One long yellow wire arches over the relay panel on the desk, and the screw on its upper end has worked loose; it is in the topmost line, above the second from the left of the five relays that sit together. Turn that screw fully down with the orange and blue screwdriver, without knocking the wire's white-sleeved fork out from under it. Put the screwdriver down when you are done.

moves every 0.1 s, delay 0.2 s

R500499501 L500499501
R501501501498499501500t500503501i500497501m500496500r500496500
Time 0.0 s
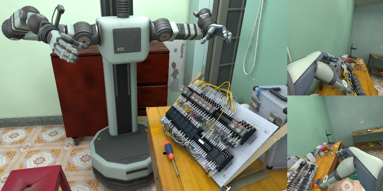C525 R450539421589545497497498400080t513490603i518589604m503590605r489590602e360534496 L572543474456547423424526559081t513510603i518411604m503411605r489410602e596553584

R504503500496498503500t500507501i500493501m500493500r500493500
R507506499493498506500t500510501i500490501m500490500r500490500 L499500501
R510507499491497508500t500511500i500490500m500489500r500490500
R512508499488496510500t500511500i500490500m500489500r500490500
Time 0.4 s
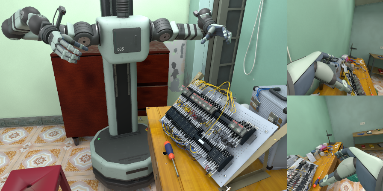C525 R452541420587549496500493400073t513496605i518581606m503583605r490583602e360533495 L572542474456547423424526559081t513510603i518411604m503411605r489410602e596553584

R513510498487495511500t500511500i500490500m500489500r500489500
R514511498486495511500t500506500i500490500m500490500r500489500
R515511498485495511500t500505500i500496500m500495500r500495500
R515511498485495512500t500504500i500496500m500496500r500497500
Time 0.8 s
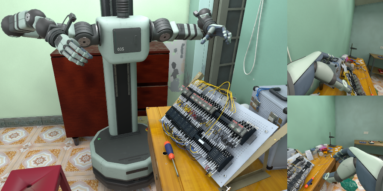C525 R457545419579561492509476403047t513509605i518569606m503569605r490569602e363529492 L572543474456547423424526559081t513510603i518411604m503411605r489410602e596553584

R515511498486495512500t500504500i500498500
R515511498486495512500t500509499i500494499m500497499
R515511499486495511500t500501500i500499500m500499500r500499500
R515512499485495512500i500501500
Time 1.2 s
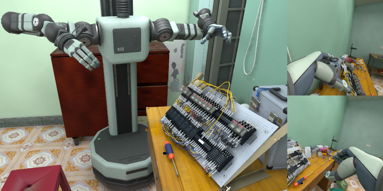C525 R464551418568571483521459411038t513514604i518564605m503565605r490566602e367525488 L572543474456547423424526559081t513510603i518411604m503411605r489410602e596553584

R515512498485495512500m500501500
R515512498486495512500t500499500
R515511498486495511500
R515512498486495511500
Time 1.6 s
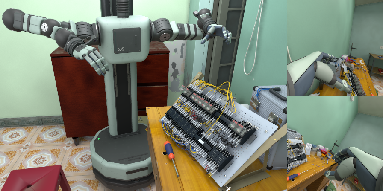C525 R470556416556578473536447423039t513514605i518565605m503565605r490566602e372522483 L572543474456547423424526559081t513510603i518411604m503411605r489410602e596553584

R515512498485495512500
R515512499485495512500
R515512499486495512500
R514513498486495512500
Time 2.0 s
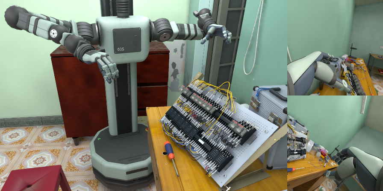C525 R476562415545580460551440438039t513514604i518565605m503565605r490566602e378519477 L572543474456547423424526559081t513510603i518411604m503411605r489410602e596553584

R514513498486494512500
R515514499486494512500
R515513498485495511500
R515513498485495511500e518505486
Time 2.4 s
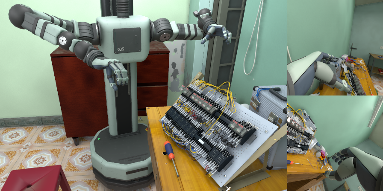C525 R482567413534578447566440455039t513514604i518565605m503565605r490566602e386518472 L572543474456547423424526559081t513510603i518411604m503411605r489410602e596553584

R515514498486495512500
R515514498486495512500
R515514498485495512500
R515514498485494511500
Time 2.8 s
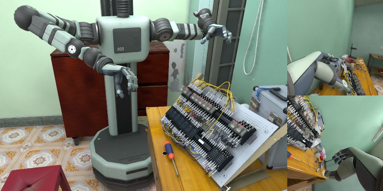C525 R489573412525571434579445472039t513514604i518565605m503565605r490566602e394519466 L572543474456547423424526559081t513510603i518411604m503411605r489410602e596553584

R515514498486494511500
R515516498486495512500
R516516498485495512500
R516516497485495512500
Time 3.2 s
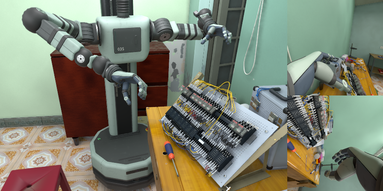C525 R495579410520560422589456489039t513514604i518565605m503565605r490566602e404521462 L572543474456547423424526559081t513510603i518411604m503411605r489410602e596553584

R515516497486495512500
R516516497486495511500
R516518496486495511500
R517520495486495512500e528515494
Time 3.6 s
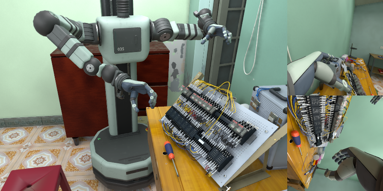C525 R502586408516546413596472503039t513514604i518565605m503565605r490566602e415524458 L573543474456547423424526559081t513510603i518411604m503411605r489410602e596553584

R517521495485495512500
R518523494486495511500
R519525493488495510500
R519527492491496508500
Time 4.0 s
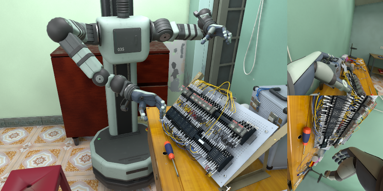C525 R510595405516530406599491514039t513514604i518565605m503565605r490566602e427530456 L573543474456547423424526559081t513510603i518411604m503411605r489410602e596553584

R517527491494498505500
R513524492
R510519494499500500500
R505511497
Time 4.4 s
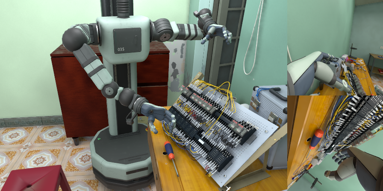C525 R517606402518523404598501518039t513514604i518565605m503565605r490566602e438540456 L573543474456547423424526559081t513510603i518411604m503411605r489410602e596553584

R502504499
hold
hold
hold
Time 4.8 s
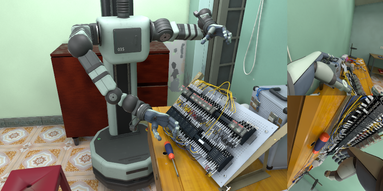C525 R519609401518522404598500518039t513514604i518565605m503565605r490566602e440543456 L573543474456547423424526559081t513510603i518411604m503411605r489410602e596553584

hold
hold
R497498501
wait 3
R500502499503499501500t500501500i500499500m500498500r500498500e496503498
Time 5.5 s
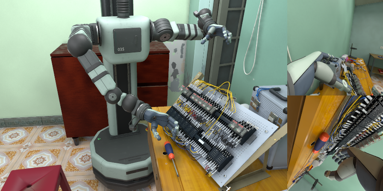C525 R519609401518523404598500518039t513514604i518565605m503565605r490566602e440543456 L573543474456547423424526559081t513510603i518411604m503411605r489410602e596553584

R500505497506498501500t500505500i500497500m500499500e496502498
R500508496508498502500t500501500i500499500r500499500e499502500
R501511496510498502500e500503499
R502513494512498503500
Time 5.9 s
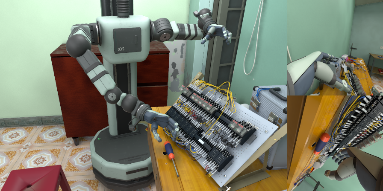C525 R519611400519529406598501520035t513516605i518563605m503564605r490564602e439544456 L572543474456547423424526559081t513510603i518411604m503411605r489410602e596553584

R502516494513497503500 L499499501
R501517496512497503500
R501517498509498502500
R501515499505499501500
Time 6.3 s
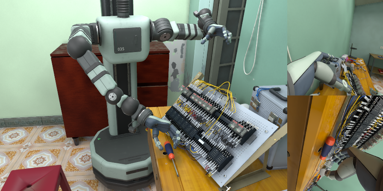C525 R520618397521546414597501524036t512515604i518564605m503564605r490564602e440546456 L573543474456547423424526559081t513510603i518411604m503411605r489410602e596553584

R500513501
R499509501
R499506501
hold
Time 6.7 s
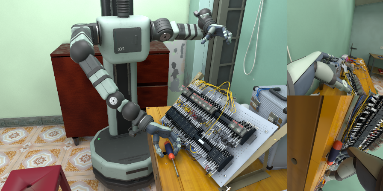C525 R521624397522550416597501525036t512515604i518564605m503564605r490564602e442550456 L573543474456547423424526559081t513510603i518411604m503411605r489410602e596553584

hold
hold
Rt500503500i500496500m500497500r500496500
Rt500505500i500495500m500496500r500495500
Ri500495500m500496500r500495500
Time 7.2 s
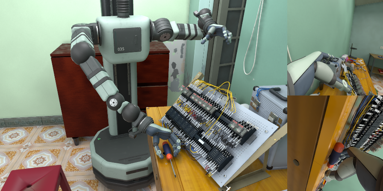C525 R521625397522550416597500525035t513515605i518563605m503564605r490563602e442551456 L573543474456547423424526559081t513510603i518411604m503411605r489410602e596553584

Rt500504500i500495500m500496500r500495500
Rt500504500i500495500m500496500r500495500
Rt500504500i500495500m500496500r500494500
Rt500505500i500495500m500496500r500494500
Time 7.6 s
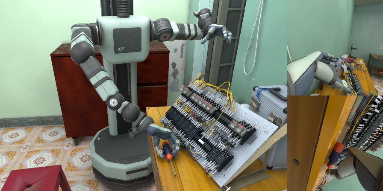C525 R521625397522550416597500525024t513521605i518556605m503558605r490557602e442551456 L573543474456547423424526559081t513510603i518411604m503411605r489410602e596553584

Rt500504500i500494500m500496500r500494500
Rt500502500i500496500m500496500r500494500
Rt500499500i500500499m500496501r500494500
Ri500500499m500496500r500494500
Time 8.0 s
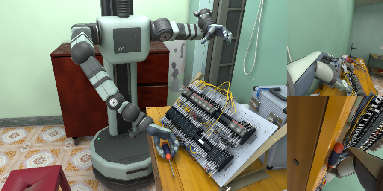C525 R521625397522550416597500525017t513523605i518552606m504553605r490549602e442551456 L573543474456547423424526559081t513510603i518411604m503411605r489410602e596553584

Rm500495500r500495500
Rm500495500
Rm500495500
Rm500495500
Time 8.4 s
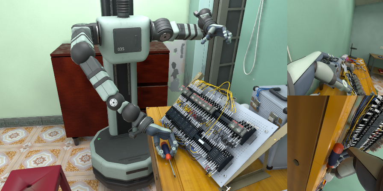C525 R521625397522550416597500525015t512522605i518553605m504548605r490543603e442551456 L573543474456547423424526559081t513510603i518411604m503411605r489410602e596553584

Rt500505499i500499500m500500499r500502500
Rt501510498i500497499m500500499
Rt501508498
Rm500498499
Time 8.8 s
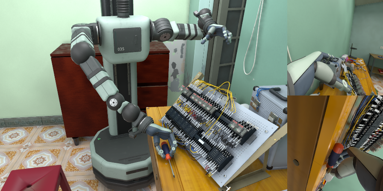C525 R521625397522550416597500525013t513524605i518552605m503546605r490544603e442551456 L573543474456547423424526559081t513510603i518411604m503411605r489410602e596553584

Rt500507499i500495499m500497499
hold
Rt500508498r500499500
Rt501508498i499494499m500496499
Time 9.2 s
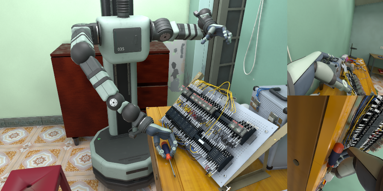C525 R521625397522550416597500525012t512525605i518552605m503546605r490544603e442551456 L573543474456547423424526559081t513510603i518411604m503411605r489410602e596553584

R499499499500499500500
R500499497500498500500
R500499494500497500500
R500499492500495500500
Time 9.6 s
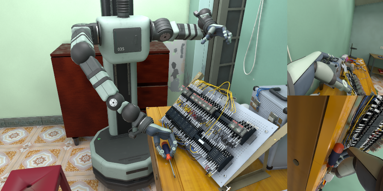C525 R521625397523550416596500526011t513525605i517552606m503545606r490544603e442551456 L573543474456547423424526559081t513510603i518411604m503411605r489410602e596553584

R499499491500495500500
R499499492500496500500
R499499495
R499499498500499500500
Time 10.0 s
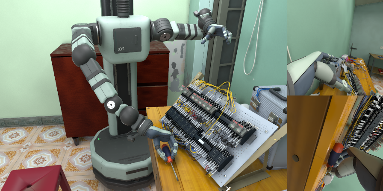C525 R521625393528550418595501533011t513525605i517552606m503545606r490544603e443554457 L573543474456547423424526559081t513510603i518411604m503411605r489410602e596553584

hold
hold
Rt500506498i500496498m501498498
Rt500502500i500499500m500499500
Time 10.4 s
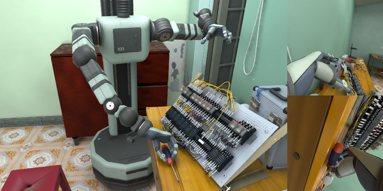C525 R521625392529550418594501533011t513525605i517552606m503545606r490544603e443554457 L573543474456547423424526559081t513510603i518411604m503411605r489410602e596553584

Rt500499500i500501500m500501500
Rr500501500
Ri500501500m500501500r500502500
Rt500499500i500501500m500502500
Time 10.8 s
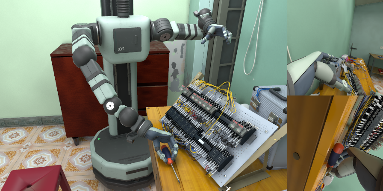C525 R521625392529550418594501533014t512523605i518553606m503546606r490544603e443554457 L573543474456547423424526559081t513510603i518411604m503411605r489410602e596553584

Rt500497500i500503500m500504500r500504500
Rt500494500i500506500m500508500r500508500
Rt500492500i500508500m500513500r500514500
Rm500512500r500511500
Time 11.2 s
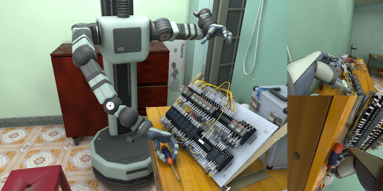C525 R521625392529550418594501533020t512520605i518557606m503551606r490548602e443554457 L573543474456547423424526559081t513510603i518411604m503411605r489410602e596553584

Rt500498500r500509500
Rr500505500
hold
Rt500501500
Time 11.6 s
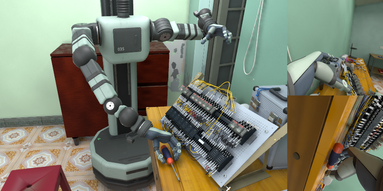C525 R521625392529550418594501533034t512516605i518562606m503562606r490561603e443554457 L573543474456547423424526559081t513510603i518411604m503411605r489410602e596553584

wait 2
R499499505498502499500
R498500509496504498500
R497500511494506498500
R496501511493507498500
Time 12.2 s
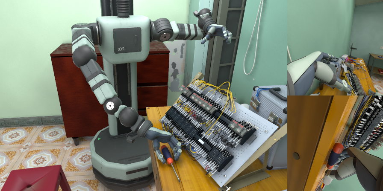C525 R521625393527548417595501532033t512516605i518563606m503562606r490562603e442554457 L573543474456547423424526559081t513510603i518411604m503411605r489410602e596553584

R497501510490507497500e498507501
R497502508488506497500
R498502505488504497500
R500501503490502497500
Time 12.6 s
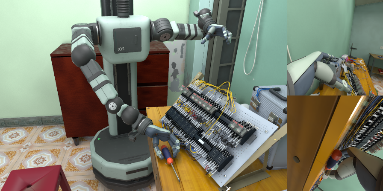C525 R520625397520537409598501522033t512516605i518563606m503562606r490562603e442555457 L573543474456547423424526559081t513510603i518411604m503411605r489410602e596553584

R500501501492502498500
R500500501493502499500
R500499501496501499500
hold
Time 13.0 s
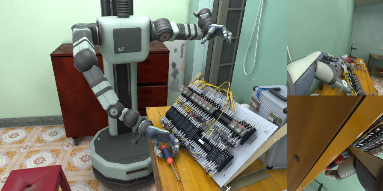C525 R520626398517524404598500518033t512516605i518563606m503562606r490562603e444560458 L573543474456547423424526559081t513510603i518411604m503411605r489410602e596553584

hold
R498500499500499500500
R499500497
R500499495500498500500
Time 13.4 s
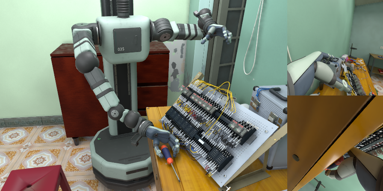C525 R520626398517522404598500518033t512516605i518563606m503562606r490562603e444560458 L573543474456547423424526559081t513510603i518411604m503411605r489410602e596553584

R500499495500498500500
R500499495500498500500
R500499496500498500500
hold
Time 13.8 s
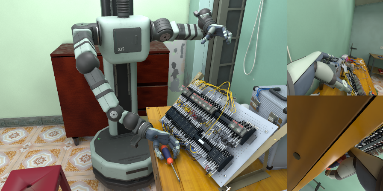C525 R520626395520522404598501520033t512516605i518563606m503562606r490562603e445562459 L573543474456547423424526559081t513510603i518411604m503411605r489410602e596553584

hold
hold
R499498500t500505500i500494500m500496500r500496500
Rt500506500i500493500m500494500r500494500
R499499500t500506500i500492500m500494500r500494500
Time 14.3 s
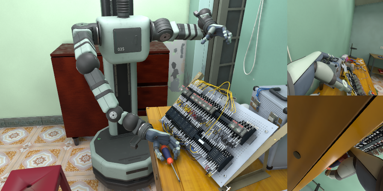C525 R521626395521522405598501522031t512517605i518561606m503562606r490561603e445562459 L573543474456547423424526559081t513510603i518411604m503411605r489410602e596553584

Rt500506500i500492500m500494500r500494500
Rt500505500i500492500m500494500r500494500
Rt500506499i500492499m500494499r500494500
Rt500501500i500498499m500494500r500494499
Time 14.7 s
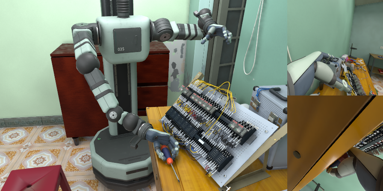C525 R521626395521522405598501521016t512524605i518552606m503554606r490553603e445562459 L573543474456547423424526559081t513510603i518411604m503411605r489410602e596553584

Rm500494500r500494499
Rt501501499m500495500r500494500
Ri500498499m500494499r500495500
Rt501508498i500495499m500499499r500496500
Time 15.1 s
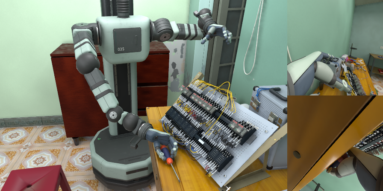C525 R521626395521522405598501521013t512523605i518552606m503547606r489546602e445562459 L573543474456547423424526559081t513510603i518411604m503411605r489410602e596553584

Rt501514497i500493498m501499499
Rt501516496i499492498
Rt501514496m501497498
Rt502512497i499491497m500496498
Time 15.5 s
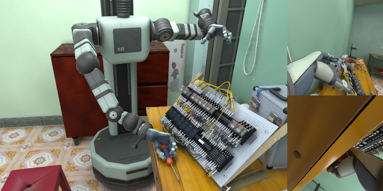C525 R521625395521522405598501521010t512526605i518551606m504547605r489542602e445562459 L573543474456547423424526559081t513510603i518411604m503411605r489410602e596553584

hold
hold
R498495501
R498492501
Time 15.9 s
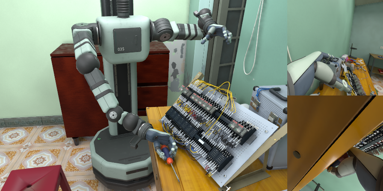C525 R521626395521522405598501521010t512526605i518551606m503546605r489542602e445562459 L573543474456547423424526559081t513510603i518411604m503411605r489410602e596553584

R497487500
R496486500
R496484500
R497485500t502513496
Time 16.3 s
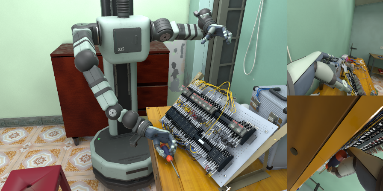C525 R520621394521522405598501521010t512526605i518551606m503546605r489542602e443557458 L573543474456547423424526559081t513510603i518411604m503411605r489410602e596553584

R497486500t502515495i499489496
R497488500t502516495
Rt502517495i499488496m500496498
hold
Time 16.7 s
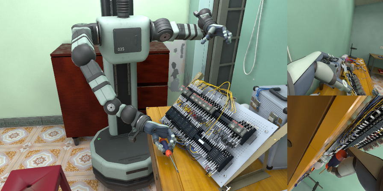C525 R519616394521522405598501521010t512526605i517551606m503546605r489542602e442552457 L573543474456547423424526559081t513510603i518411604m503411605r489410602e596553584

hold
R499499501
R499497501
R496488502503499499500e490492497
R493478502506497499500e485479496
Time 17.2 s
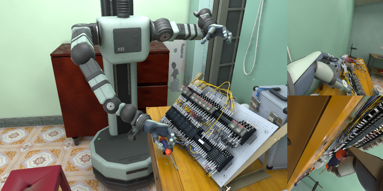C525 R519616394521522405598501522010t512527605i517552606m503546605r489542602e442551456 L573543474456547423424526559081t513510603i518411604m503411605r489410602e596553584

R490467503509496499500e480466496
R490459505513495499500e478460498
R491452511517494498500
R492450516520492497500
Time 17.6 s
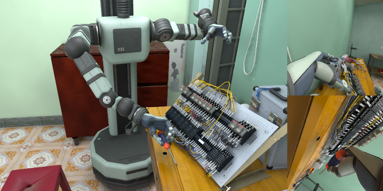C525 R516606395525531408597497526010t512527605i517552606m503546605r489542602e433538455 L573543474456547423424526559081t513510603i518411604m503411605r489410602e596553584

R495451520522491497500
R498456522524490498500
R501461523524490498500
R503463524524491497500
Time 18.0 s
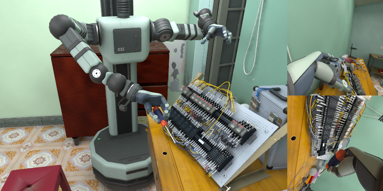C525 R515587402537554424593484534010t512527605i517552606m503546605r489542602e423521459 L573543474456547423424526559081t513510603i518411604m503411605r489410602e596553584

R504466525523491497500t501515495i500487495
R505468526523490497500
R507471527523490498500
R508473527523490498500
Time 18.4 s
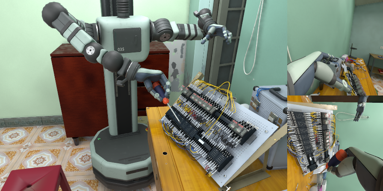C525 R517572413549573452586468539010t512527605i518551606m503546605r489542602e419515461 L573543474456547423424526559081t513510603i518411604m503411605r489410602e596553584

R510475527523491497500
R512478527523491497500
R514481526523490497500
R517486525523490497500t504516495
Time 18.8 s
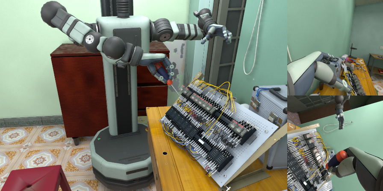C525 R522562425556581486579451537009t510526605i519551606m503546605r489542602e420517460 L573543474456547423424526559081t513510603i518411604m503411605r489410602e596553584

R521497521520492497500
R523507516516494498500
R522515509510496499500
R518517503505497499500
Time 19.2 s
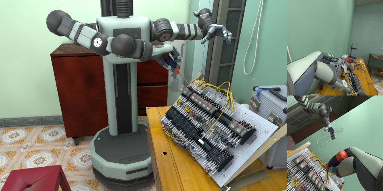C525 R530558435560578518573438530009t511526605i519551606m503546605r489542602e428527457 L573543474456547423424526559081t513510603i518411604m503411605r489410602e596553584

R512514501502499499500
R507510501501500499500
R503504501
hold
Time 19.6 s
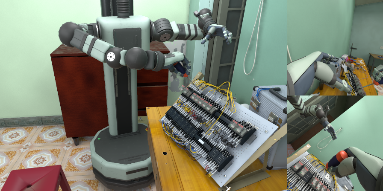C525 R538564437560576526571435527009t511526605i519551606m503546605r489542602e435534456 L573543474456547423424526559081t513510603i518411604m503411605r489410602e596553584

hold
hold
R500500501500501500500
R501502501500502500500
R503503502500504501500t505516495
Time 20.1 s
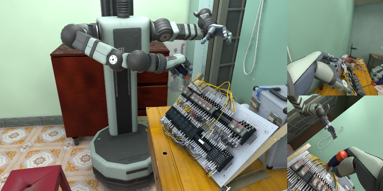C525 R538565437560576526571435527009t511526605i519551606m503546605r489542602e435534456 L573543474456547423424526559081t513510603i518411604m503411605r489410602e596553584

R503504502501505501500
R503504502501505500500
R503504502501504500500
R503503502500504500500
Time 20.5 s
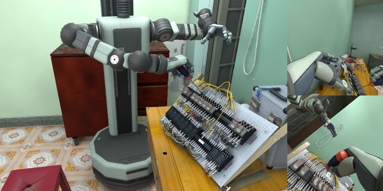C525 R540567437561576523573435521009t512526605i519551606m503545604r489542602e435534456 L573543474456547423424526559081t513510603i518411604m503411605r489410602e596553584

R503502503500503500500i498487495m501499500
hold
hold
hold
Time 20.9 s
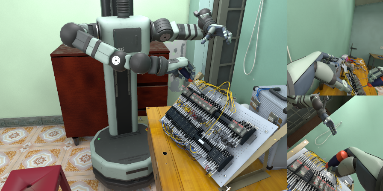C525 R542569438562576521574435518009t513526605i518551606m503544605r489542602e435533456 L573543474456547423424526559081t513510603i518411604m503411605r489410602e596553584

hold
hold
R498499500497499499500
R498499500493497499500
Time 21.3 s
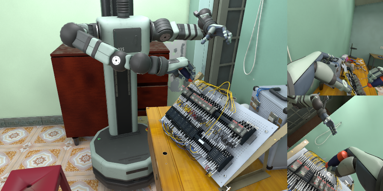C525 R542569438562576521574435518009t513526605i518552606m504544605r489542602e435533456 L573543474456547423424526559081t513510603i518411604m503411605r489410602e596553584

R499499501492496499500
R500500502492496498500
R499500501495497499500t501516495
hold
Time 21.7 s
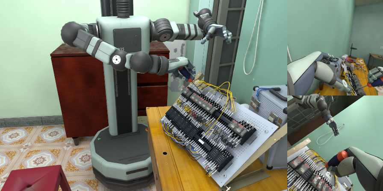C525 R542569438562577516572436528009t513526605i518552606m504544605r489542602e436532456 L573543474456547423424526559081t513510603i518411604m503411605r489410602e596553584

hold
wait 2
R500499501
R501499501
R501500501
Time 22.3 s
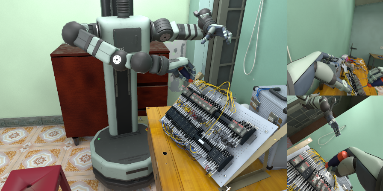C525 R542569437562577515571437530009t513527605i518552606m504544605r489542602e437532456 L573543474456547423424526559081t513510603i518411604m503411605r489410602e596553584

hold
hold
R500500501
hold
R499500500
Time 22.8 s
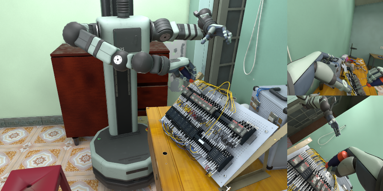C525 R543569437562577515571437530009t513527605i518552606m504544605r489542602e437533456 L573543474456547423424526559081t513510603i518411604m503411605r489410602e596553584

R499501499
hold
hold
hold
R499500500
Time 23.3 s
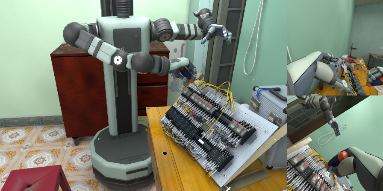C525 R543569437562577516571437530009t513527605i518552606m504544605r489542602e438533456 L573543474456547423424526559081t513510603i518411604m503411605r489410602e596553584

Rt501516495i499486495m499500500
hold
hold
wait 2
R498499500
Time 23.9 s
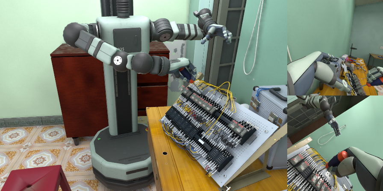C525 R543569437562577516571437530009t511527605i517552606m503545605r489542602e438533456 L573543474456547423424526559081t513510603i518411604m503411605r489410602e596553584

hold
hold
R499499501
hold
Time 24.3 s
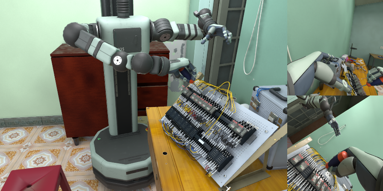C525 R542569437562577516571437530009t511527605i517552606m502545605r489542602e437533456 L573543474456547423424526559081t513510603i518411604m503411605r489410602e596553584

hold
R498499502501503499500t503514495i500487495m501500500e494503498
R497498502503505499500t503513496i500488496
R497498503504507500500t503512496
R498498504505509500500
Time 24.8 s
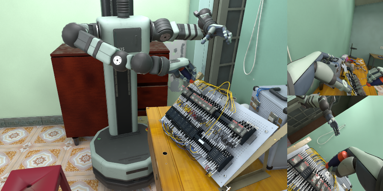C525 R542569437563576515572435526009t511527604i519551606m503545605r489542602e435533456 L573543474456547423424526559081t513510603i518411604m503411605r489410602e596553584

R498499504t503512497
R498499502501503500500
hold
Rt503512497
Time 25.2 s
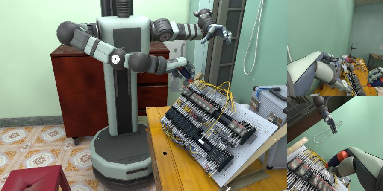C525 R542569438564576513574435517009t511527605i519551606m503545605r489542602e432532456 L573543474456547423424526559081t513510603i518411604m503411605r489410602e596553584

hold
R499500501
R500501502
hold
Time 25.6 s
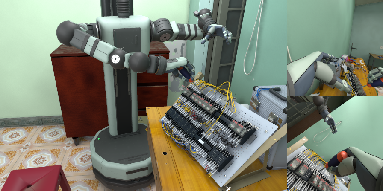C525 R542569438564576513574435517009t511527605i519551606m503545605r489542602e432532456 L573543474456547423424526559081t513510603i518411604m503411605r489410602e596553584

hold
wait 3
R499500501t504512497m500501501
hold
hold
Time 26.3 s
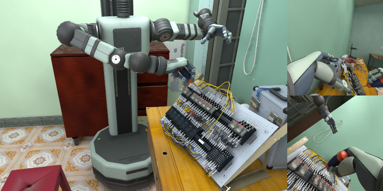C525 R542569438564576513574435517009t512527605i519551606m503545605r489542602e432532456 L573543474456547423424526559081t513510603i518411604m503411605r489410602e596553584

R499500502
hold
R498500502
hold
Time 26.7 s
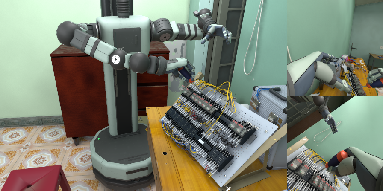C525 R542569438564576513574435517009t512527605i519552606m503546605r489542602e432532456 L573543474456547423424526559081t513510603i518411604m503411605r489410602e596553584

hold
hold
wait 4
R499500502497496500500
R498500502495493500500
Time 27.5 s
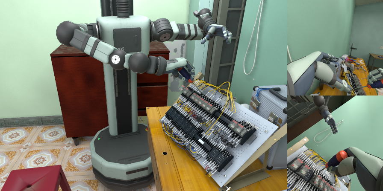C525 R542570439564576513574435517009t512527605i519552606m503546605r489542602e432532456 L573543474456547423424526559081t513510603i518411604m503411605r489410602e596553584

R498499502496495500500
R499499502498498500500
hold
hold
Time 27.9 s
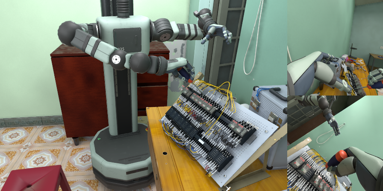C525 R542570439563576513572436525009t513527605i519552606m503546605r489542602e433532456 L573543474456547423424526559081t513510603i518411604m503411605r489410602e596553584

hold
R498500501
hold
R497500501
R497500502
hold
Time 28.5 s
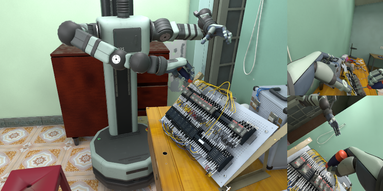C525 R542570439563576513572436525009t513527605i519552606m503546605r489542602e433532456 L573543474456547423424526559081t513510603i518411604m503411605r489410602e596553584

hold
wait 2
R499498502499501500500
R499497504498502501500
R500496506496503502500
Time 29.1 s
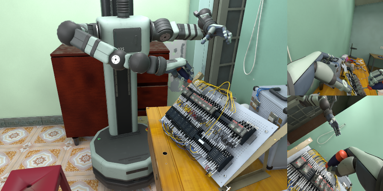C525 R541570440563576513573436525009t513527605i519552606m503546605r489542602e432531456 L573543474456547423424526559081t513510603i518411604m503411605r489410602e596553584

R501496508496504503500
R502497508496504503500
R501498507496503502500
R500499504498502501500
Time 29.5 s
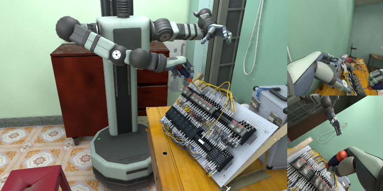C525 R542569442561579506576440525009t513527605i519552606m503546606r489542602e432526457 L573543474456547423424526559081t513510603i518411604m503411605r489410602e596553584

hold
hold
hold
hold
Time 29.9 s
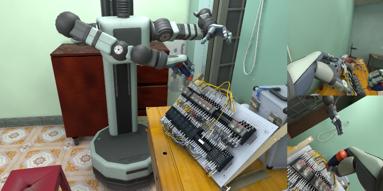C525 R542569443560580502577441524009t513527605i519552606m503546606r489542602e432524458 L573543474456547423424526559081t513510603i518411604m503411605r489410602e596553584

R499499500
R500499499
hold
hold
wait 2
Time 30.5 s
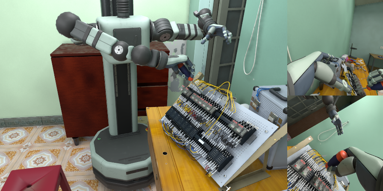C525 R543569442560580503577441524009t513527605i519552606m503546606r489542602e432524458 L573543474456547423424526559081t513510603i518411604m503411605r489410602e596553584

hold
R498499500
hold
Rt503511496i498489496m500499499
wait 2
R499498500
R500498499t502512497m500501501
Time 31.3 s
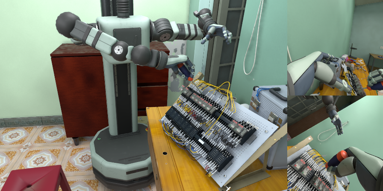C525 R543569442560580502577441524009t513526605i518552606m503545605r489542602e432524458 L573543474456547423424526559081t513510603i518411604m503411605r489410602e596553584

hold
hold
hold
hold
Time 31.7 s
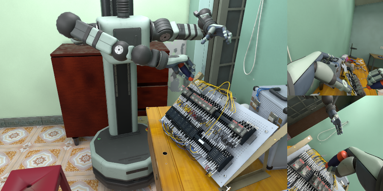C525 R543569442560580502577441524010t513526605i518552606m503545605r489542602e433524458 L573543474456547423424526559081t513510603i518411604m503411605r489410602e596553584

hold
R499499500
hold
R499499500
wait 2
Rt501511497
hold
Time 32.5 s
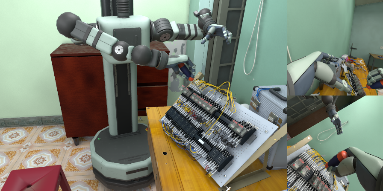C525 R543569442560580502577441524010t513526605i518552606m503545605r489542602e433524458 L573543474456547423424526559081t513510603i518411604m503411605r489410602e596553584

hold
hold
R500498501
hold
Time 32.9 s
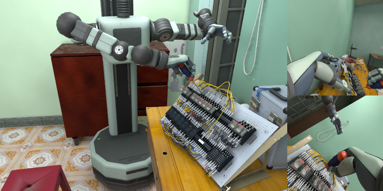C525 R543569442560580503577441524010t512526605i518552606m503546605r489542602e433524458 L573543474456547423424526559081t513510603i518411604m503411605r489410602e596553584

hold
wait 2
R499499500
R499499499
Ri499488496m501499500
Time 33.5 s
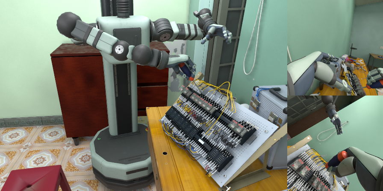C525 R543568442560580502577441524010t512526605i518552606m503546606r489542602e433524458 L573543474456547423424526559081t513510603i518411604m503411605r489410602e596553584

hold
hold
hold
R500500500
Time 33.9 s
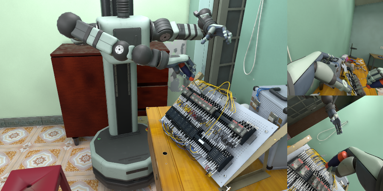C525 R543568441560580503577441524010t512526605i517551606m504546606r489542602e433525458 L573543474456547423424526559081t513510603i518411604m503411605r489410602e596553584

hold
hold
hold
hold
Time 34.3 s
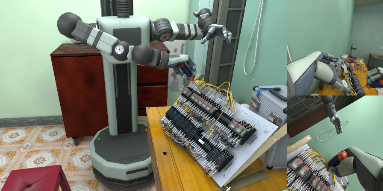C525 R544568441560580502577441524010t512526605i517551606m504546606r489542602e433525458 L573543474456547423424526559081t513510603i518411604m503411605r489410602e596553584

R497500502498501499500
R494500504496502497500
R492503507494504492500
R491506511492506488500
R490509514491508487500
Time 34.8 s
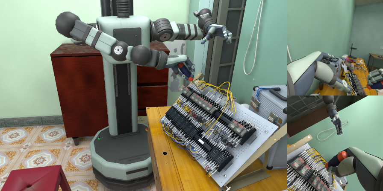C525 R542569442564577497575439525010t512526605i517551606m504546606r489542602e430524457 L573543474456547423424526559081t513510603i518411604m503411605r489410602e596553584

R492509513492508489500
R496505508495505493500
R498502503
hold
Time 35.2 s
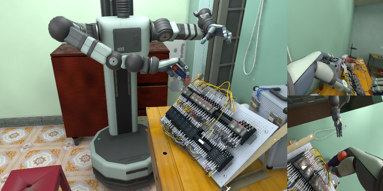C525 R540572446573566482568431524010t512526605i517551606m504546606r489542602e425529456 L573543474456547423424526559081t513510603i518411604m503411605r489410602e596553584

hold
hold
R499500501
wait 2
R499500501
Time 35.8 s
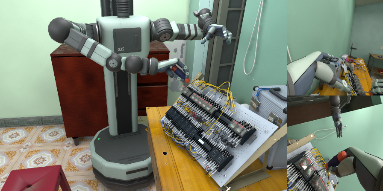C525 R540572446573565482568431525010t512526605i517551606m504546606r489542602e425529456 L573543474456547423424526559081t513510603i518411604m503411605r489410602e596553584

hold
R499499501
hold
R499499501
Rt500511497i500489496m500499499
hold
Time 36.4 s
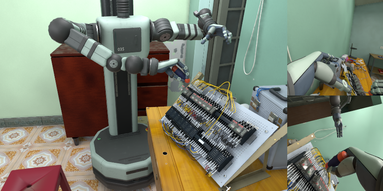C525 R540572446573565482568431525010t512526605i517551606m504546606r489542602e425529456 L573543474456547423424526559081t513510603i518411604m503411605r489410602e596553584

R499499501
hold
Rt503511497m500498499
R499499501
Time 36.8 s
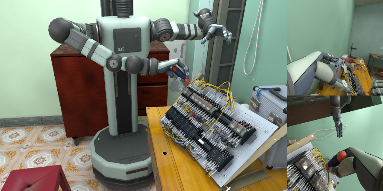C525 R540572447573565482568431525010t511526605i518551606m504546606r489542602e425529456 L573543474456547423424526559081t513510603i518411604m503411605r489410602e596553584

R499499501501501500500
R499499501503502499500
R499499501505504499500
R498499500507504499500
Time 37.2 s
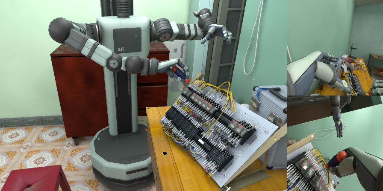C525 R540572447573566482568430523010t511526605i518551606m503546605r489542602e425529456 L573543474456547423424526559081t513510603i518411604m503411605r489410602e596553584

R498499501506504499500
R499499501505503499500
R499498501503502499500
R499498500
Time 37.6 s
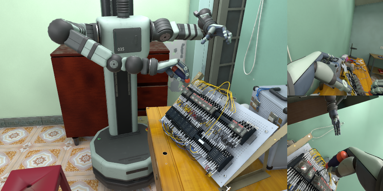C525 R540572447573566483568428513010t511526605i518551606m503546605r489542602e425530456 L573543474456547423424526559081t513510603i518411604m503411605r489410602e596553584

hold
hold
R499500501
hold
R499500501t504512497
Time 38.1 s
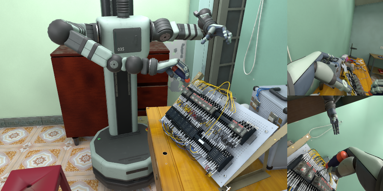C525 R540572447574566484568427511010t511526605i518551606m503546605r489542602e425530456 L573543474456547423424526559081t513510603i518411604m503411605r489410602e596553584

hold
hold
R499500501
hold
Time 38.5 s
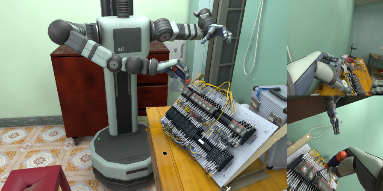C525 R540573447574566484568427511010t512526605i518551606m504546605r489542602e425530456 L573543474456547423424526559081t513510603i518411604m503411605r489410602e596553584

hold
hold
hold
R499500501
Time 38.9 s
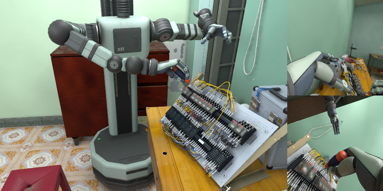C525 R540573447574566484568427511010t513526605i518551606m504545605r489542602e425531456 L573543474456547423424526559081t513510603i518411604m503411605r489410602e596553584

hold
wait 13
Rt501512496
hold
hold
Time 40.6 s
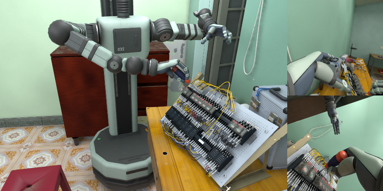C525 R540573447574566484568427511010t513525605i518551606m504545605r489542602e425531456 L573543474456547423424526559081t513510603i518411604m503411605r489410602e596553584

hold
R499499501
hold
hold
R499499500
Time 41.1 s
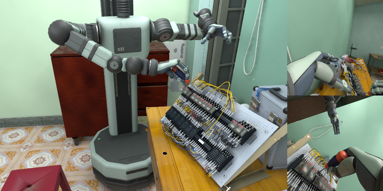C525 R540573447574566484568427511010t512525605i518551606m503546605r489542602e425531456 L573543474456547423424526559081t513510603i518411604m503411605r489410602e596553584

R499498498502499500500
R499498496504497501500
R498497492506493501500
R498497489508491501500t503512497
R499497487510490502500
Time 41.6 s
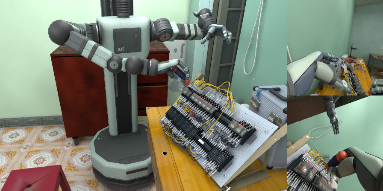C525 R540573446574567488568427511010t512525605i518551606m503546605r489542602e425531456 L573543474456547423424526559081t513510603i518411604m503411605r489410602e596553584

R499497488510491502500
R500498490508493502500
R500498493505495501500
R499499497
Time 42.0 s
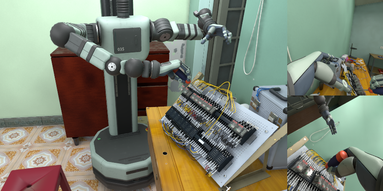C525 R540572441573568507568427510010t512525605i518551606m503545605r489542602e427534455 L573543474456547423424526559081t513510603i518411604m503411605r489410602e596553584

hold
R499500501500500500500
hold
hold
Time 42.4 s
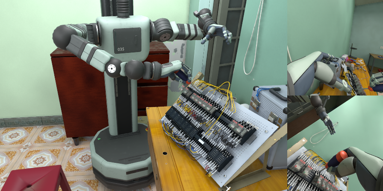C525 R540571440572569512568427510010t512525605i518551606m503545605r489542602e428535455 L573543474456547423424526559081t513510603i518411604m503411605r489410602e596553584

R500499498502498500500
R500498495504496501500
R502498491506493503500
R503497489508491504500
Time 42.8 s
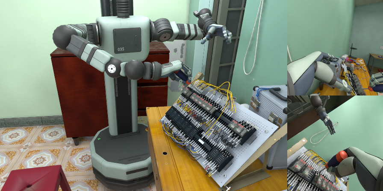C525 R540571439571569515568427510010t512525605i518551606m503545605r489542602e430536455 L573543474456547423424526559081t513510603i518411604m503411605r489410602e596553584

R504497488509490504500
R504498488509491504500
R503499491508493503500
R501499495505495502500
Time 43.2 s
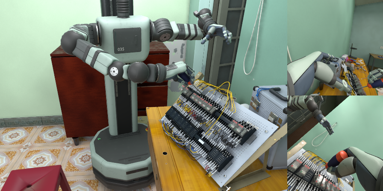C525 R542571435565569531570430511010t512525605i518551606m503545605r489542602e439543456 L573543474456547423424526559081t513510603i518411604m503411605r489410602e596553584

R500499498503497501500
R499499500
hold
hold
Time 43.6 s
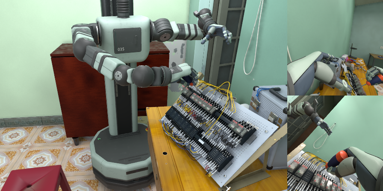C525 R542571432560569540571431511010t512525605i518551606m503545605r489542602e445547457 L573543474456547423424526559081t513510603i518411604m503411605r489410602e596553584

R498499501503504501500
R498500501508509502500
R497501500513514504500
R497501500516518505500
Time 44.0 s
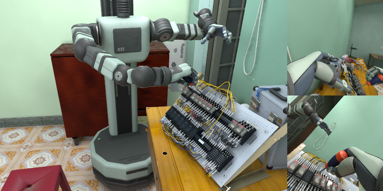C525 R542571432561568540572431506010t512525605i518551606m503545605r489542602e442546456 L573543474456547423424526559081t513510603i518411604m503411605r489410602e596553584

R498501501518520506500
R498501501518519506500
R498501501515516505500e484498498
R498500501511512504500
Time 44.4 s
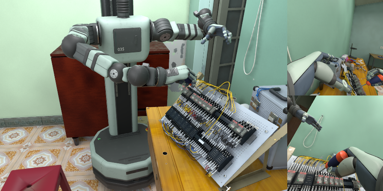C525 R542571432567563540574439471010t512525605i518551606m503546605r489542602e432541455 L573543474456547423424526559081t513510603i518411604m503411605r489410602e596553584

hold
hold
R499499500500500500500
hold
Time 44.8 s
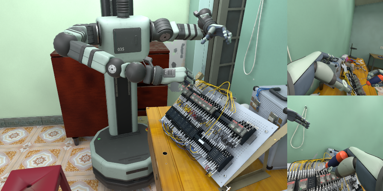C525 R542571432570561538571448453010t512525605i518551606m503546605r489542602e428541454 L573543474456547423424526559081t513510603i518411604m503411605r489410602e596553584

R499500501501501500500
R499500501504505501500
R498500501508509503500
R498500502514515505500
R497501502519520506500
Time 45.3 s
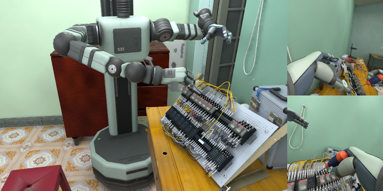C525 R542572432571560538570450448010t512525605i518551606m503546605r489542602e427540455 L573543474456547423424526559081t513510603i518411604m503411605r489410602e596553584

R497501502520522507500
R497501502520522507500
R498500502521522507500
R498500502521522507500
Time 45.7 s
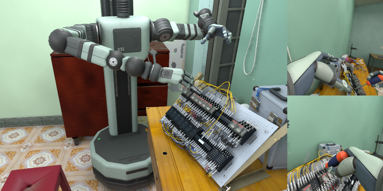C525 R541572432576557533554474420010t512526605i518551606m503546605r489542602e424536455 L573543474456547423424526559081t513510603i518411604m503411605r489410602e596553584

R498500502521522507500
R497500503520522507500
R498499503516518506500
R498499502512513504500
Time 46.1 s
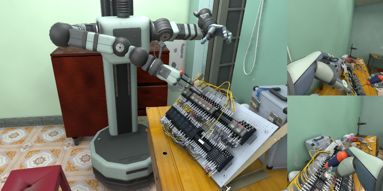C525 R541573432580555525527505404010t512526605i518551606m503546605r489542602e428530456 L573543474456547423424526559081t513510603i518411604m503411605r489410602e596553584

R498499501507507502500
R498499500503503501500
hold
hold
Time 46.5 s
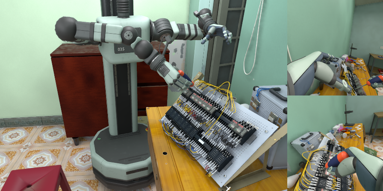C525 R540573433580556521511520403010t512526605i518551606m503546605r489542602e431528457 L573543474456547423424526559081t513510603i518411604m503411605r489410602e596553584

R499499502504505501500e507502500
R499499502510511503500
R498499503516517505500
R498498504521522507500
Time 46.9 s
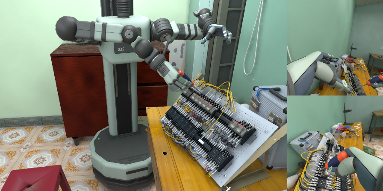C525 R540572433581556519506525403010t512526605i518551606m503545605r489542602e434527457 L573543474456547423424526559081t513510603i518411604m503411605r489410602e596553584

R499498504523525508500
R499498503523526508500
R498498504523525508500
R498498504523525508500e538487522
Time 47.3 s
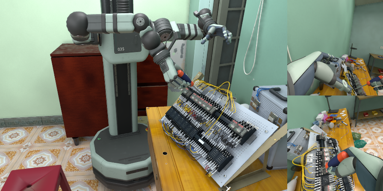C525 R540573434580559511473551418010t512526605i518551606m503545605r489542602e447522461 L573543474456547423424526559081t513510603i518411604m503411605r489410602e596553584

R499497503523525507500e541484528
R499497503522525507500e545488533
R499497502518521506500e542496532
R500496502513515504500
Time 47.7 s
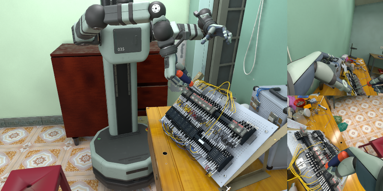C525 R540573434576565504443569455010t512526605i518551606m503545605r489542602e463517472 L573543474456547423424526559081t513510603i518411604m503411605r489410602e596553584

R499497501507508502500
hold
R497499501
R497499501500500499500
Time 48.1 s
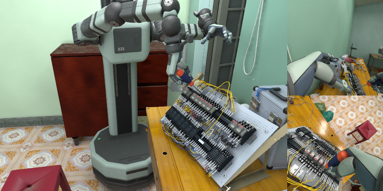C525 R541572435572569502433571478010t512526605i518551606m503546605r489542602e474518480 L573543474456547423424526559081t513510603i518411604m503411605r489410602e596553584

hold
hold
hold
hold
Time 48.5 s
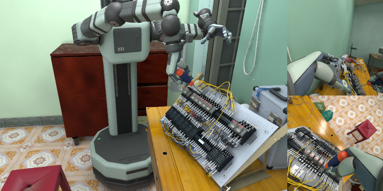C525 R540572435573568502434571478010t512526605i518551606m503545605r489542602e473518479 L573543474456547423424526559081t513510603i518411604m503411605r489410602e596553584

R498500502
hold
R497500502
hold
hold
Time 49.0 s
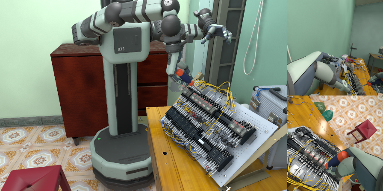C525 R541572435573568502434571478010t512526605i518551606m503545605r489542602e473517479 L573543474456547423424526559081t513510603i518411604m503411605r489410602e596553584

hold
R497498501e499497501
R495496500e497495500
R493494499e496494500
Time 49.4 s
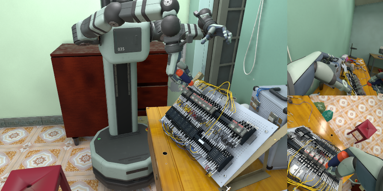C525 R540572435573568502434571478010t512526605i518551606m503545605r489542602e472517478 L573543474456547423424526559081t513510603i518411604m503411605r489410602e596553584

R492494499499499500500e494493498
R493495499495492499500e483488493
R494496500489485498500e473486487
R494499501481479496500e463487482
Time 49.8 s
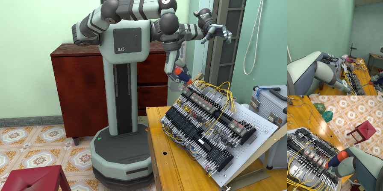C525 R538570434573568503435571473010t512526605i518551606m503545605r489542602e467513477 L573543474456547423424526559081t513510603i518411604m503411605r489410602e596553584

R496500501474475493500e458491479
R497501502470473492500
R498501503468472491500
R498501504466472492500
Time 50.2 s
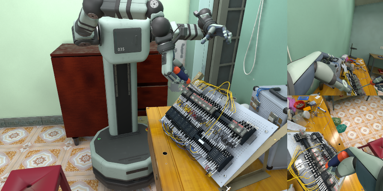C525 R537570434577564506457558431010t512526605i518551606m503545605r489542602e450508469 L573543474456547423424526559081t513510603i518411604m503411605r489410602e596553584

R498501504465472492500
R498501504464472493500
R498501504464472494500
R499500505464472495500
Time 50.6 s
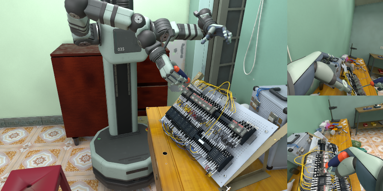C525 R537570436581558507496517402010t512526605i518551606m503545605r489542602e437509465 L573543474456547423424526559081t513510603i518411604m503411605r489410602e596553584

R500499506462473495500
R500499507462474496500
R500498508461474498500
R501498509460474499500
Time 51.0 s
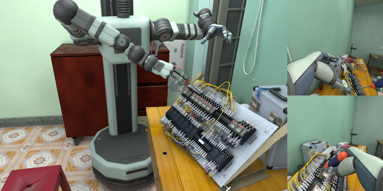C525 R537570438581558507532466412010t512526605i518551606m503545605r489542602e430515461 L573543474456547423424526559081t513510603i518411604m503411605r489410602e596553584

R501498511459474500500
R501499511460475502500
R501498511460476503500
R501499512460477505500
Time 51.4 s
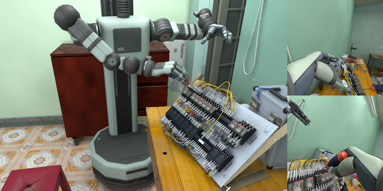C525 R537571441578562501557428460010t512526605i518551606m503545605r489542602e432519460 L573543474456547423424526559081t513510603i518411604m503411605r489410602e596553584

R501501513459478506500
R501501511465482506500
R501501509473487506500
R500500505484493504500
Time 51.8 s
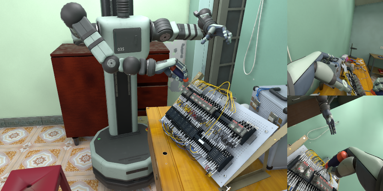C525 R538571445574566488567429521010t512526605i518551606m503545605r489542602e438515462 L573543474456547423424526559081t513510603i518411604m503411605r489410602e596553584

Re501500500
R499500501499499500500
hold
hold
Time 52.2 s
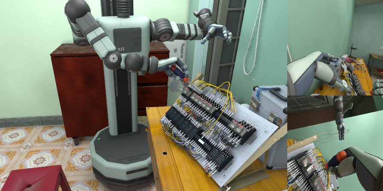C525 R539572446573567484567435535010t512526605i518551606m503545605r489542602e439514463 L573543474456547423424526559081t513510603i518411604m503411605r489410602e596553584

R500499501501501500500
R500499501503502500500
R501499501504504500500
R501500501505505499500
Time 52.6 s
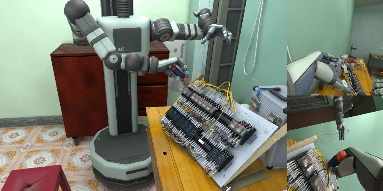C525 R539572447573567484568435534010t512526605i518551606m503545605r489542602e440514463 L573543474456547423424526559081t513510603i518411604m503411605r489410602e596553584

R502500501505504499500
R501500501504504500500
R501499501
R500499501501501500500
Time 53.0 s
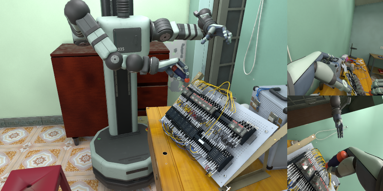C525 R540572447572568484569432525010t512526605i518551606m503545605r489542602e440514463 L573543474456547423424526559081t513510603i518411604m503411605r489410602e596553584

hold
hold
hold
hold
hold
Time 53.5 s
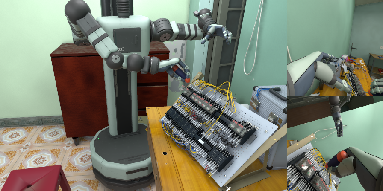C525 R540572447572568484569432524010t512526605i518551606m503545605r489542602e440514463 L573543474456547423424526559081t513510603i518411604m503411605r489410602e596553584

R499498500
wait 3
R499500501
hold
R499500502
hold
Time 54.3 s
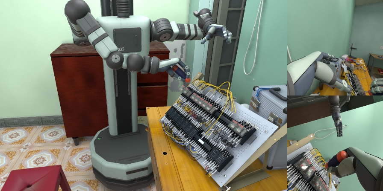C525 R540572447572568484569432524010t512526605i518551606m503545605r489542602e440514463 L573543474456547423424526559081t513510603i518411604m503411605r489410602e596553584

hold
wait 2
R498500501
hold
hold
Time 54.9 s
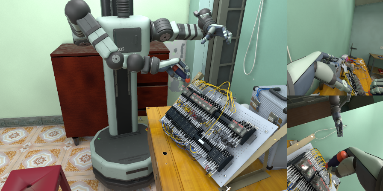C525 R541572447572568484569432524010t512526605i518551606m503545605r489542602e440514463 L573543474456547423424526559081t513510603i518411604m503411605r489410602e596553584

R499499500
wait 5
R500499500
hold
hold
hold
R499499500
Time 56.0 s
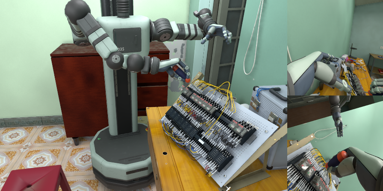C525 R541572447572568484569432524010t512526605i518551606m504545605r489542602e440514463 L573543474456547423424526559081t513510603i518411604m503411605r489410602e596553584

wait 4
R498499500
hold
R499499501
hold
hold
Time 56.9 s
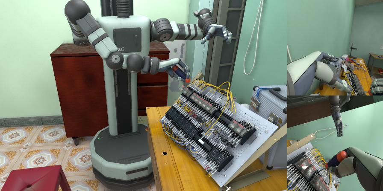C525 R541572446572568484569432524010t512526605i518551606m504545605r489542602e440514463 L573543474456547423424526559081t513510603i518411604m503411605r489410602e596553584

hold
hold
R499500501
hold
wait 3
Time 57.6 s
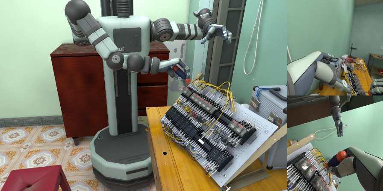C525 R541572447572568484569432524010t512526605i518551606m504545605r489542602e440514463 L573543474456547423424526559081t513510603i518411604m503411605r489410602e596553584

hold
hold
R498500501
hold
hold
R499499501
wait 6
R500499500
hold
R499500501
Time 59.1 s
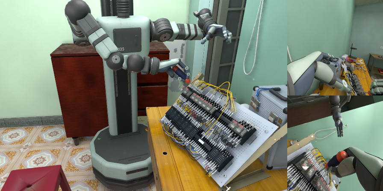C525 R541573447572568484569432524010t512526605i518551606m504545605r489542602e440514463 L573543474456547423424526559081t513510603i518411604m503411605r489410602e596553584

hold
hold
R499499498501499500500
R499498496503497501500
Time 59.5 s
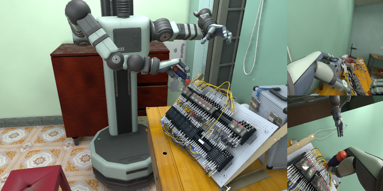C525 R541573447572568484569432524010t513526605i518551606m504545605r489542602e440514463 L573543474456547423424526559081t513510603i518411604m503411605r489410602e596553584

R499497492506494502500
R499496490508492502500
R500496488510491502500
R501497487510490502500
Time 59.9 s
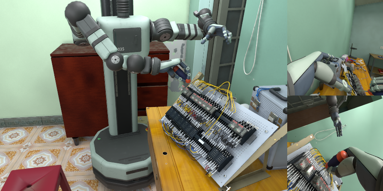C525 R541572444571570495569432524010t513526605i518551606m504545605r489542602e440517462 L573543474456547423424526559081t513510603i518411604m503411605r489410602e596553584

R501497486510490503500
R501498487510489503500
R503498488511489503500
R503499488510490503500
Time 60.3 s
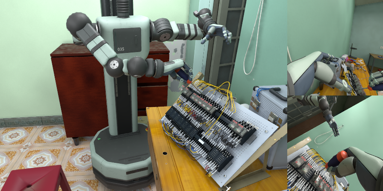C525 R541571439568572516568430524010t513526605i518551606m504545605r489542602e442529458 L573543474456547423424526559081t513510603i518411604m503411605r489410602e596553584

R504499489509491503500
R502499490508493502500
R501500492506495501500
R499500496504496500500
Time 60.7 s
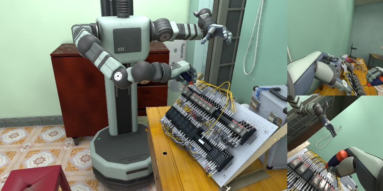C525 R542570434562571534567430524010t513526605i518551606m504545605r489542602e451549459 L573543474456547423424526559081t513510603i518411604m503411605r489410602e596553584

R499500500502498500500
hold
R499498502500500500500
hold
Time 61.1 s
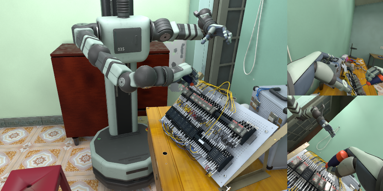C525 R542571432560570539567429523010t513526605i518551606m503545605r489542602e456554462 L573543474456547423424526559081t513510603i518411604m503411605r489410602e596553584

hold
R498499502
hold
R499500501502503501500
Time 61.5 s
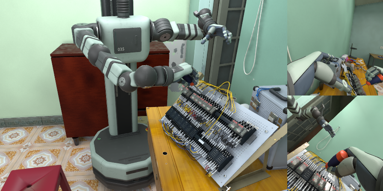C525 R543571433560570539567429523010t513526605i518551606m503545605r489542602e456554462 L573543474456547423424526559081t513510603i518411604m503411605r489410602e596553584

R499500501506507502500e492498496
R499500501511512504500
R498500502516517505500
R497501501519520505500
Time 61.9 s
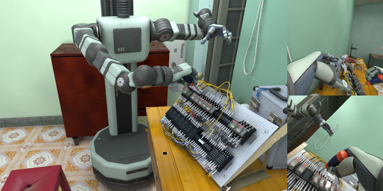C525 R543571432562568539571430511010t513526605i518551606m504545605r489542602e452551460 L573543474456547423424526559081t513510603i518411604m503411605r489410602e596553584

R496502500521523506500
R496501500522524507500
R496502501522524507500
R496501502522524507500
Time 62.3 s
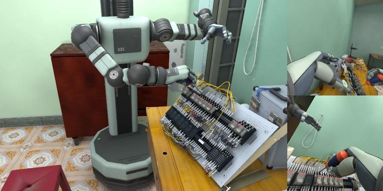C525 R542571432568562539573440468010t512526605i518551606m503545605r489542602e442532458 L573543474456547423424526559081t513510603i518411604m503411605r489410602e596553584

R497501502522524507500e487472506
R497500502522524507500
R497500502522524507500
R497500502522524507500
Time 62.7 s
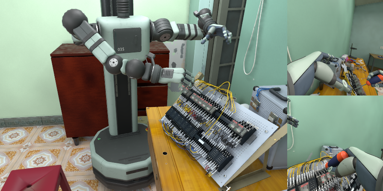C525 R541572432575557534560464428010t512526605i518551606m503546605r489542602e437519460 L573543474456547423424526559081t513510603i518411604m503411605r489410602e596553584

R498499503522524508500
R498499503522524508500
R497499502522524507500
R497499502522524507500
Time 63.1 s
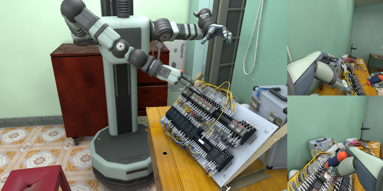C525 R541572433579556526533496406010t512526605i518551606m503546605r489542602e438510465 L573543474456547423424526559081t513510603i518411604m503411605r489410602e596553584

R497499502522524507500
R498499502522524507500
R498499502523525507500
R498498503523525507500
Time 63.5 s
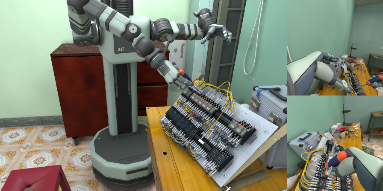C525 R541573433580557517499529404010t512526605i518551606m503545605r489542602e443504470 L573543474456547423424526559081t513510603i518411604m503411605r489410602e596553584

R498498503522524507500
R498498503522524507500
R499498503522524507500
R500499503522524507500
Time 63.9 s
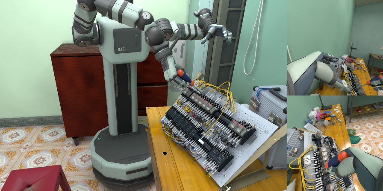C525 R540572434579561509465556425010t512526605i518551606m503545605r489542602e452503474 L573543474456547423424526559081t513510603i518411604m503411605r489410602e596553584

R500499503522524507500
R500498503521522507500
R500498503517518506500
R500498503512512503500
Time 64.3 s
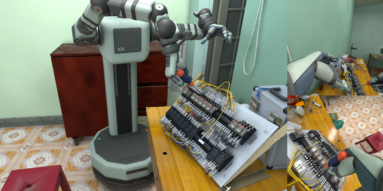C525 R541572434574567503438569462010t512526605i518551606m504545605r489542602e464507478 L573543474456547423424526559081t513510603i518411604m503411605r489410602e596553584

R499498502506506501500
hold
hold
hold
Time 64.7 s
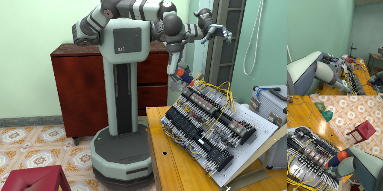C525 R541572435572569502433570478010t512526605i518551606m503545605r489542602e470510481 L573543474456547423424526559081t513510603i518411604m503411605r489410602e596553584

hold
R497497501
R495496500
R494494499
R493494499499499500500
R493494499495493499500
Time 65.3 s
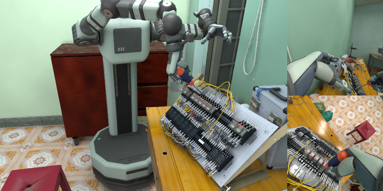C525 R540571435572569502433570477010t512526605i518551606m503545605r489542602e469510481 L573543474456547423424526559081t513510603i518411604m503411605r489410602e596553584

R494494499489486498500
R495496500480479496500
R497498502472475495500
R499498504468473495500
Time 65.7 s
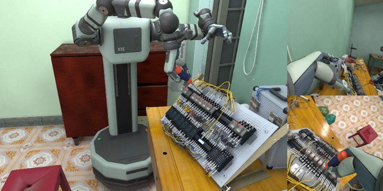C525 R538569434573569505438568461010t512526605i518551606m504545605r489542602e461504478 L573543474456547423424526559081t513510603i518411604m503411605r489410602e596553584

R500497505467472496500
R501497506467472498500
R501497505467473499500
R502496506466473501500
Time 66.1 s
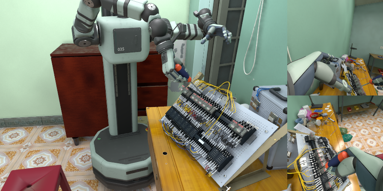C525 R538568436575566503467542415010t512526605i518551606m504545605r489542602e451498477 L573543474456547423424526559081t513510603i518411604m503411605r489410602e596553584

R503496507466472502500
R504496508466472504500
R505496508466472506500
R506496510466472508500
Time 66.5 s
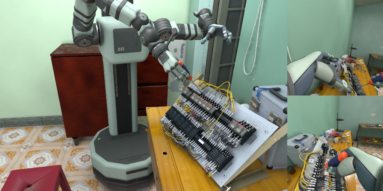C525 R540567438573568501505495400010t512526605i518551606m504545605r489542602e448495479 L573543474456547423424526559081t513510603i518411604m503411605r489410602e596553584

R506497511467472510500
R507497513467472512500
R508497513469473513500
R507498511474477512500
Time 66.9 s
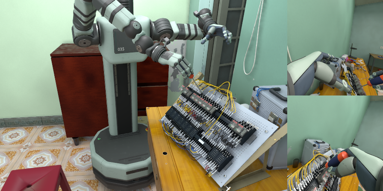C525 R542566442565576493545455423010t512526605i518551606m504545605r489542602e449494481 L573543474456547423424526559081t513510603i518411604m503411605r489410602e596553584

R505498508481483510500
R502498505490491506500
hold
R499500501
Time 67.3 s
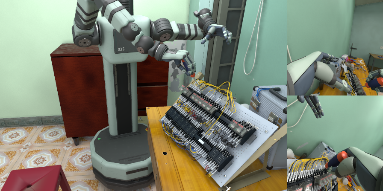C525 R545566445555582484571444458010t512526605i518551606m504545605r489542602e453493484 L573543474456547423424526559081t513510603i518411604m503411605r489410602e596553584

hold
hold
Rt504512497
R499499501
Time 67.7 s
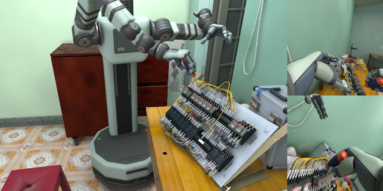C525 R545566445555582484572444458010t512526605i518551606m503545605r489542602e453493484 L573543474456547423424526559081t513510603i518411604m503411605r489410602e596553584

R500499501501501500500
R502500501502502500500
R503500501503503501500
R503500501503503501500
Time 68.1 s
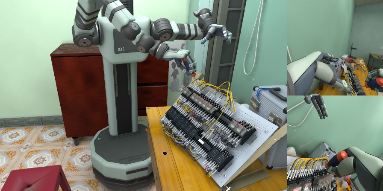C525 R546566445555582484571445457010t513525605i518551606m504545605r489542602e453493484 L573543474456547423424526559081t513510603i518411604m503411605r489410602e596553584

R502500500503502501500
R500500500502501500500
hold
R499499501t502513496
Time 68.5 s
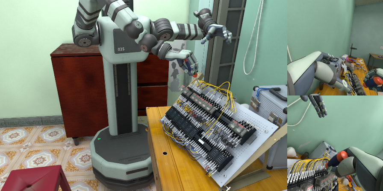C525 R547567445553584486571448453010t513525605i518551606m504545605r489542602e455493484 L573543474456547423424526559081t513510603i518411604m503411605r489410602e596553584

hold
hold
R499499501499498501500
R499499500499496502500
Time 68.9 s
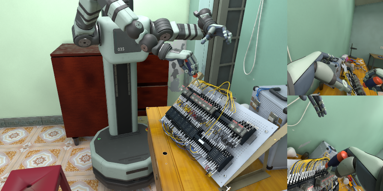C525 R547567446553584486570447452010t513526605i518551606m504545605r489542602e455493484 L573543474456547423424526559081t513510603i518411604m503411605r489410602e596553584

R499499500499494502500
R499499500499493502500
R499499500499495501500
Rt501512497
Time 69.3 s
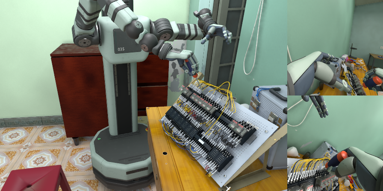C525 R548567446552585488575449458010t513526605i518551606m504545605r489542602e454494483 L573543474456547423424526559081t513510603i518411604m503411605r489410602e596553584

hold
hold
R498498501498497501500
R498498500496494502500
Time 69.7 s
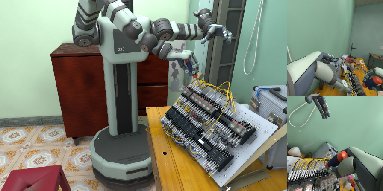C525 R548567445552585489576449460010t512525605i518551606m504545605r489542602e454494483 L573543474456547423424526559081t513510603i518411604m503411605r489410602e596553584

R498499500494491502500
R499500501494491502500
R499499501496494502500
R499499501
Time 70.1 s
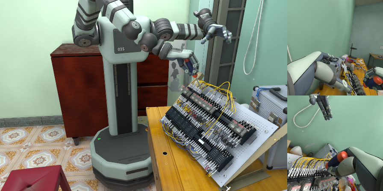C525 R547567445550586489581449471010t512525605i518551606m504545605r489542602e454495482 L573543474456547423424526559081t513510603i518411604m503411605r489410602e596553584

hold
hold
R499500501
R500500502
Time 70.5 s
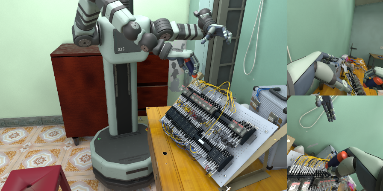C525 R548567445549586488582449475010t512526605i518551606m504545605r489542602e454495482 L573543474456547423424526559081t513510603i518411604m503411605r489410602e596553584

hold
R499499501
hold
hold
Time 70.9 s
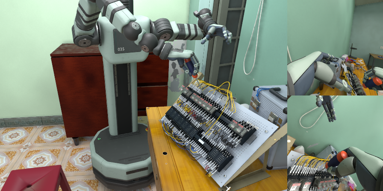C525 R548567446549586489582449475010t512525605i518551606m504545605r489542602e454495482 L573543474456547423424526559081t513510603i518411604m503411605r489410602e596553584

hold
R499500501
hold
hold
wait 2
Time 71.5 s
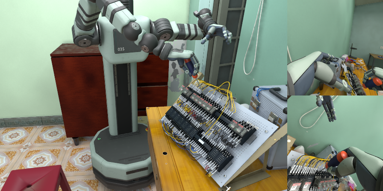C525 R548567446550586488582449475010t512525605i518551606m504545605r489542602e454496482 L573543474456547423424526559081t513510603i518411604m503411605r489410602e596553584

R499500501
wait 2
Rt503512496
hold
R498500499501499499500
R497500497503498498500
R496500494505496497500
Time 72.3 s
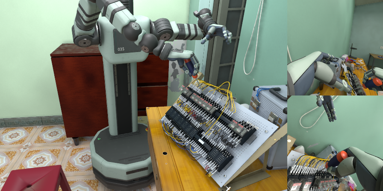C525 R548567446550586489582449475010t513526605i518551606m504545605r489542602e454496481 L573543474456547423424526559081t513510603i518411604m503411605r489410602e596553584

R494501491508494495500
R493501489510493494500
R493502488511493494500
R494502490509493494500
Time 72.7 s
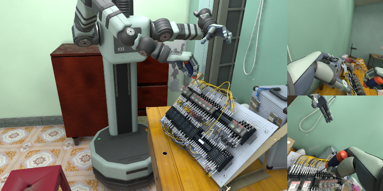C525 R546567443556583502581446476010t513525605i518551606m504545605r489542602e450502474 L573543474456547423424526559081t513510603i518411604m503411605r489410602e596553584

R495502493507495495500
R497501497504497497500
R499500500
hold
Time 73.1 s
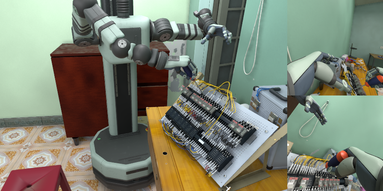C525 R544568439561578515579443476010t513525605i518551606m504545605r489542602e446509467 L573543474456547423424526559081t513510603i518411604m503411605r489410602e596553584

hold
hold
R498501498502499499500
R498501496504497498500
R497503492507495496500
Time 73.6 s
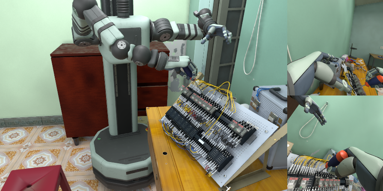C525 R544568439561578515579443476010t513525605i518551606m504545605r489542602e446510467 L573543474456547423424526559081t513510603i518411604m503411605r489410602e596553584

R496504490509494494500
R495506489510493494500
R496506489510493494500
R497505492508494495500
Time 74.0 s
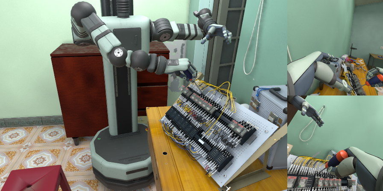C525 R543569436564571527576441475010t513525605i518551606m504545605r489542602e444522461 L573543474456547423424526559081t513510603i518411604m503411605r489410602e596553584

R498504495506496496500
hold
Rt501512497
hold
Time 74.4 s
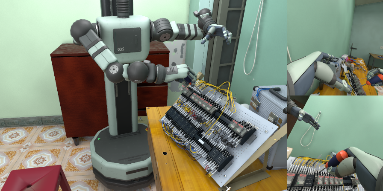C525 R542571433566564539574438475010t513525605i518551606m504545605r489542602e444533458 L573543474456547423424526559081t513510603i518411604m503411605r489410602e596553584

hold
hold
R499500505497502500500
R498499510494506499500
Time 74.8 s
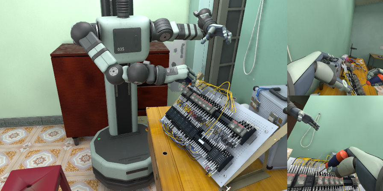C525 R542571433567564539574438475010t512525605i518551605m504545605r489542602e444533458 L573543474456547423424526559081t513510603i518411604m503411605r489410602e596553584

R498498514492509499500
R497499515492511499500
R497500510498511500500
R498501504505511501500
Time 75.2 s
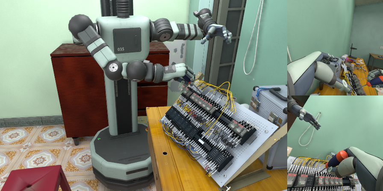C525 R542570436570566528571435473010t512525605i518551605m504545605r489542602e442521460 L573543474456547423424526559081t513510603i518411604m503411605r489410602e596553584

R499500501509511501500
R499500501509510500500
hold
R498499500502502500500
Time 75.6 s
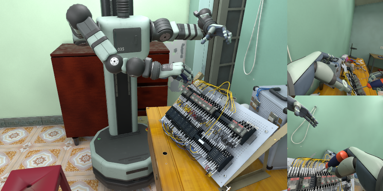C525 R542571437573565521566439458010t512525605i518551605m503546605r489542602e441517462 L573543474456547423424526559081t513510603i518411604m503411605r489410602e596553584

R499499500
hold
R499499501501500500500
R499499499505502500500
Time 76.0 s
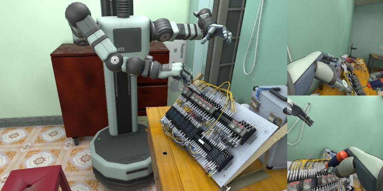C525 R541571437574564521565440453010t512525605i518551605m503546605r489542602e441516462 L573543474456547423424526559081t513510603i518411604m503411605r489410602e596553584

R499500496510505501500
R499500494515508502500
R500500494519510502500
R500501493522511503500
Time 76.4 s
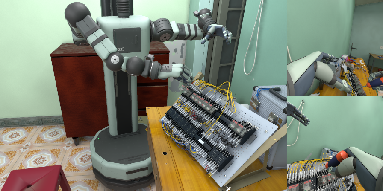C525 R541571436575562524562448442010t512525605i518551605m503546605r489542602e440516462 L573543474456547423424526559081t513510603i518411604m503411605r489410602e596553584

R499501493522511504500t504512497m500498499
R499501495521513505500
R499500497519514505500
R498500499517516505500
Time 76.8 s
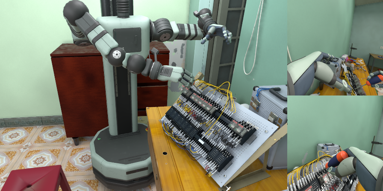C525 R542572433576557531553473420010t512525605i518551605m503545605r489542602e439514463 L573543474456547423424526559081t513510603i518411604m503411605r489410602e596553584

R498500501516517505500
R498499502515517505500
R498499502515517505500
R498499501515517505500
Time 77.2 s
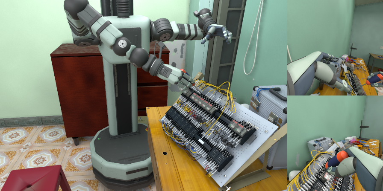C525 R542572433579556527534498406010t513525605i518551606m503545605r489542602e440508466 L573543474456547423424526559081t513510603i518411604m503411605r489410602e596553584

R498499501516517504500
R498499501516517504500
R498499502515517505500
R498499502512514504500
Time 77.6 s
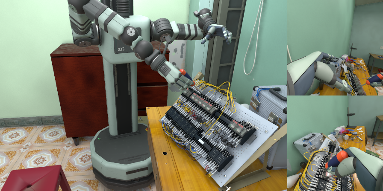C525 R541572433581556520510521403010t513525605i518551606m503545605r489542602e443504470 L573543474456547423424526559081t513510603i518411604m503411605r489410602e596553584

R498499502509510503500
R498500500505505502500
R499499500
hold
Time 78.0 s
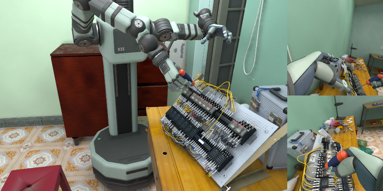C525 R541572433580557516494535406010t513525605i518551606m503545605r489542602e446502472 L573543474456547423424526559081t513510603i518411604m503411605r489410602e596553584

hold
R499499501503504501500
R499499502507508502500
R499499502512513503500
R499499502515516504500
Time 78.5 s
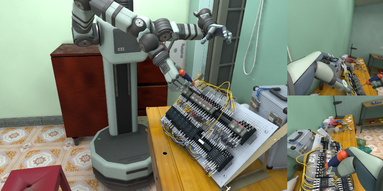C525 R541572433580558515490538408010t513525605i518551606m503545605r489542602e448502473 L573543474456547423424526559081t513510603i518411604m503411605r489410602e596553584

R499500503517518505500t502512497
R499500503516518505500
R499500502514515505500
R499499502510511503500
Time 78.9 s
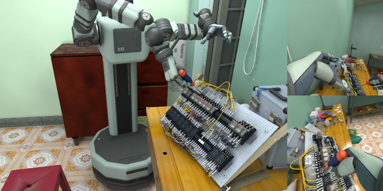C525 R541573434579560510468555423010t513525605i518551606m503545605r489542602e453502475 L573543474456547423424526559081t513510603i518411604m503411605r489410602e596553584

R499499502505506502500
R499499501
R499499500500500500500
hold
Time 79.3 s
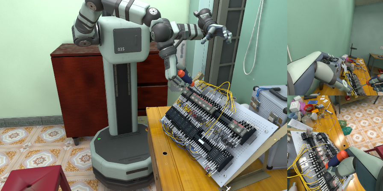C525 R541573434578562507456562436010t512525605i518551606m503545605r489542602e456503476 L573543474456547423424526559081t513510603i518411604m503411605r489410602e596553584

hold
R499499501503503501500
R499499502506507502500
R499499502510511503500
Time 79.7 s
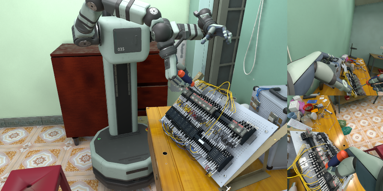C525 R541573434578562507455563436010t512525605i518551606m503545605r489542602e457503476 L573543474456547423424526559081t513510603i518411604m503411605r489410602e596553584

R500499502512513504500
R500499502514515504500
R499499503514515504500
R500499502511512503500
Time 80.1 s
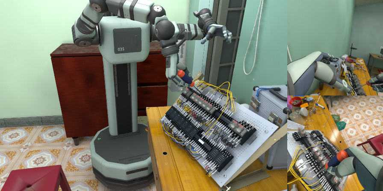C525 R541573434575565504443568454010t512526605i518551606m503545605r489542602e463506478 L573543474456547423424526559081t513510603i518411604m503411605r489410602e596553584

R500499502508509502500
R499499502505505501500
hold
hold
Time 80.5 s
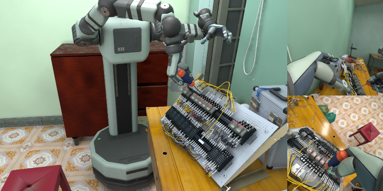C525 R541573434573568502434571475010t512526605i518551606m503545605r489542602e468509480 L573543474456547423424526559081t513510603i518411604m503411605r489410602e596553584

R498498500
R496496500
R494494499
R492493498499499500500
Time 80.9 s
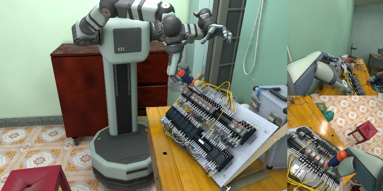C525 R541572434573568503434571476010t512525605i518551606m503545605r489542602e468509480 L573543474456547423424526559081t513510603i518411604m503411605r489410602e596553584

R491493499494493499500
R491493501488485498500
R492496502480478496500
R495499502472474493500
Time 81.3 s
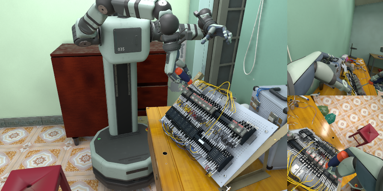C525 R538570434574568504438569463010t512526605i518551606m503545605r489542602e462504479 L573543474456547423424526559081t513510603i518411604m503411605r489410602e596553584

R497500502468472491500
R498500502467472492500
R498501503466472493500
R499500504465472493500
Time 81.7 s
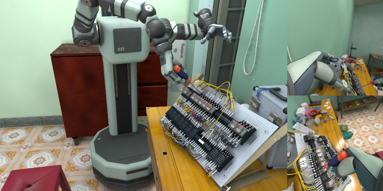C525 R537569435578562506469548418010t512526605i518551606m503545605r489542602e449498476 L572543474456547423424526559081t513510603i518411604m503411605r489410602e596553584

R499500504465473494500
R499500504465473495500
R499500505464473496500
R500499506463473497500
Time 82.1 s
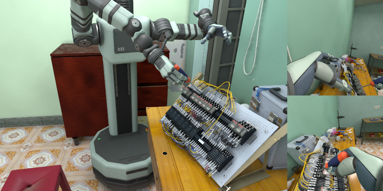C525 R537570437581559507508501400010t512525605i518551606m503545605r489542602e443499473 L573543474456547423424526559081t513510603i518411604m503411605r489410602e596553584

R500498507463474498500
R501498509462474499500
R501498510461474500500
R502498511461475501500
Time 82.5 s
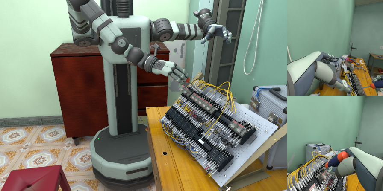C525 R537570439579561505541452422010t512525605i518551606m503545605r489542602e442504469 L573543474456547423424526559081t513510603i518411604m503411605r489410602e596553584

R502498512462476503500
R502499512461476505500
R502500512460477507500
R502501513462478508500
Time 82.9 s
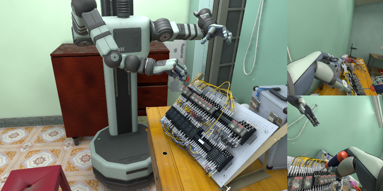C525 R538570442576565496563426476010t512525605i518551606m503545605r489542602e447509468 L573543474456547423424526559081t513510603i518411604m503411605r489410602e596553584

R501501511469483507500
R501500508477488506500
R500500504487493503500
hold
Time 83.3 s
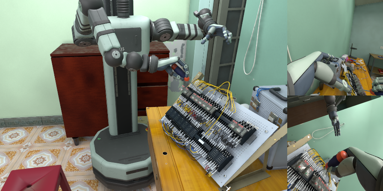C525 R539571446571569484570434526010t512525605i518551606m503545605r489542602e453507471 L573543474456547423424526559081t513510603i518411604m503411605r489410602e596553584

R498500500500500500500
hold
R499499501
R500499501502502500500
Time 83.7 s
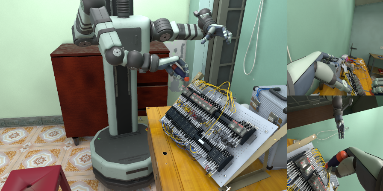C525 R539571446570569483570436531010t512525605i518551606m503545605r489542602e453507471 L573543474456547423424526559081t513510603i518411604m503411605r489410602e596553584

R500500501504503499500
R501501501506504499500
R501501501506504499500
R501501501505504499500
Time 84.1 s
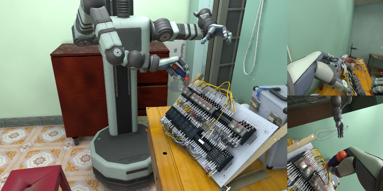C525 R540571447570569484571434525010t512525605i518551606m503545605r489542602e453507471 L573543474456547423424526559081t513510603i518411604m503411605r489410602e596553584

R500501501505503499500
hold
hold
hold
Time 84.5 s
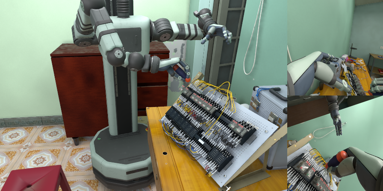C525 R541572447570569486571432517010t512525605i518551606m503545605r489542602e453508471 L573543474456547423424526559081t513510603i518411604m503411605r489410602e596553584

R500500501
hold
R500500501
hold
hold
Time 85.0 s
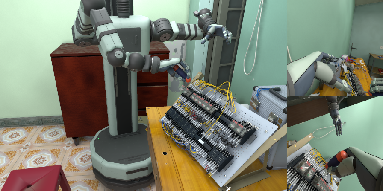C525 R541572447570569486571432517010t512525605i518551606m503545605r489542602e453508471 L573543474456547423424526559081t513510603i518411604m503411605r489410602e596553584

hold
R499500500
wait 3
R500499498501499500500
R499498496503497501500
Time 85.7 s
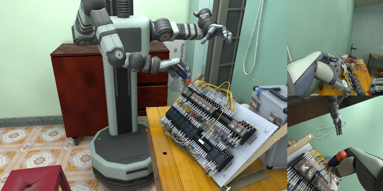C525 R541572447571569486571432517010t512525605i518551606m503545605r489542602e453508471 L573543474456547423424526559081t513510603i518411604m503411605r489410602e596553584

R499498493506495501500
R499497490508493501500
R500497488510491502500
R500497487510490502500t501513497m500499500
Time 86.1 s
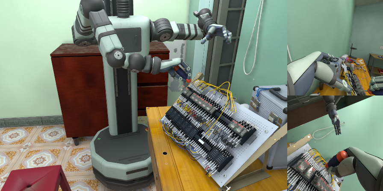C525 R541572444570571496570431517010t513525605i518551606m503545605r489542602e452512468 L573543474456547423424526559081t513510603i518411604m503411605r489410602e596553584

R501498487510490502500
R502499487511490502500
R503499488511490502500
R504500489510490502500
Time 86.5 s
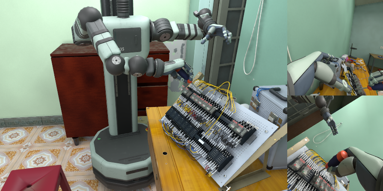C525 R541570439567572517570430517010t512526605i518551606m503545605r489542602e450525462 L573543474456547423424526559081t513510603i518411604m503411605r489410602e596553584

R503501491508492502500e510567498
R503502492506494502500e513559505
R502502494506496501500e515542508 L499499501
R500502496506496500500
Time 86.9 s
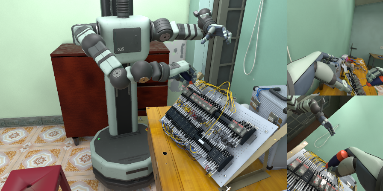C525 R542570434562571533570431518010t512526605i518551606m503545605r489542602e454549460 L572543474456547423424526559081t513510603i518411604m503411605r489410602e596553584

R500502499504496500500
hold
hold
hold
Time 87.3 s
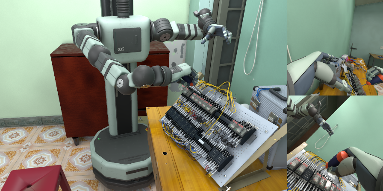C525 R542571432560569539569430517010t512526605i518551606m503546606r489542602e457555462 L573543474456547423424526559081t513510603i518411604m503411605r489410602e596553584

R501499504498497499500
R501499504496495498500
R501499504494494498500t503512496
R501499504494494498500
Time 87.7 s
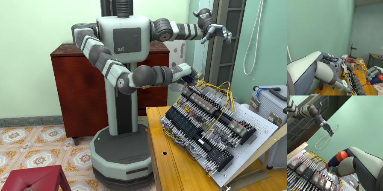C525 R542571432560570539568430521010t511526605i518551606m503546605r489542602e458555463 L573543474456547423424526559081t513510603i518411604m503411605r489410602e596553584

R500498504
R499498504499498499500
hold
hold
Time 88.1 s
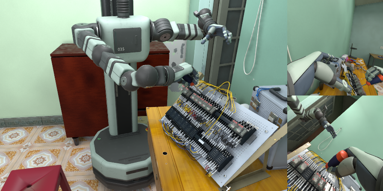C525 R543571433559571539565430528010t512526605i518551606m503546605r489542602e460555463 L573543474456547423424526559081t513510603i518411604m503411605r489410602e596553584

hold
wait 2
R498499503
hold
hold
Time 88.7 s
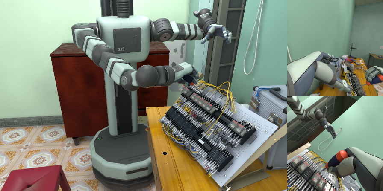C525 R543571433559571539565430528010t512526605i518551606m503545605r489542602e460555463 L573543474456547423424526559081t513510603i518411604m503411605r489410602e596553584

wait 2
Re497498498
Re493496496
R499500502501501501500e490494494
R499500501503504502500
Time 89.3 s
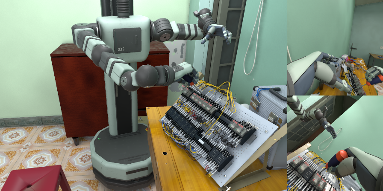C525 R543571433559571539565430529010t512526605i518551606m503545605r489542602e458554462 L573543474456547423424526559081t513510603i518411604m503411605r489410602e596553584

R499500501507508502500
R498501501512513503500
R498501501515516505500
R498501501516518505500
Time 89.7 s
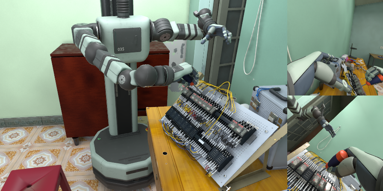C525 R543571433560569540569430518010t512526605i518551606m503545605r489542602e449549459 L573543474456547423424526559081t513510603i518411604m503411605r489410602e596553584

R498501501516518505500
R497502501516518505500
R498501501516517505500
R498501501516517505500
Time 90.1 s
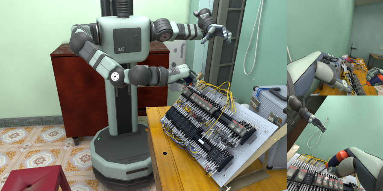C525 R542571433565564540574435484010t512526605i518551606m503546605r489542602e439538456 L573543474456547423424526559081t513510603i518411604m503411605r489410602e596553584

R498501501517517505500t504512497m500498499
R498501502516517506500
R498501502516518506500
R498500502516518505500
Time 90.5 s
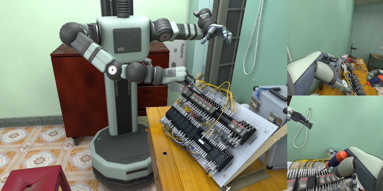C525 R542572433571560538570448451010t512526605i518551606m503546605r489542602e433530456 L573543474456547423424526559081t513510603i518411604m503411605r489410602e596553584

R498500502515516505500
R499500501512513504500
R499500501509509503500
hold
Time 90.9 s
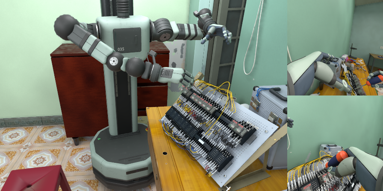C525 R541572433575557533558467426010t513526605i518551606m503545605r489542602e430525457 L573543474456547423424526559081t513510603i518411604m503411605r489410602e596553584

R499499501501501501500
hold
Rt502512497
hold
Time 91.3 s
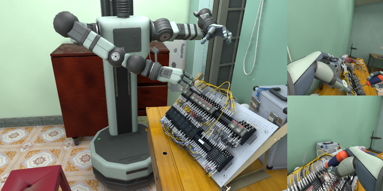C525 R541572433576557532554473421010t513526605i518551606m503545605r489542602e430523458 L573543474456547423424526559081t513510603i518411604m503411605r489410602e596553584

hold
R499500501502502501500
R499500501506506502500
R499500502510511503500
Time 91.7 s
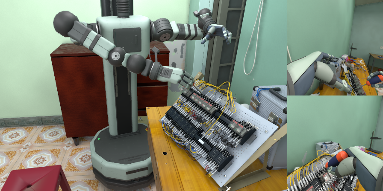C525 R541572433576557532554473420010t513526605i518551606m503545605r489542602e430523458 L573543474456547423424526559081t513510603i518411604m503411605r489410602e596553584

R499500502513514504500
R498500502515516505500
R498500502516517505500
R498500502516518506500
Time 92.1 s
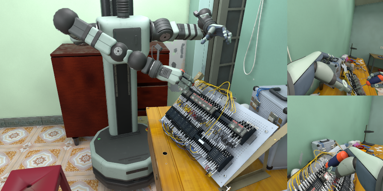C525 R541572433578556528541488410010t512526605i518551606m503545605r489542602e431519459 L572543474456547423424526559081t513510603i518411604m503411605r489410602e596553584

R499500503516518506500
R499500503516517505500
R499500502516517505500
R499499502516517505500
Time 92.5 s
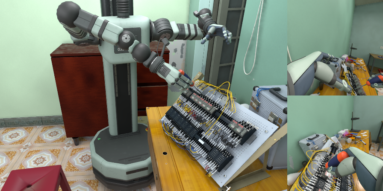C525 R541573434580556521517513402009t512526605i518551606m503545605r489542602e435514462 L573543474456547423424526559081t513510603i518411604m503411605r489410602e596553584

R499499503516517505500
R499499503514515505500
R499499502511512504500
R500499501507507502500
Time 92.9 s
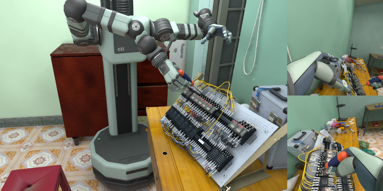C525 R541573434581557515492536407009t512526605i518551606m503545605r489542602e442511465 L573543474456547423424526559081t513510603i518411604m503411605r489410602e596553584

R499500501
hold
hold
R500499501503503501500
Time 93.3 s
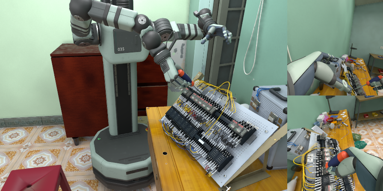C525 R541573434580558513483543411009t512526605i518551606m503545605r489542602e444510466 L573543474456547423424526559081t513510603i518411604m503411605r489410602e596553584

R500499501507507502500
R500499502511512503500
R499499503514516505500
R499499503515517505500
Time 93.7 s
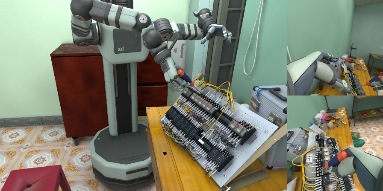C525 R541573434580559512477549416010t512526605i518551606m503545605r489542602e447510467 L573543474456547423424526559081t513510603i518411604m503411605r489410602e596553584

R500499503516517505500
R500499503516517505500
R500499503516517505500
R500499502516517505500
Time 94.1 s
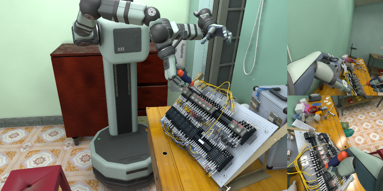C525 R541573435578563507455563437009t512526605i518551606m503545605r489542602e456510471 L573543474456547423424526559081t513510603i518411604m503411605r489410602e596553584

R500499502515517505500
R500499502513514504500
R500499502509510503500
R500499502505505501500
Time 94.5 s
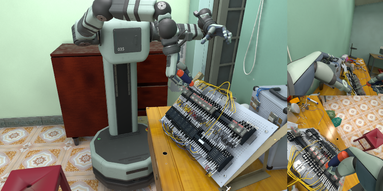C525 R541573435574567503438570465009t512526605i518551606m503545605r489542602e467513476 L573543474456547423424526559081t513510603i518411604m503411605r489410602e596553584

hold
hold
hold
R498499500
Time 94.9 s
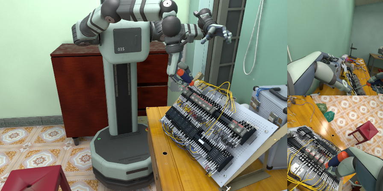C525 R541572435573568502435571475009t512526605i518551606m503545605r489542602e470514478 L573543474456547423424526559081t513510603i518411604m503411605r489410602e596553584

R496497500
R494494499
R492492498499499500500
R491493499494492499500e484487495
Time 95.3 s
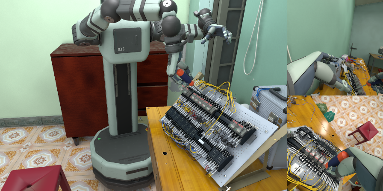C525 R541572435573568502435571474009t512526605i518551606m503545605r489542602e469513478 L573543474456547423424526559081t513510603i518411604m503411605r489410602e596553584

R490494499488485498500e471483490
R491497500479478495500
R495499501471473493500
R498500503466471492500
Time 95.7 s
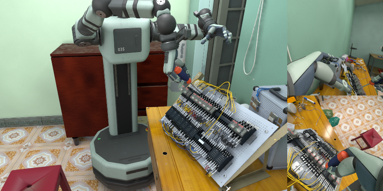C525 R538569434574567505444567451009t512526605i518551606m503545605r489542602e458507474 L573543474456547423424526559081t513510603i518411604m503411605r489410602e597553584

R498501504465470492500
R498500505464470492500
R498500504463471493500
R499500505462472494500
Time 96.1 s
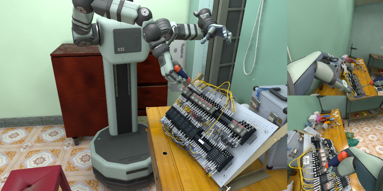C525 R537569436579560506481534408009t512526605i518551606m503545605r489542602e443504469 L573543474456547423424526559081t513510603i518411604m503411605r489410602e597553584

R500500506462472495500
R500500507462472497500
R500499508461472498500
R501498509460473500500
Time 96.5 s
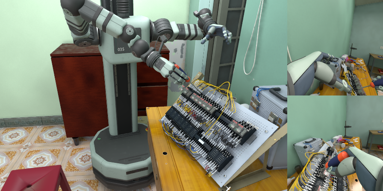C525 R537570438581559506521481404010t512526605i518551606m503545605r489542602e435507466 L573543474456547423424526559081t513510603i518411604m503411605r489410602e597553584

R501498510459474501500e503515492
R502498512458474502500t501512496m501499499e506515493
R502499512459474504500e509510496
R503499513459475506500
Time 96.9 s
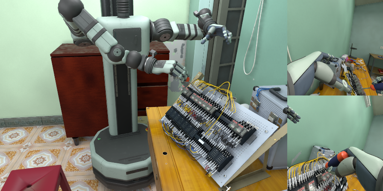C525 R538570441578563500552436443010t512526605i518551606m503545605r489542602e435512463 L573543474456547423424526559081t513510603i518411604m503411605r489410602e596553584

R503500514459476508500
R503501512465481508500
R502500509474486506500
R500500505486492503500
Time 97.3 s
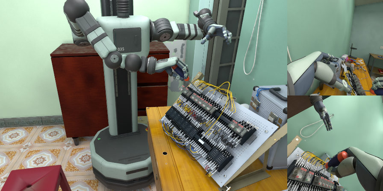C525 R539570446572568487569428503010t512526604i519551606m504546605r489542602e441511465 L573543474456547423424526559081t513510603i518411604m503411605r489410602e596553584

hold
Rt503512497
R499499501
hold
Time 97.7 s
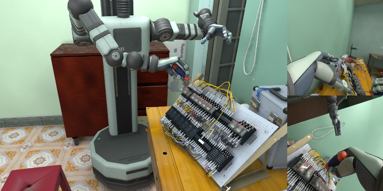C525 R540571447571568484570431517010t512526605i519551606m504545605r489542602e442510466 L573543474456547423424526559081t513510603i518411604m503411605r489410602e596553584

hold
hold
R499499500
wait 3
R499500500499500501500
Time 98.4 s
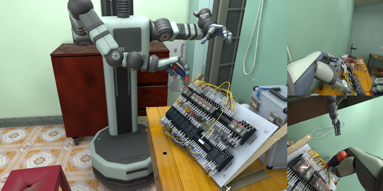C525 R540571447571568484570431517010t512526605i519551606m504545605r489542602e442510466 L573543474456547423424526559081t513510603i518411604m503411605r489410602e596553584

R500501500
R500501500
R500502501499500500500
R500501501
R500501500499500500500
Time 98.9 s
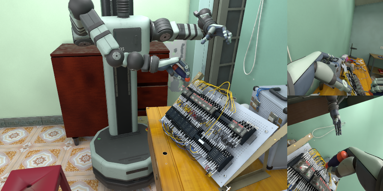C525 R540572447571569483571432518010t512526605i519551606m504545605r489542602e443510466 L573543474456547423424526559081t513510603i518411604m503411605r489410602e596553584

R500500500
hold
hold
hold
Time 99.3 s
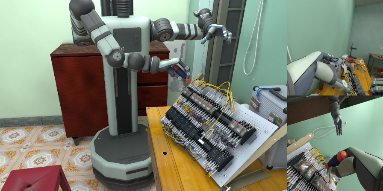C525 R541572447571569482571432518010t512526605i519551606m504545605r489542602e444511466 L573543474456547423424526559081t513510603i518411604m503411605r489410602e596553584

R499500501
R499500502
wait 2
R499499501
hold
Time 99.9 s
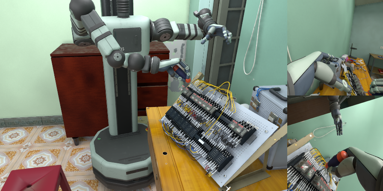C525 R541572447571569482571432518010t512526605i519551606m504545605r489542602e444511466 L573543474456547423424526559081t513510603i518411604m503411605r489410602e596553584

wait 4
R500499500
R500500499
R500500500
hold
hold
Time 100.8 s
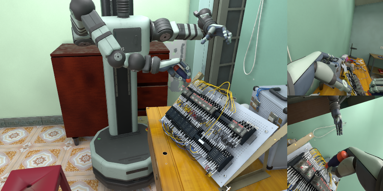C525 R541572447571569482571432518010t512526605i519551606m504545605r489542602e444511466 L573543474456547423424526559081t513510603i518411604m503411605r489410602e596553584

R499499498501498501500
R499499496503497501500
R499498492506495501500
R499498490508492501500
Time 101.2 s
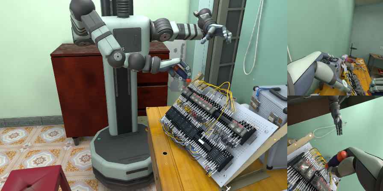C525 R541572446570569485571432519010t512526605i519551606m504545605r489542602e444511465 L573543474456547423424526559081t513510603i518411604m503411605r489410602e596553584

R500497487510491502500
R500498487511490502500t503512496m500499500
R501498487511490502500
R502499487510490502500
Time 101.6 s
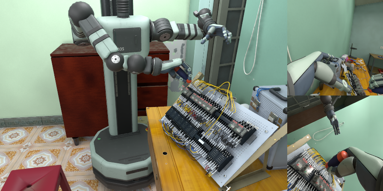C525 R541571441570572504570431518010t513526605i519551606m504545605r489542602e443519462 L572543474456547423424526559081t513510603i518411604m503411605r489410602e596553584

R503499487510490502500
R503500488511489502500
R503501489510490502500
R503501491508492502500
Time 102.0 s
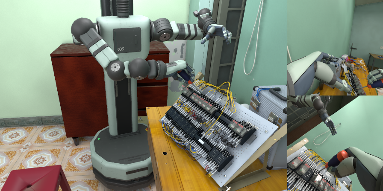C525 R542570436566571525569430519009t513526604i519551606m504545605r489542602e446535458 L573543474456547423424526559081t513510603i518411604m503411605r489410602e596553584

R502501494506495501500
R501502497505497501500
R500502500503498500500
hold
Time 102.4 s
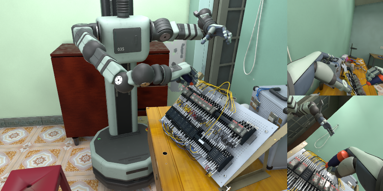C525 R542571433562570536569430518010t513526604i519551606m504545605r489542602e454552460 L573543474456547423424526559081t513510603i518411604m503411605r489410602e596553584

hold
hold
R501500503498498499500
R501499503496495499500
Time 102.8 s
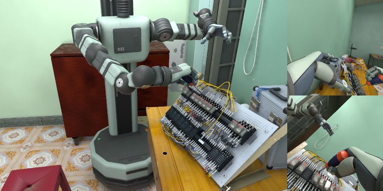C525 R542571432562569538568429518010t513526604i519551606m504545605r489542602e454553461 L572543474456547423424526559081t513510603i518411604m503411605r489410602e596553584

R501499504495494499500
R500499504495495498500
Rt501512497m500501500
R500500503499498499500
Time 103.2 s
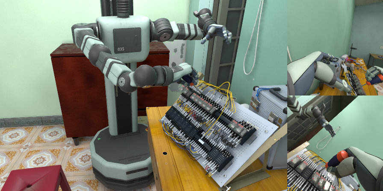C525 R542571432560571537566430526010t513526604i519551606m504545605r489542602e457554462 L573543474456547423424526559081t513510603i518411604m503411605r489410602e596553584

hold
hold
R499500505496500498500
R498500508492499496500e498502499
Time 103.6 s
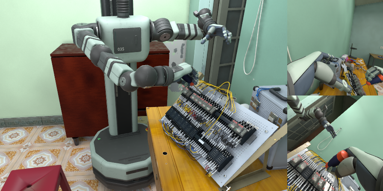C525 R542571432560570537565429528010t513526605i519551606m504546605r489542602e458554463 L572543474456547423424526559081t513510603i518411604m503411605r489410602e596553584

R497501509490498496500
R497501509489498495500
R497501508490498496500
R498501507492498497500
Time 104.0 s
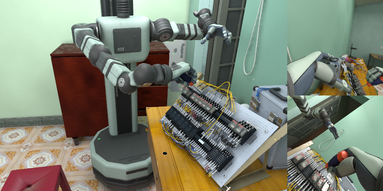C525 R541571434564571529561430538010t512526605i518551606m504546605r489542602e457554462 L572543474456547423424526559081t513510603i518411604m503411605r489410602e596553584

R499500505496499498500
hold
hold
R500499501504502501500
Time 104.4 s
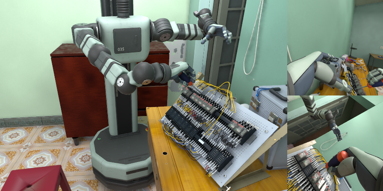C525 R541572435565571525558431544010t512526605i518551606m504546605r489542602e456554462 L573543474456547423424526559081t513510603i518411604m503411605r489410602e596553584

R500499499509505502500
R501499497514509504500
R501500496517511505500e499502499
R501500496519513506500
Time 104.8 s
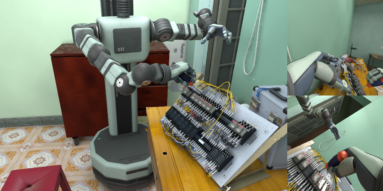C525 R542571435565570529563429531010t512526605i518551606m504546605r489542602e456554461 L573543474456547423424526559081t513510603i518411604m503411605r489410602e596553584

R502500498519513507500e496487497
R502499499518513506500e492464494
R500501499517514506500
R498502499516516505500
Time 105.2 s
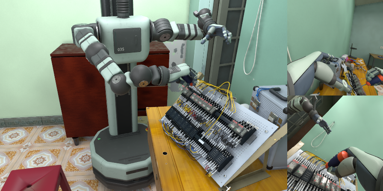C525 R543571433565567537572431500010t512526605i518551605m504546605r489542602e454547460 L572543474456547423424526559081t513510603i518411604m503411605r489410602e596553584

R497502500516517505500t504512497m500499500
R497501501516517505500
R497501502515517505500
R498501501512514505500
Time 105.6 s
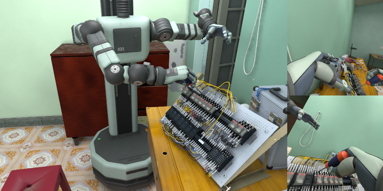C525 R542572432568563537573440467010t512526605i518551606m504546605r489542602e451528461 L573543474456547423424526559081t513510603i518411604m503411605r489410602e596553584

R498500501509510504500
R499500501505506502500
hold
hold
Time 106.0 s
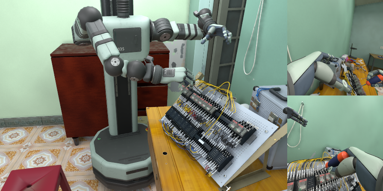C525 R542572432571561535569450448010t512526605i518551606m504546605r489542602e450519464 L573543474456547423424526559081t513510603i518411604m503411605r489410602e596553584

R499499502502501500500
R499499502504504501500
R499500501506507502500
R499500501507508503500
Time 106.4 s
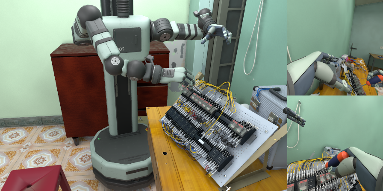C525 R542572432572560535568452444010t513526605i518551606m504546605r489542602e450518464 L573543474456547423424526559081t513510603i518411604m503411605r489410602e596553584

R498500501508509503500
R498500502509509503500
R498500502509509502500
R499500501508509502500
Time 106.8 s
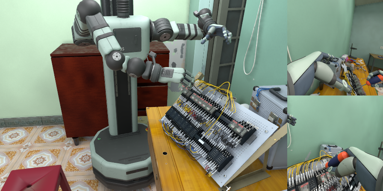C525 R542572433573560533562462431010t512526605i518551606m504546605r489542602e450513467 L573543474456547423424526559081t513510603i518411604m503411605r489410602e596553584

R499500501507508502500
R499499501505506502500
hold
R499499501501501501500
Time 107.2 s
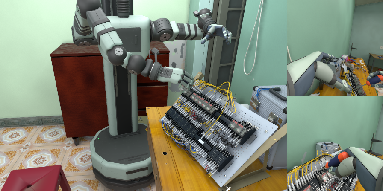C525 R541572433575558531554471421010t510526604i519551605m503546605r489542602e450509469 L573543474456547423424526559081t513510603i518411604m503411605r489410602e596553584

hold
Rt507512497m500498499
hold
R499500501501501500500
R499500501503503501500
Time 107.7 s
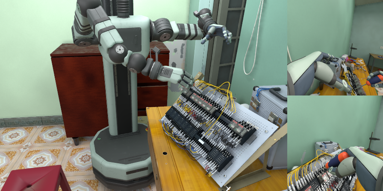C525 R541572433575559531554472421009t510526604i519551606m503546605r489542602e450508469 L573543474456547423424526559081t513510603i518411604m503411605r489410602e596553584

R498500501505505501500
R498499501506506502500e504493507
R498499501506507502500
R499499501506507502500
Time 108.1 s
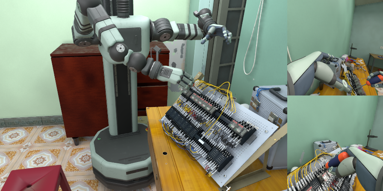C525 R541573433576558530550478416009t510527604i519551606m503546605r489542602e450506471 L573543474456547423424526559081t513510603i518411604m503411605r489410602e596553584

R498499501505506502500
R498500501504505501500
hold
R499499501501501501500
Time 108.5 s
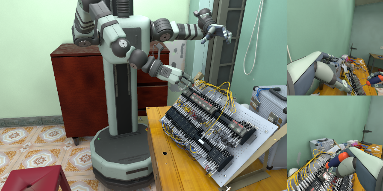C525 R541573433577558528543485411009t509527604i519551606m503546605r489542602e451504473 L573543474456547423424526559081t513510603i518411604m503411605r489410602e596553584

R499499501
hold
Rt510512497m500497499
R499499501498498499500
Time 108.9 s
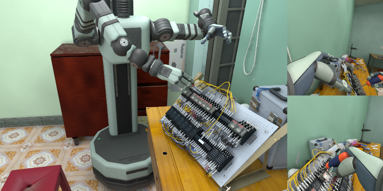C525 R541573433577558527542486410009t509527604i519551606m503547605r489542602e451503473 L573543474456547423424526559081t513510603i518411604m503411605r489410602e596553584

R499499501495495498500
R499499500493492497500
R500499500491490497500
R500499500491490497500
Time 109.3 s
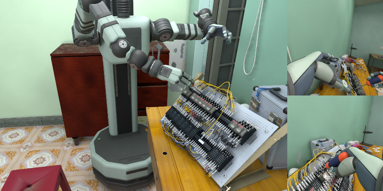C525 R541573433576558529548480415009t509527604i519551606m503546605r489542602e451505471 L573543474456547423424526559081t513510603i518411604m503411605r489410602e596553584

R499499500492491498500
R499499500494493498500
R499498501495494498500
R498498501496496499500
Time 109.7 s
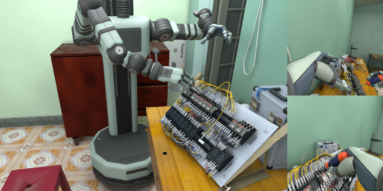C525 R541572433574559531557468424009t512527605i519551606m503545605r489542602e451510469 L573543474456547423424526559081t513510603i518411604m503411605r489410602e596553584

R498498500498498499500i498490497m501500500
hold
hold
hold
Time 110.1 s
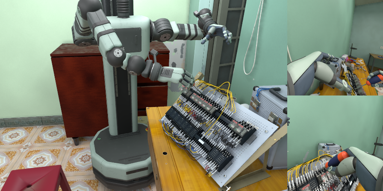C525 R541572432574559532560465428009t513527605i518552606m504545605r489542602e450511468 L573543474456547423424526559081t513510603i518411604m503411605r489410602e596553584

R498498501499499499500
R498498501498497499500
R498498500
R497497500498499500500t504511496
hold
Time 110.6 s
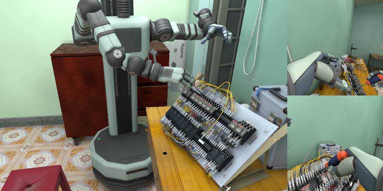C525 R541572433573559533561463430009t514527605i518552606m504545605r489542602e450512467 L573543474456547423424526559081t513510603i518411604m503411605r489410602e596553584

hold
hold
hold
R498498500498498499500
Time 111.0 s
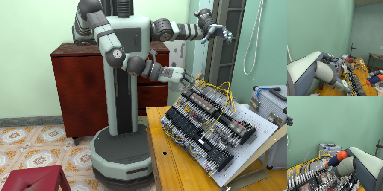C525 R541572433573560532561462431009t514527604i518552606m504545605r489542602e450512467 L573543474456547423424526559081t513510603i518411604m503411605r489410602e596553584

R498497500496495498500
R497498499496495498500
R498498500496496499500
R498499501t501511497m499501500
R499499501499499499500
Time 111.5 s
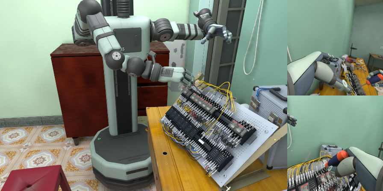C525 R541572432573560533564458436009t515527604i517552606m504545605r489542602e450514466 L573543474456547423424526559081t513510603i518411604m503411605r489410602e596553584

hold
Rt500511497i500488496
R498498501
R492491498
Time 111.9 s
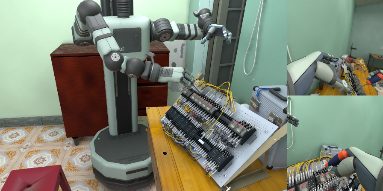C525 R541572432573560534565456438009t514527605i517552606m503545605r489542602e450515466 L573543474456547423424526559081t513510603i518411604m503411605r489410602e596553584

R484482495
R476475490497500501500
R471475487493499503500
R472482484484499507500
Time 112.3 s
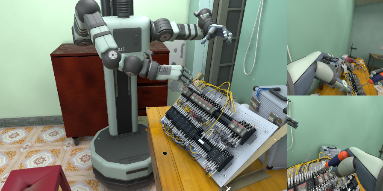C525 R537567431573560533565456438009t512527605i518552606m503545605r489542602e446510467 L573543474456547423424526559081t513510603i518411604m503411605r489410602e596553584

R477493483476499510500
R483503483471499511500
R486509484470499511500
R489512485471499512500
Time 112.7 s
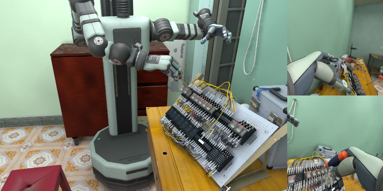C525 R526562423565574516571449451009t512527605i518552606m503545605r489542602e444503470 L572543474456547423424526559081t513510603i518411604m503411605r489410602e596553584

R490513486471499512500
R492515487471499511500
R493518488470499511500
R494520488471499511500e516505505
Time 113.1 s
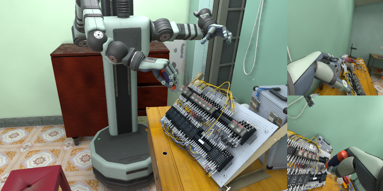C525 R522568416551584483581446475009t512527605i518552606m503545605r489542602e451502474 L573543474456547423424526559081t513510603i518411604m503411605r489410602e596553584

R495521488471499512500e511507500
R495522488471499512500e506510495
R495524488470499511500e505513493
R496527488471499511500e506519490
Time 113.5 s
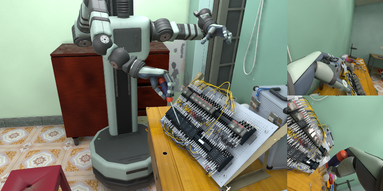C525 R520577409537577449589455497009t512527605i518552606m503545605r489542602e455504475 L573543474456547423424526559081t513510603i518411604m503411605r489410602e596553584

R497529487471499512500e505524487
R498530487471498512500e505530485
R498534486470498511500e507538484
R500540485471499511500e509548484
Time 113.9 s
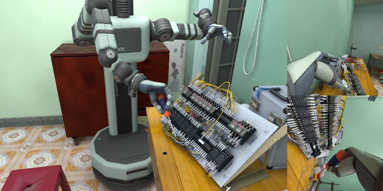C525 R518588403527555421595474514009t512527605i518552606m503545605r489542602e457513470 L573543474456547423424526559081t513510603i518411604m503411605r489410602e596553584

R502546485473499511500e510557486
R504547489480499508500e508558490
R506543493489500504500
R507535496495500501500
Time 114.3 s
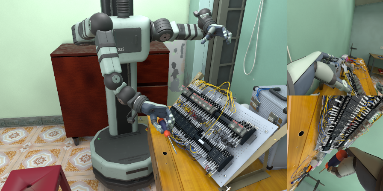C525 R518605396522524405598497522009t512527605i518552606m503545605r489542602e461535464 L573543474456547423424526559081t513510603i518411604m503411605r489410602e596553584

R506527498
R504519499500500500500
R503512500
R501505501
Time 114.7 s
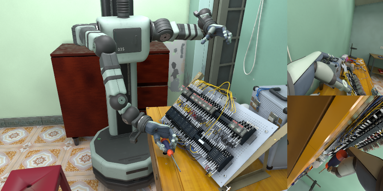C525 R521619394521518404598500522009t512527605i518552606m503545605r489542602e462549464 L573543474456547423424526559081t513510603i518411604m503411605r489410602e596553584

R500501501
hold
hold
hold
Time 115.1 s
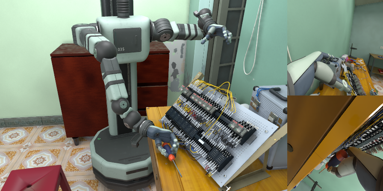C525 R522621394521518404598500522009t512527605i518552606m503545605r489542602e462551464 L573543474456547423424526559081t513510603i518411604m503411605r489410602e596553584

hold
hold
R499498500
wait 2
R498499500
hold
R499500501
R499502501501500500500
R499504501
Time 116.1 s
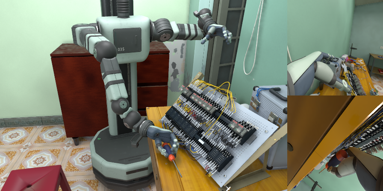C525 R522621393521518404598500522009t512527605i518552606m503545605r489542602e462551464 L573543474456547423424526559081t513510603i518411604m503411605r489410602e596553584

R499505500501500500500
R499506501502500500500
R499505501
R499504501501500500500
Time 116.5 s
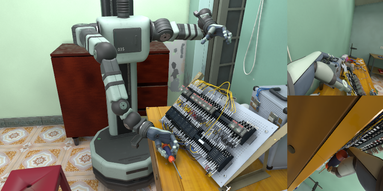C525 R522623393521520404598500522009t512527605i518552606m503545605r489542602e461553464 L573543474456547423424526559081t513510603i518411604m503411605r489410602e596553584

R499503500
hold
R499500501
hold
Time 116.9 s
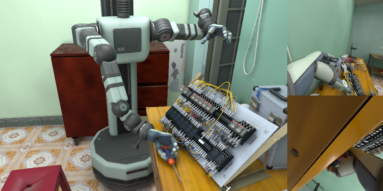C525 R522625393521521405598500522009t512527605i518552606m503545605r489542602e461555464 L573543474456547423424526559081t513510603i518411604m503411605r489410602e596553584

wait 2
Rt501508498i499491497
Rt500503499i500497499
Rt500499500i500501500
Rm500501500r500501500
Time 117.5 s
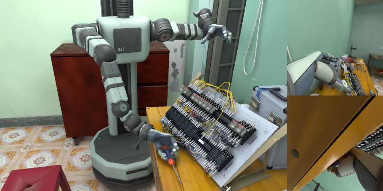C525 R522626393521521405598500522010t512526605i518552606m503545605r489542602e461555464 L573543474456547423424526559081t513510603i518411604m503411605r489410602e596553584

Rt500499500i500501500m500502500r500502500
Rm500502500
Rt500497500i500503500m500504500r500504500
Rt500494500i500505499m500509500r500508500
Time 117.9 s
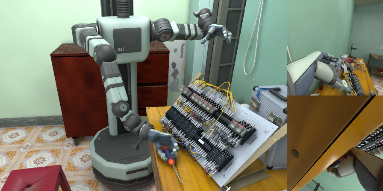C525 R522625393521521405598500522013t512525605i519554606m503547605r489544602e461555464 L573543474456547423424526559081t513510603i518411604m503411605r489410602e596553584

Rt500492499i499507499m500513500r500513500
Rt501490500i499509500m500514501r500515500
Ri499507500m500510501
Rt500496500m500506500r500510500
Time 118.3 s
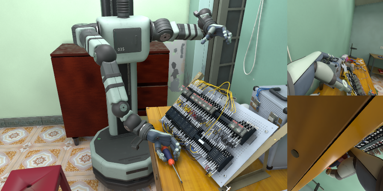C525 R522625393521521405598500522031t512517604i518561606m503560605r489556602e461555464 L573543474456547423424526559081t513510603i518411604m503411605r489410602e596553584

Rt500499500
hold
hold
hold
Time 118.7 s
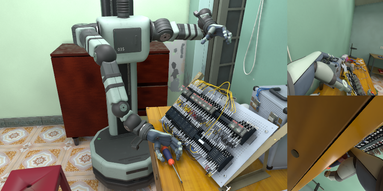C525 R522625393521521405598500522040t513513604i517565605m503566605r489566602e461555464 L573543474456547423424526559081t513510603i518411604m503411605r489410602e596553584

R498492501
R498483501501500500500
R497475502
R494471504502500501500t500499500i500501500m500501500r500501500
R489466508504500501500t500495500i500505500m500505500r500505500
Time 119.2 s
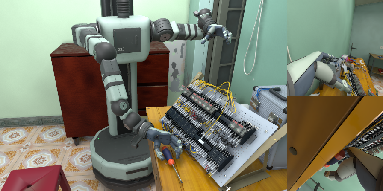C525 R521621394521522405598500522040t513513605i517565605m503566605r489566602e462548464 L573543474456547423424526559081t513510603i518411604m503411605r489410602e596553584

R485463512507500502500t500492500i500508500m500508500r500508500e494451502
R482463514509500502500t500490500i500510500m500510500r500510500e490450504
R481465516510500502500t500489500i500511500m500511500r500511500e488452507
R480467516510500502500t500489500i500511500m500511500r500510500
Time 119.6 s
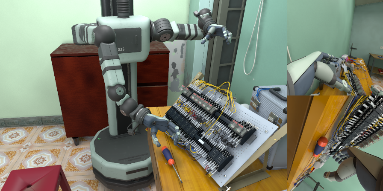C525 R517607397521529407598501522052t513507605i517572606m503572605r489572602e460528465 L573543474456547423424526559081t513510603i518411604m503411605r489410602e596553584

R482469516509500502500t500489499i500510499m500511500r500511500
R483473514508501502500t500491498i500508498m501509500r500507500
R486477512508501502500i500505499r500506500
R488482510506500501500
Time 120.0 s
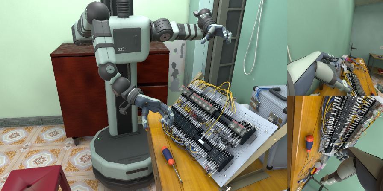C525 R510595404520542412598500522079t512494604i517585605m503586605r489586602e455511470 L573543474456547423424526559081t513510603i518411604m503411605r489410602e596553584

R491486507504500501500t500499500m500501500
R494493504
R498497502501500500500
hold
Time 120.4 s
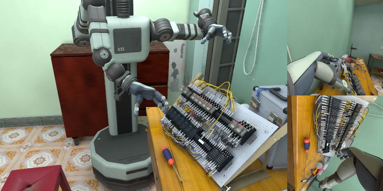C525 R506588408519549415598501522080t512489603i518589604m504590605r489590602e453503474 L573543474456547423424526559081t513510603i518411604m503411605r489410602e596553584

R499499500
hold
hold
hold
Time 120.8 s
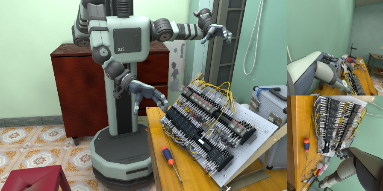C525 R506588408519550415598500522080t512490603i518589604m504590605r489590602e453503474 L573543474456547423424526559081t513510603i518411604m503411605r489410602e596553584

hold
hold
hold
hold
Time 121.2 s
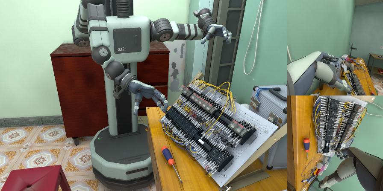C525 R506588408519550415598500522080t512490603i518589604m504590605r489590602e453503474 L573543474456547423424526559081t513510603i518411604m503411605r489410602e596553584

hold
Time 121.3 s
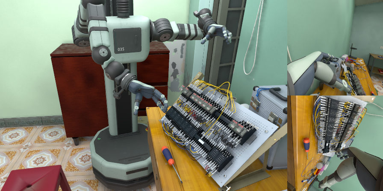C525 R506588408519550415598500522080t512490603i518589604m504590605r489590602e453503474 L573543474456547423424526559081t513510603i518411604m503411605r489410602e596553584

hold
hold
hold
hold
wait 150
done
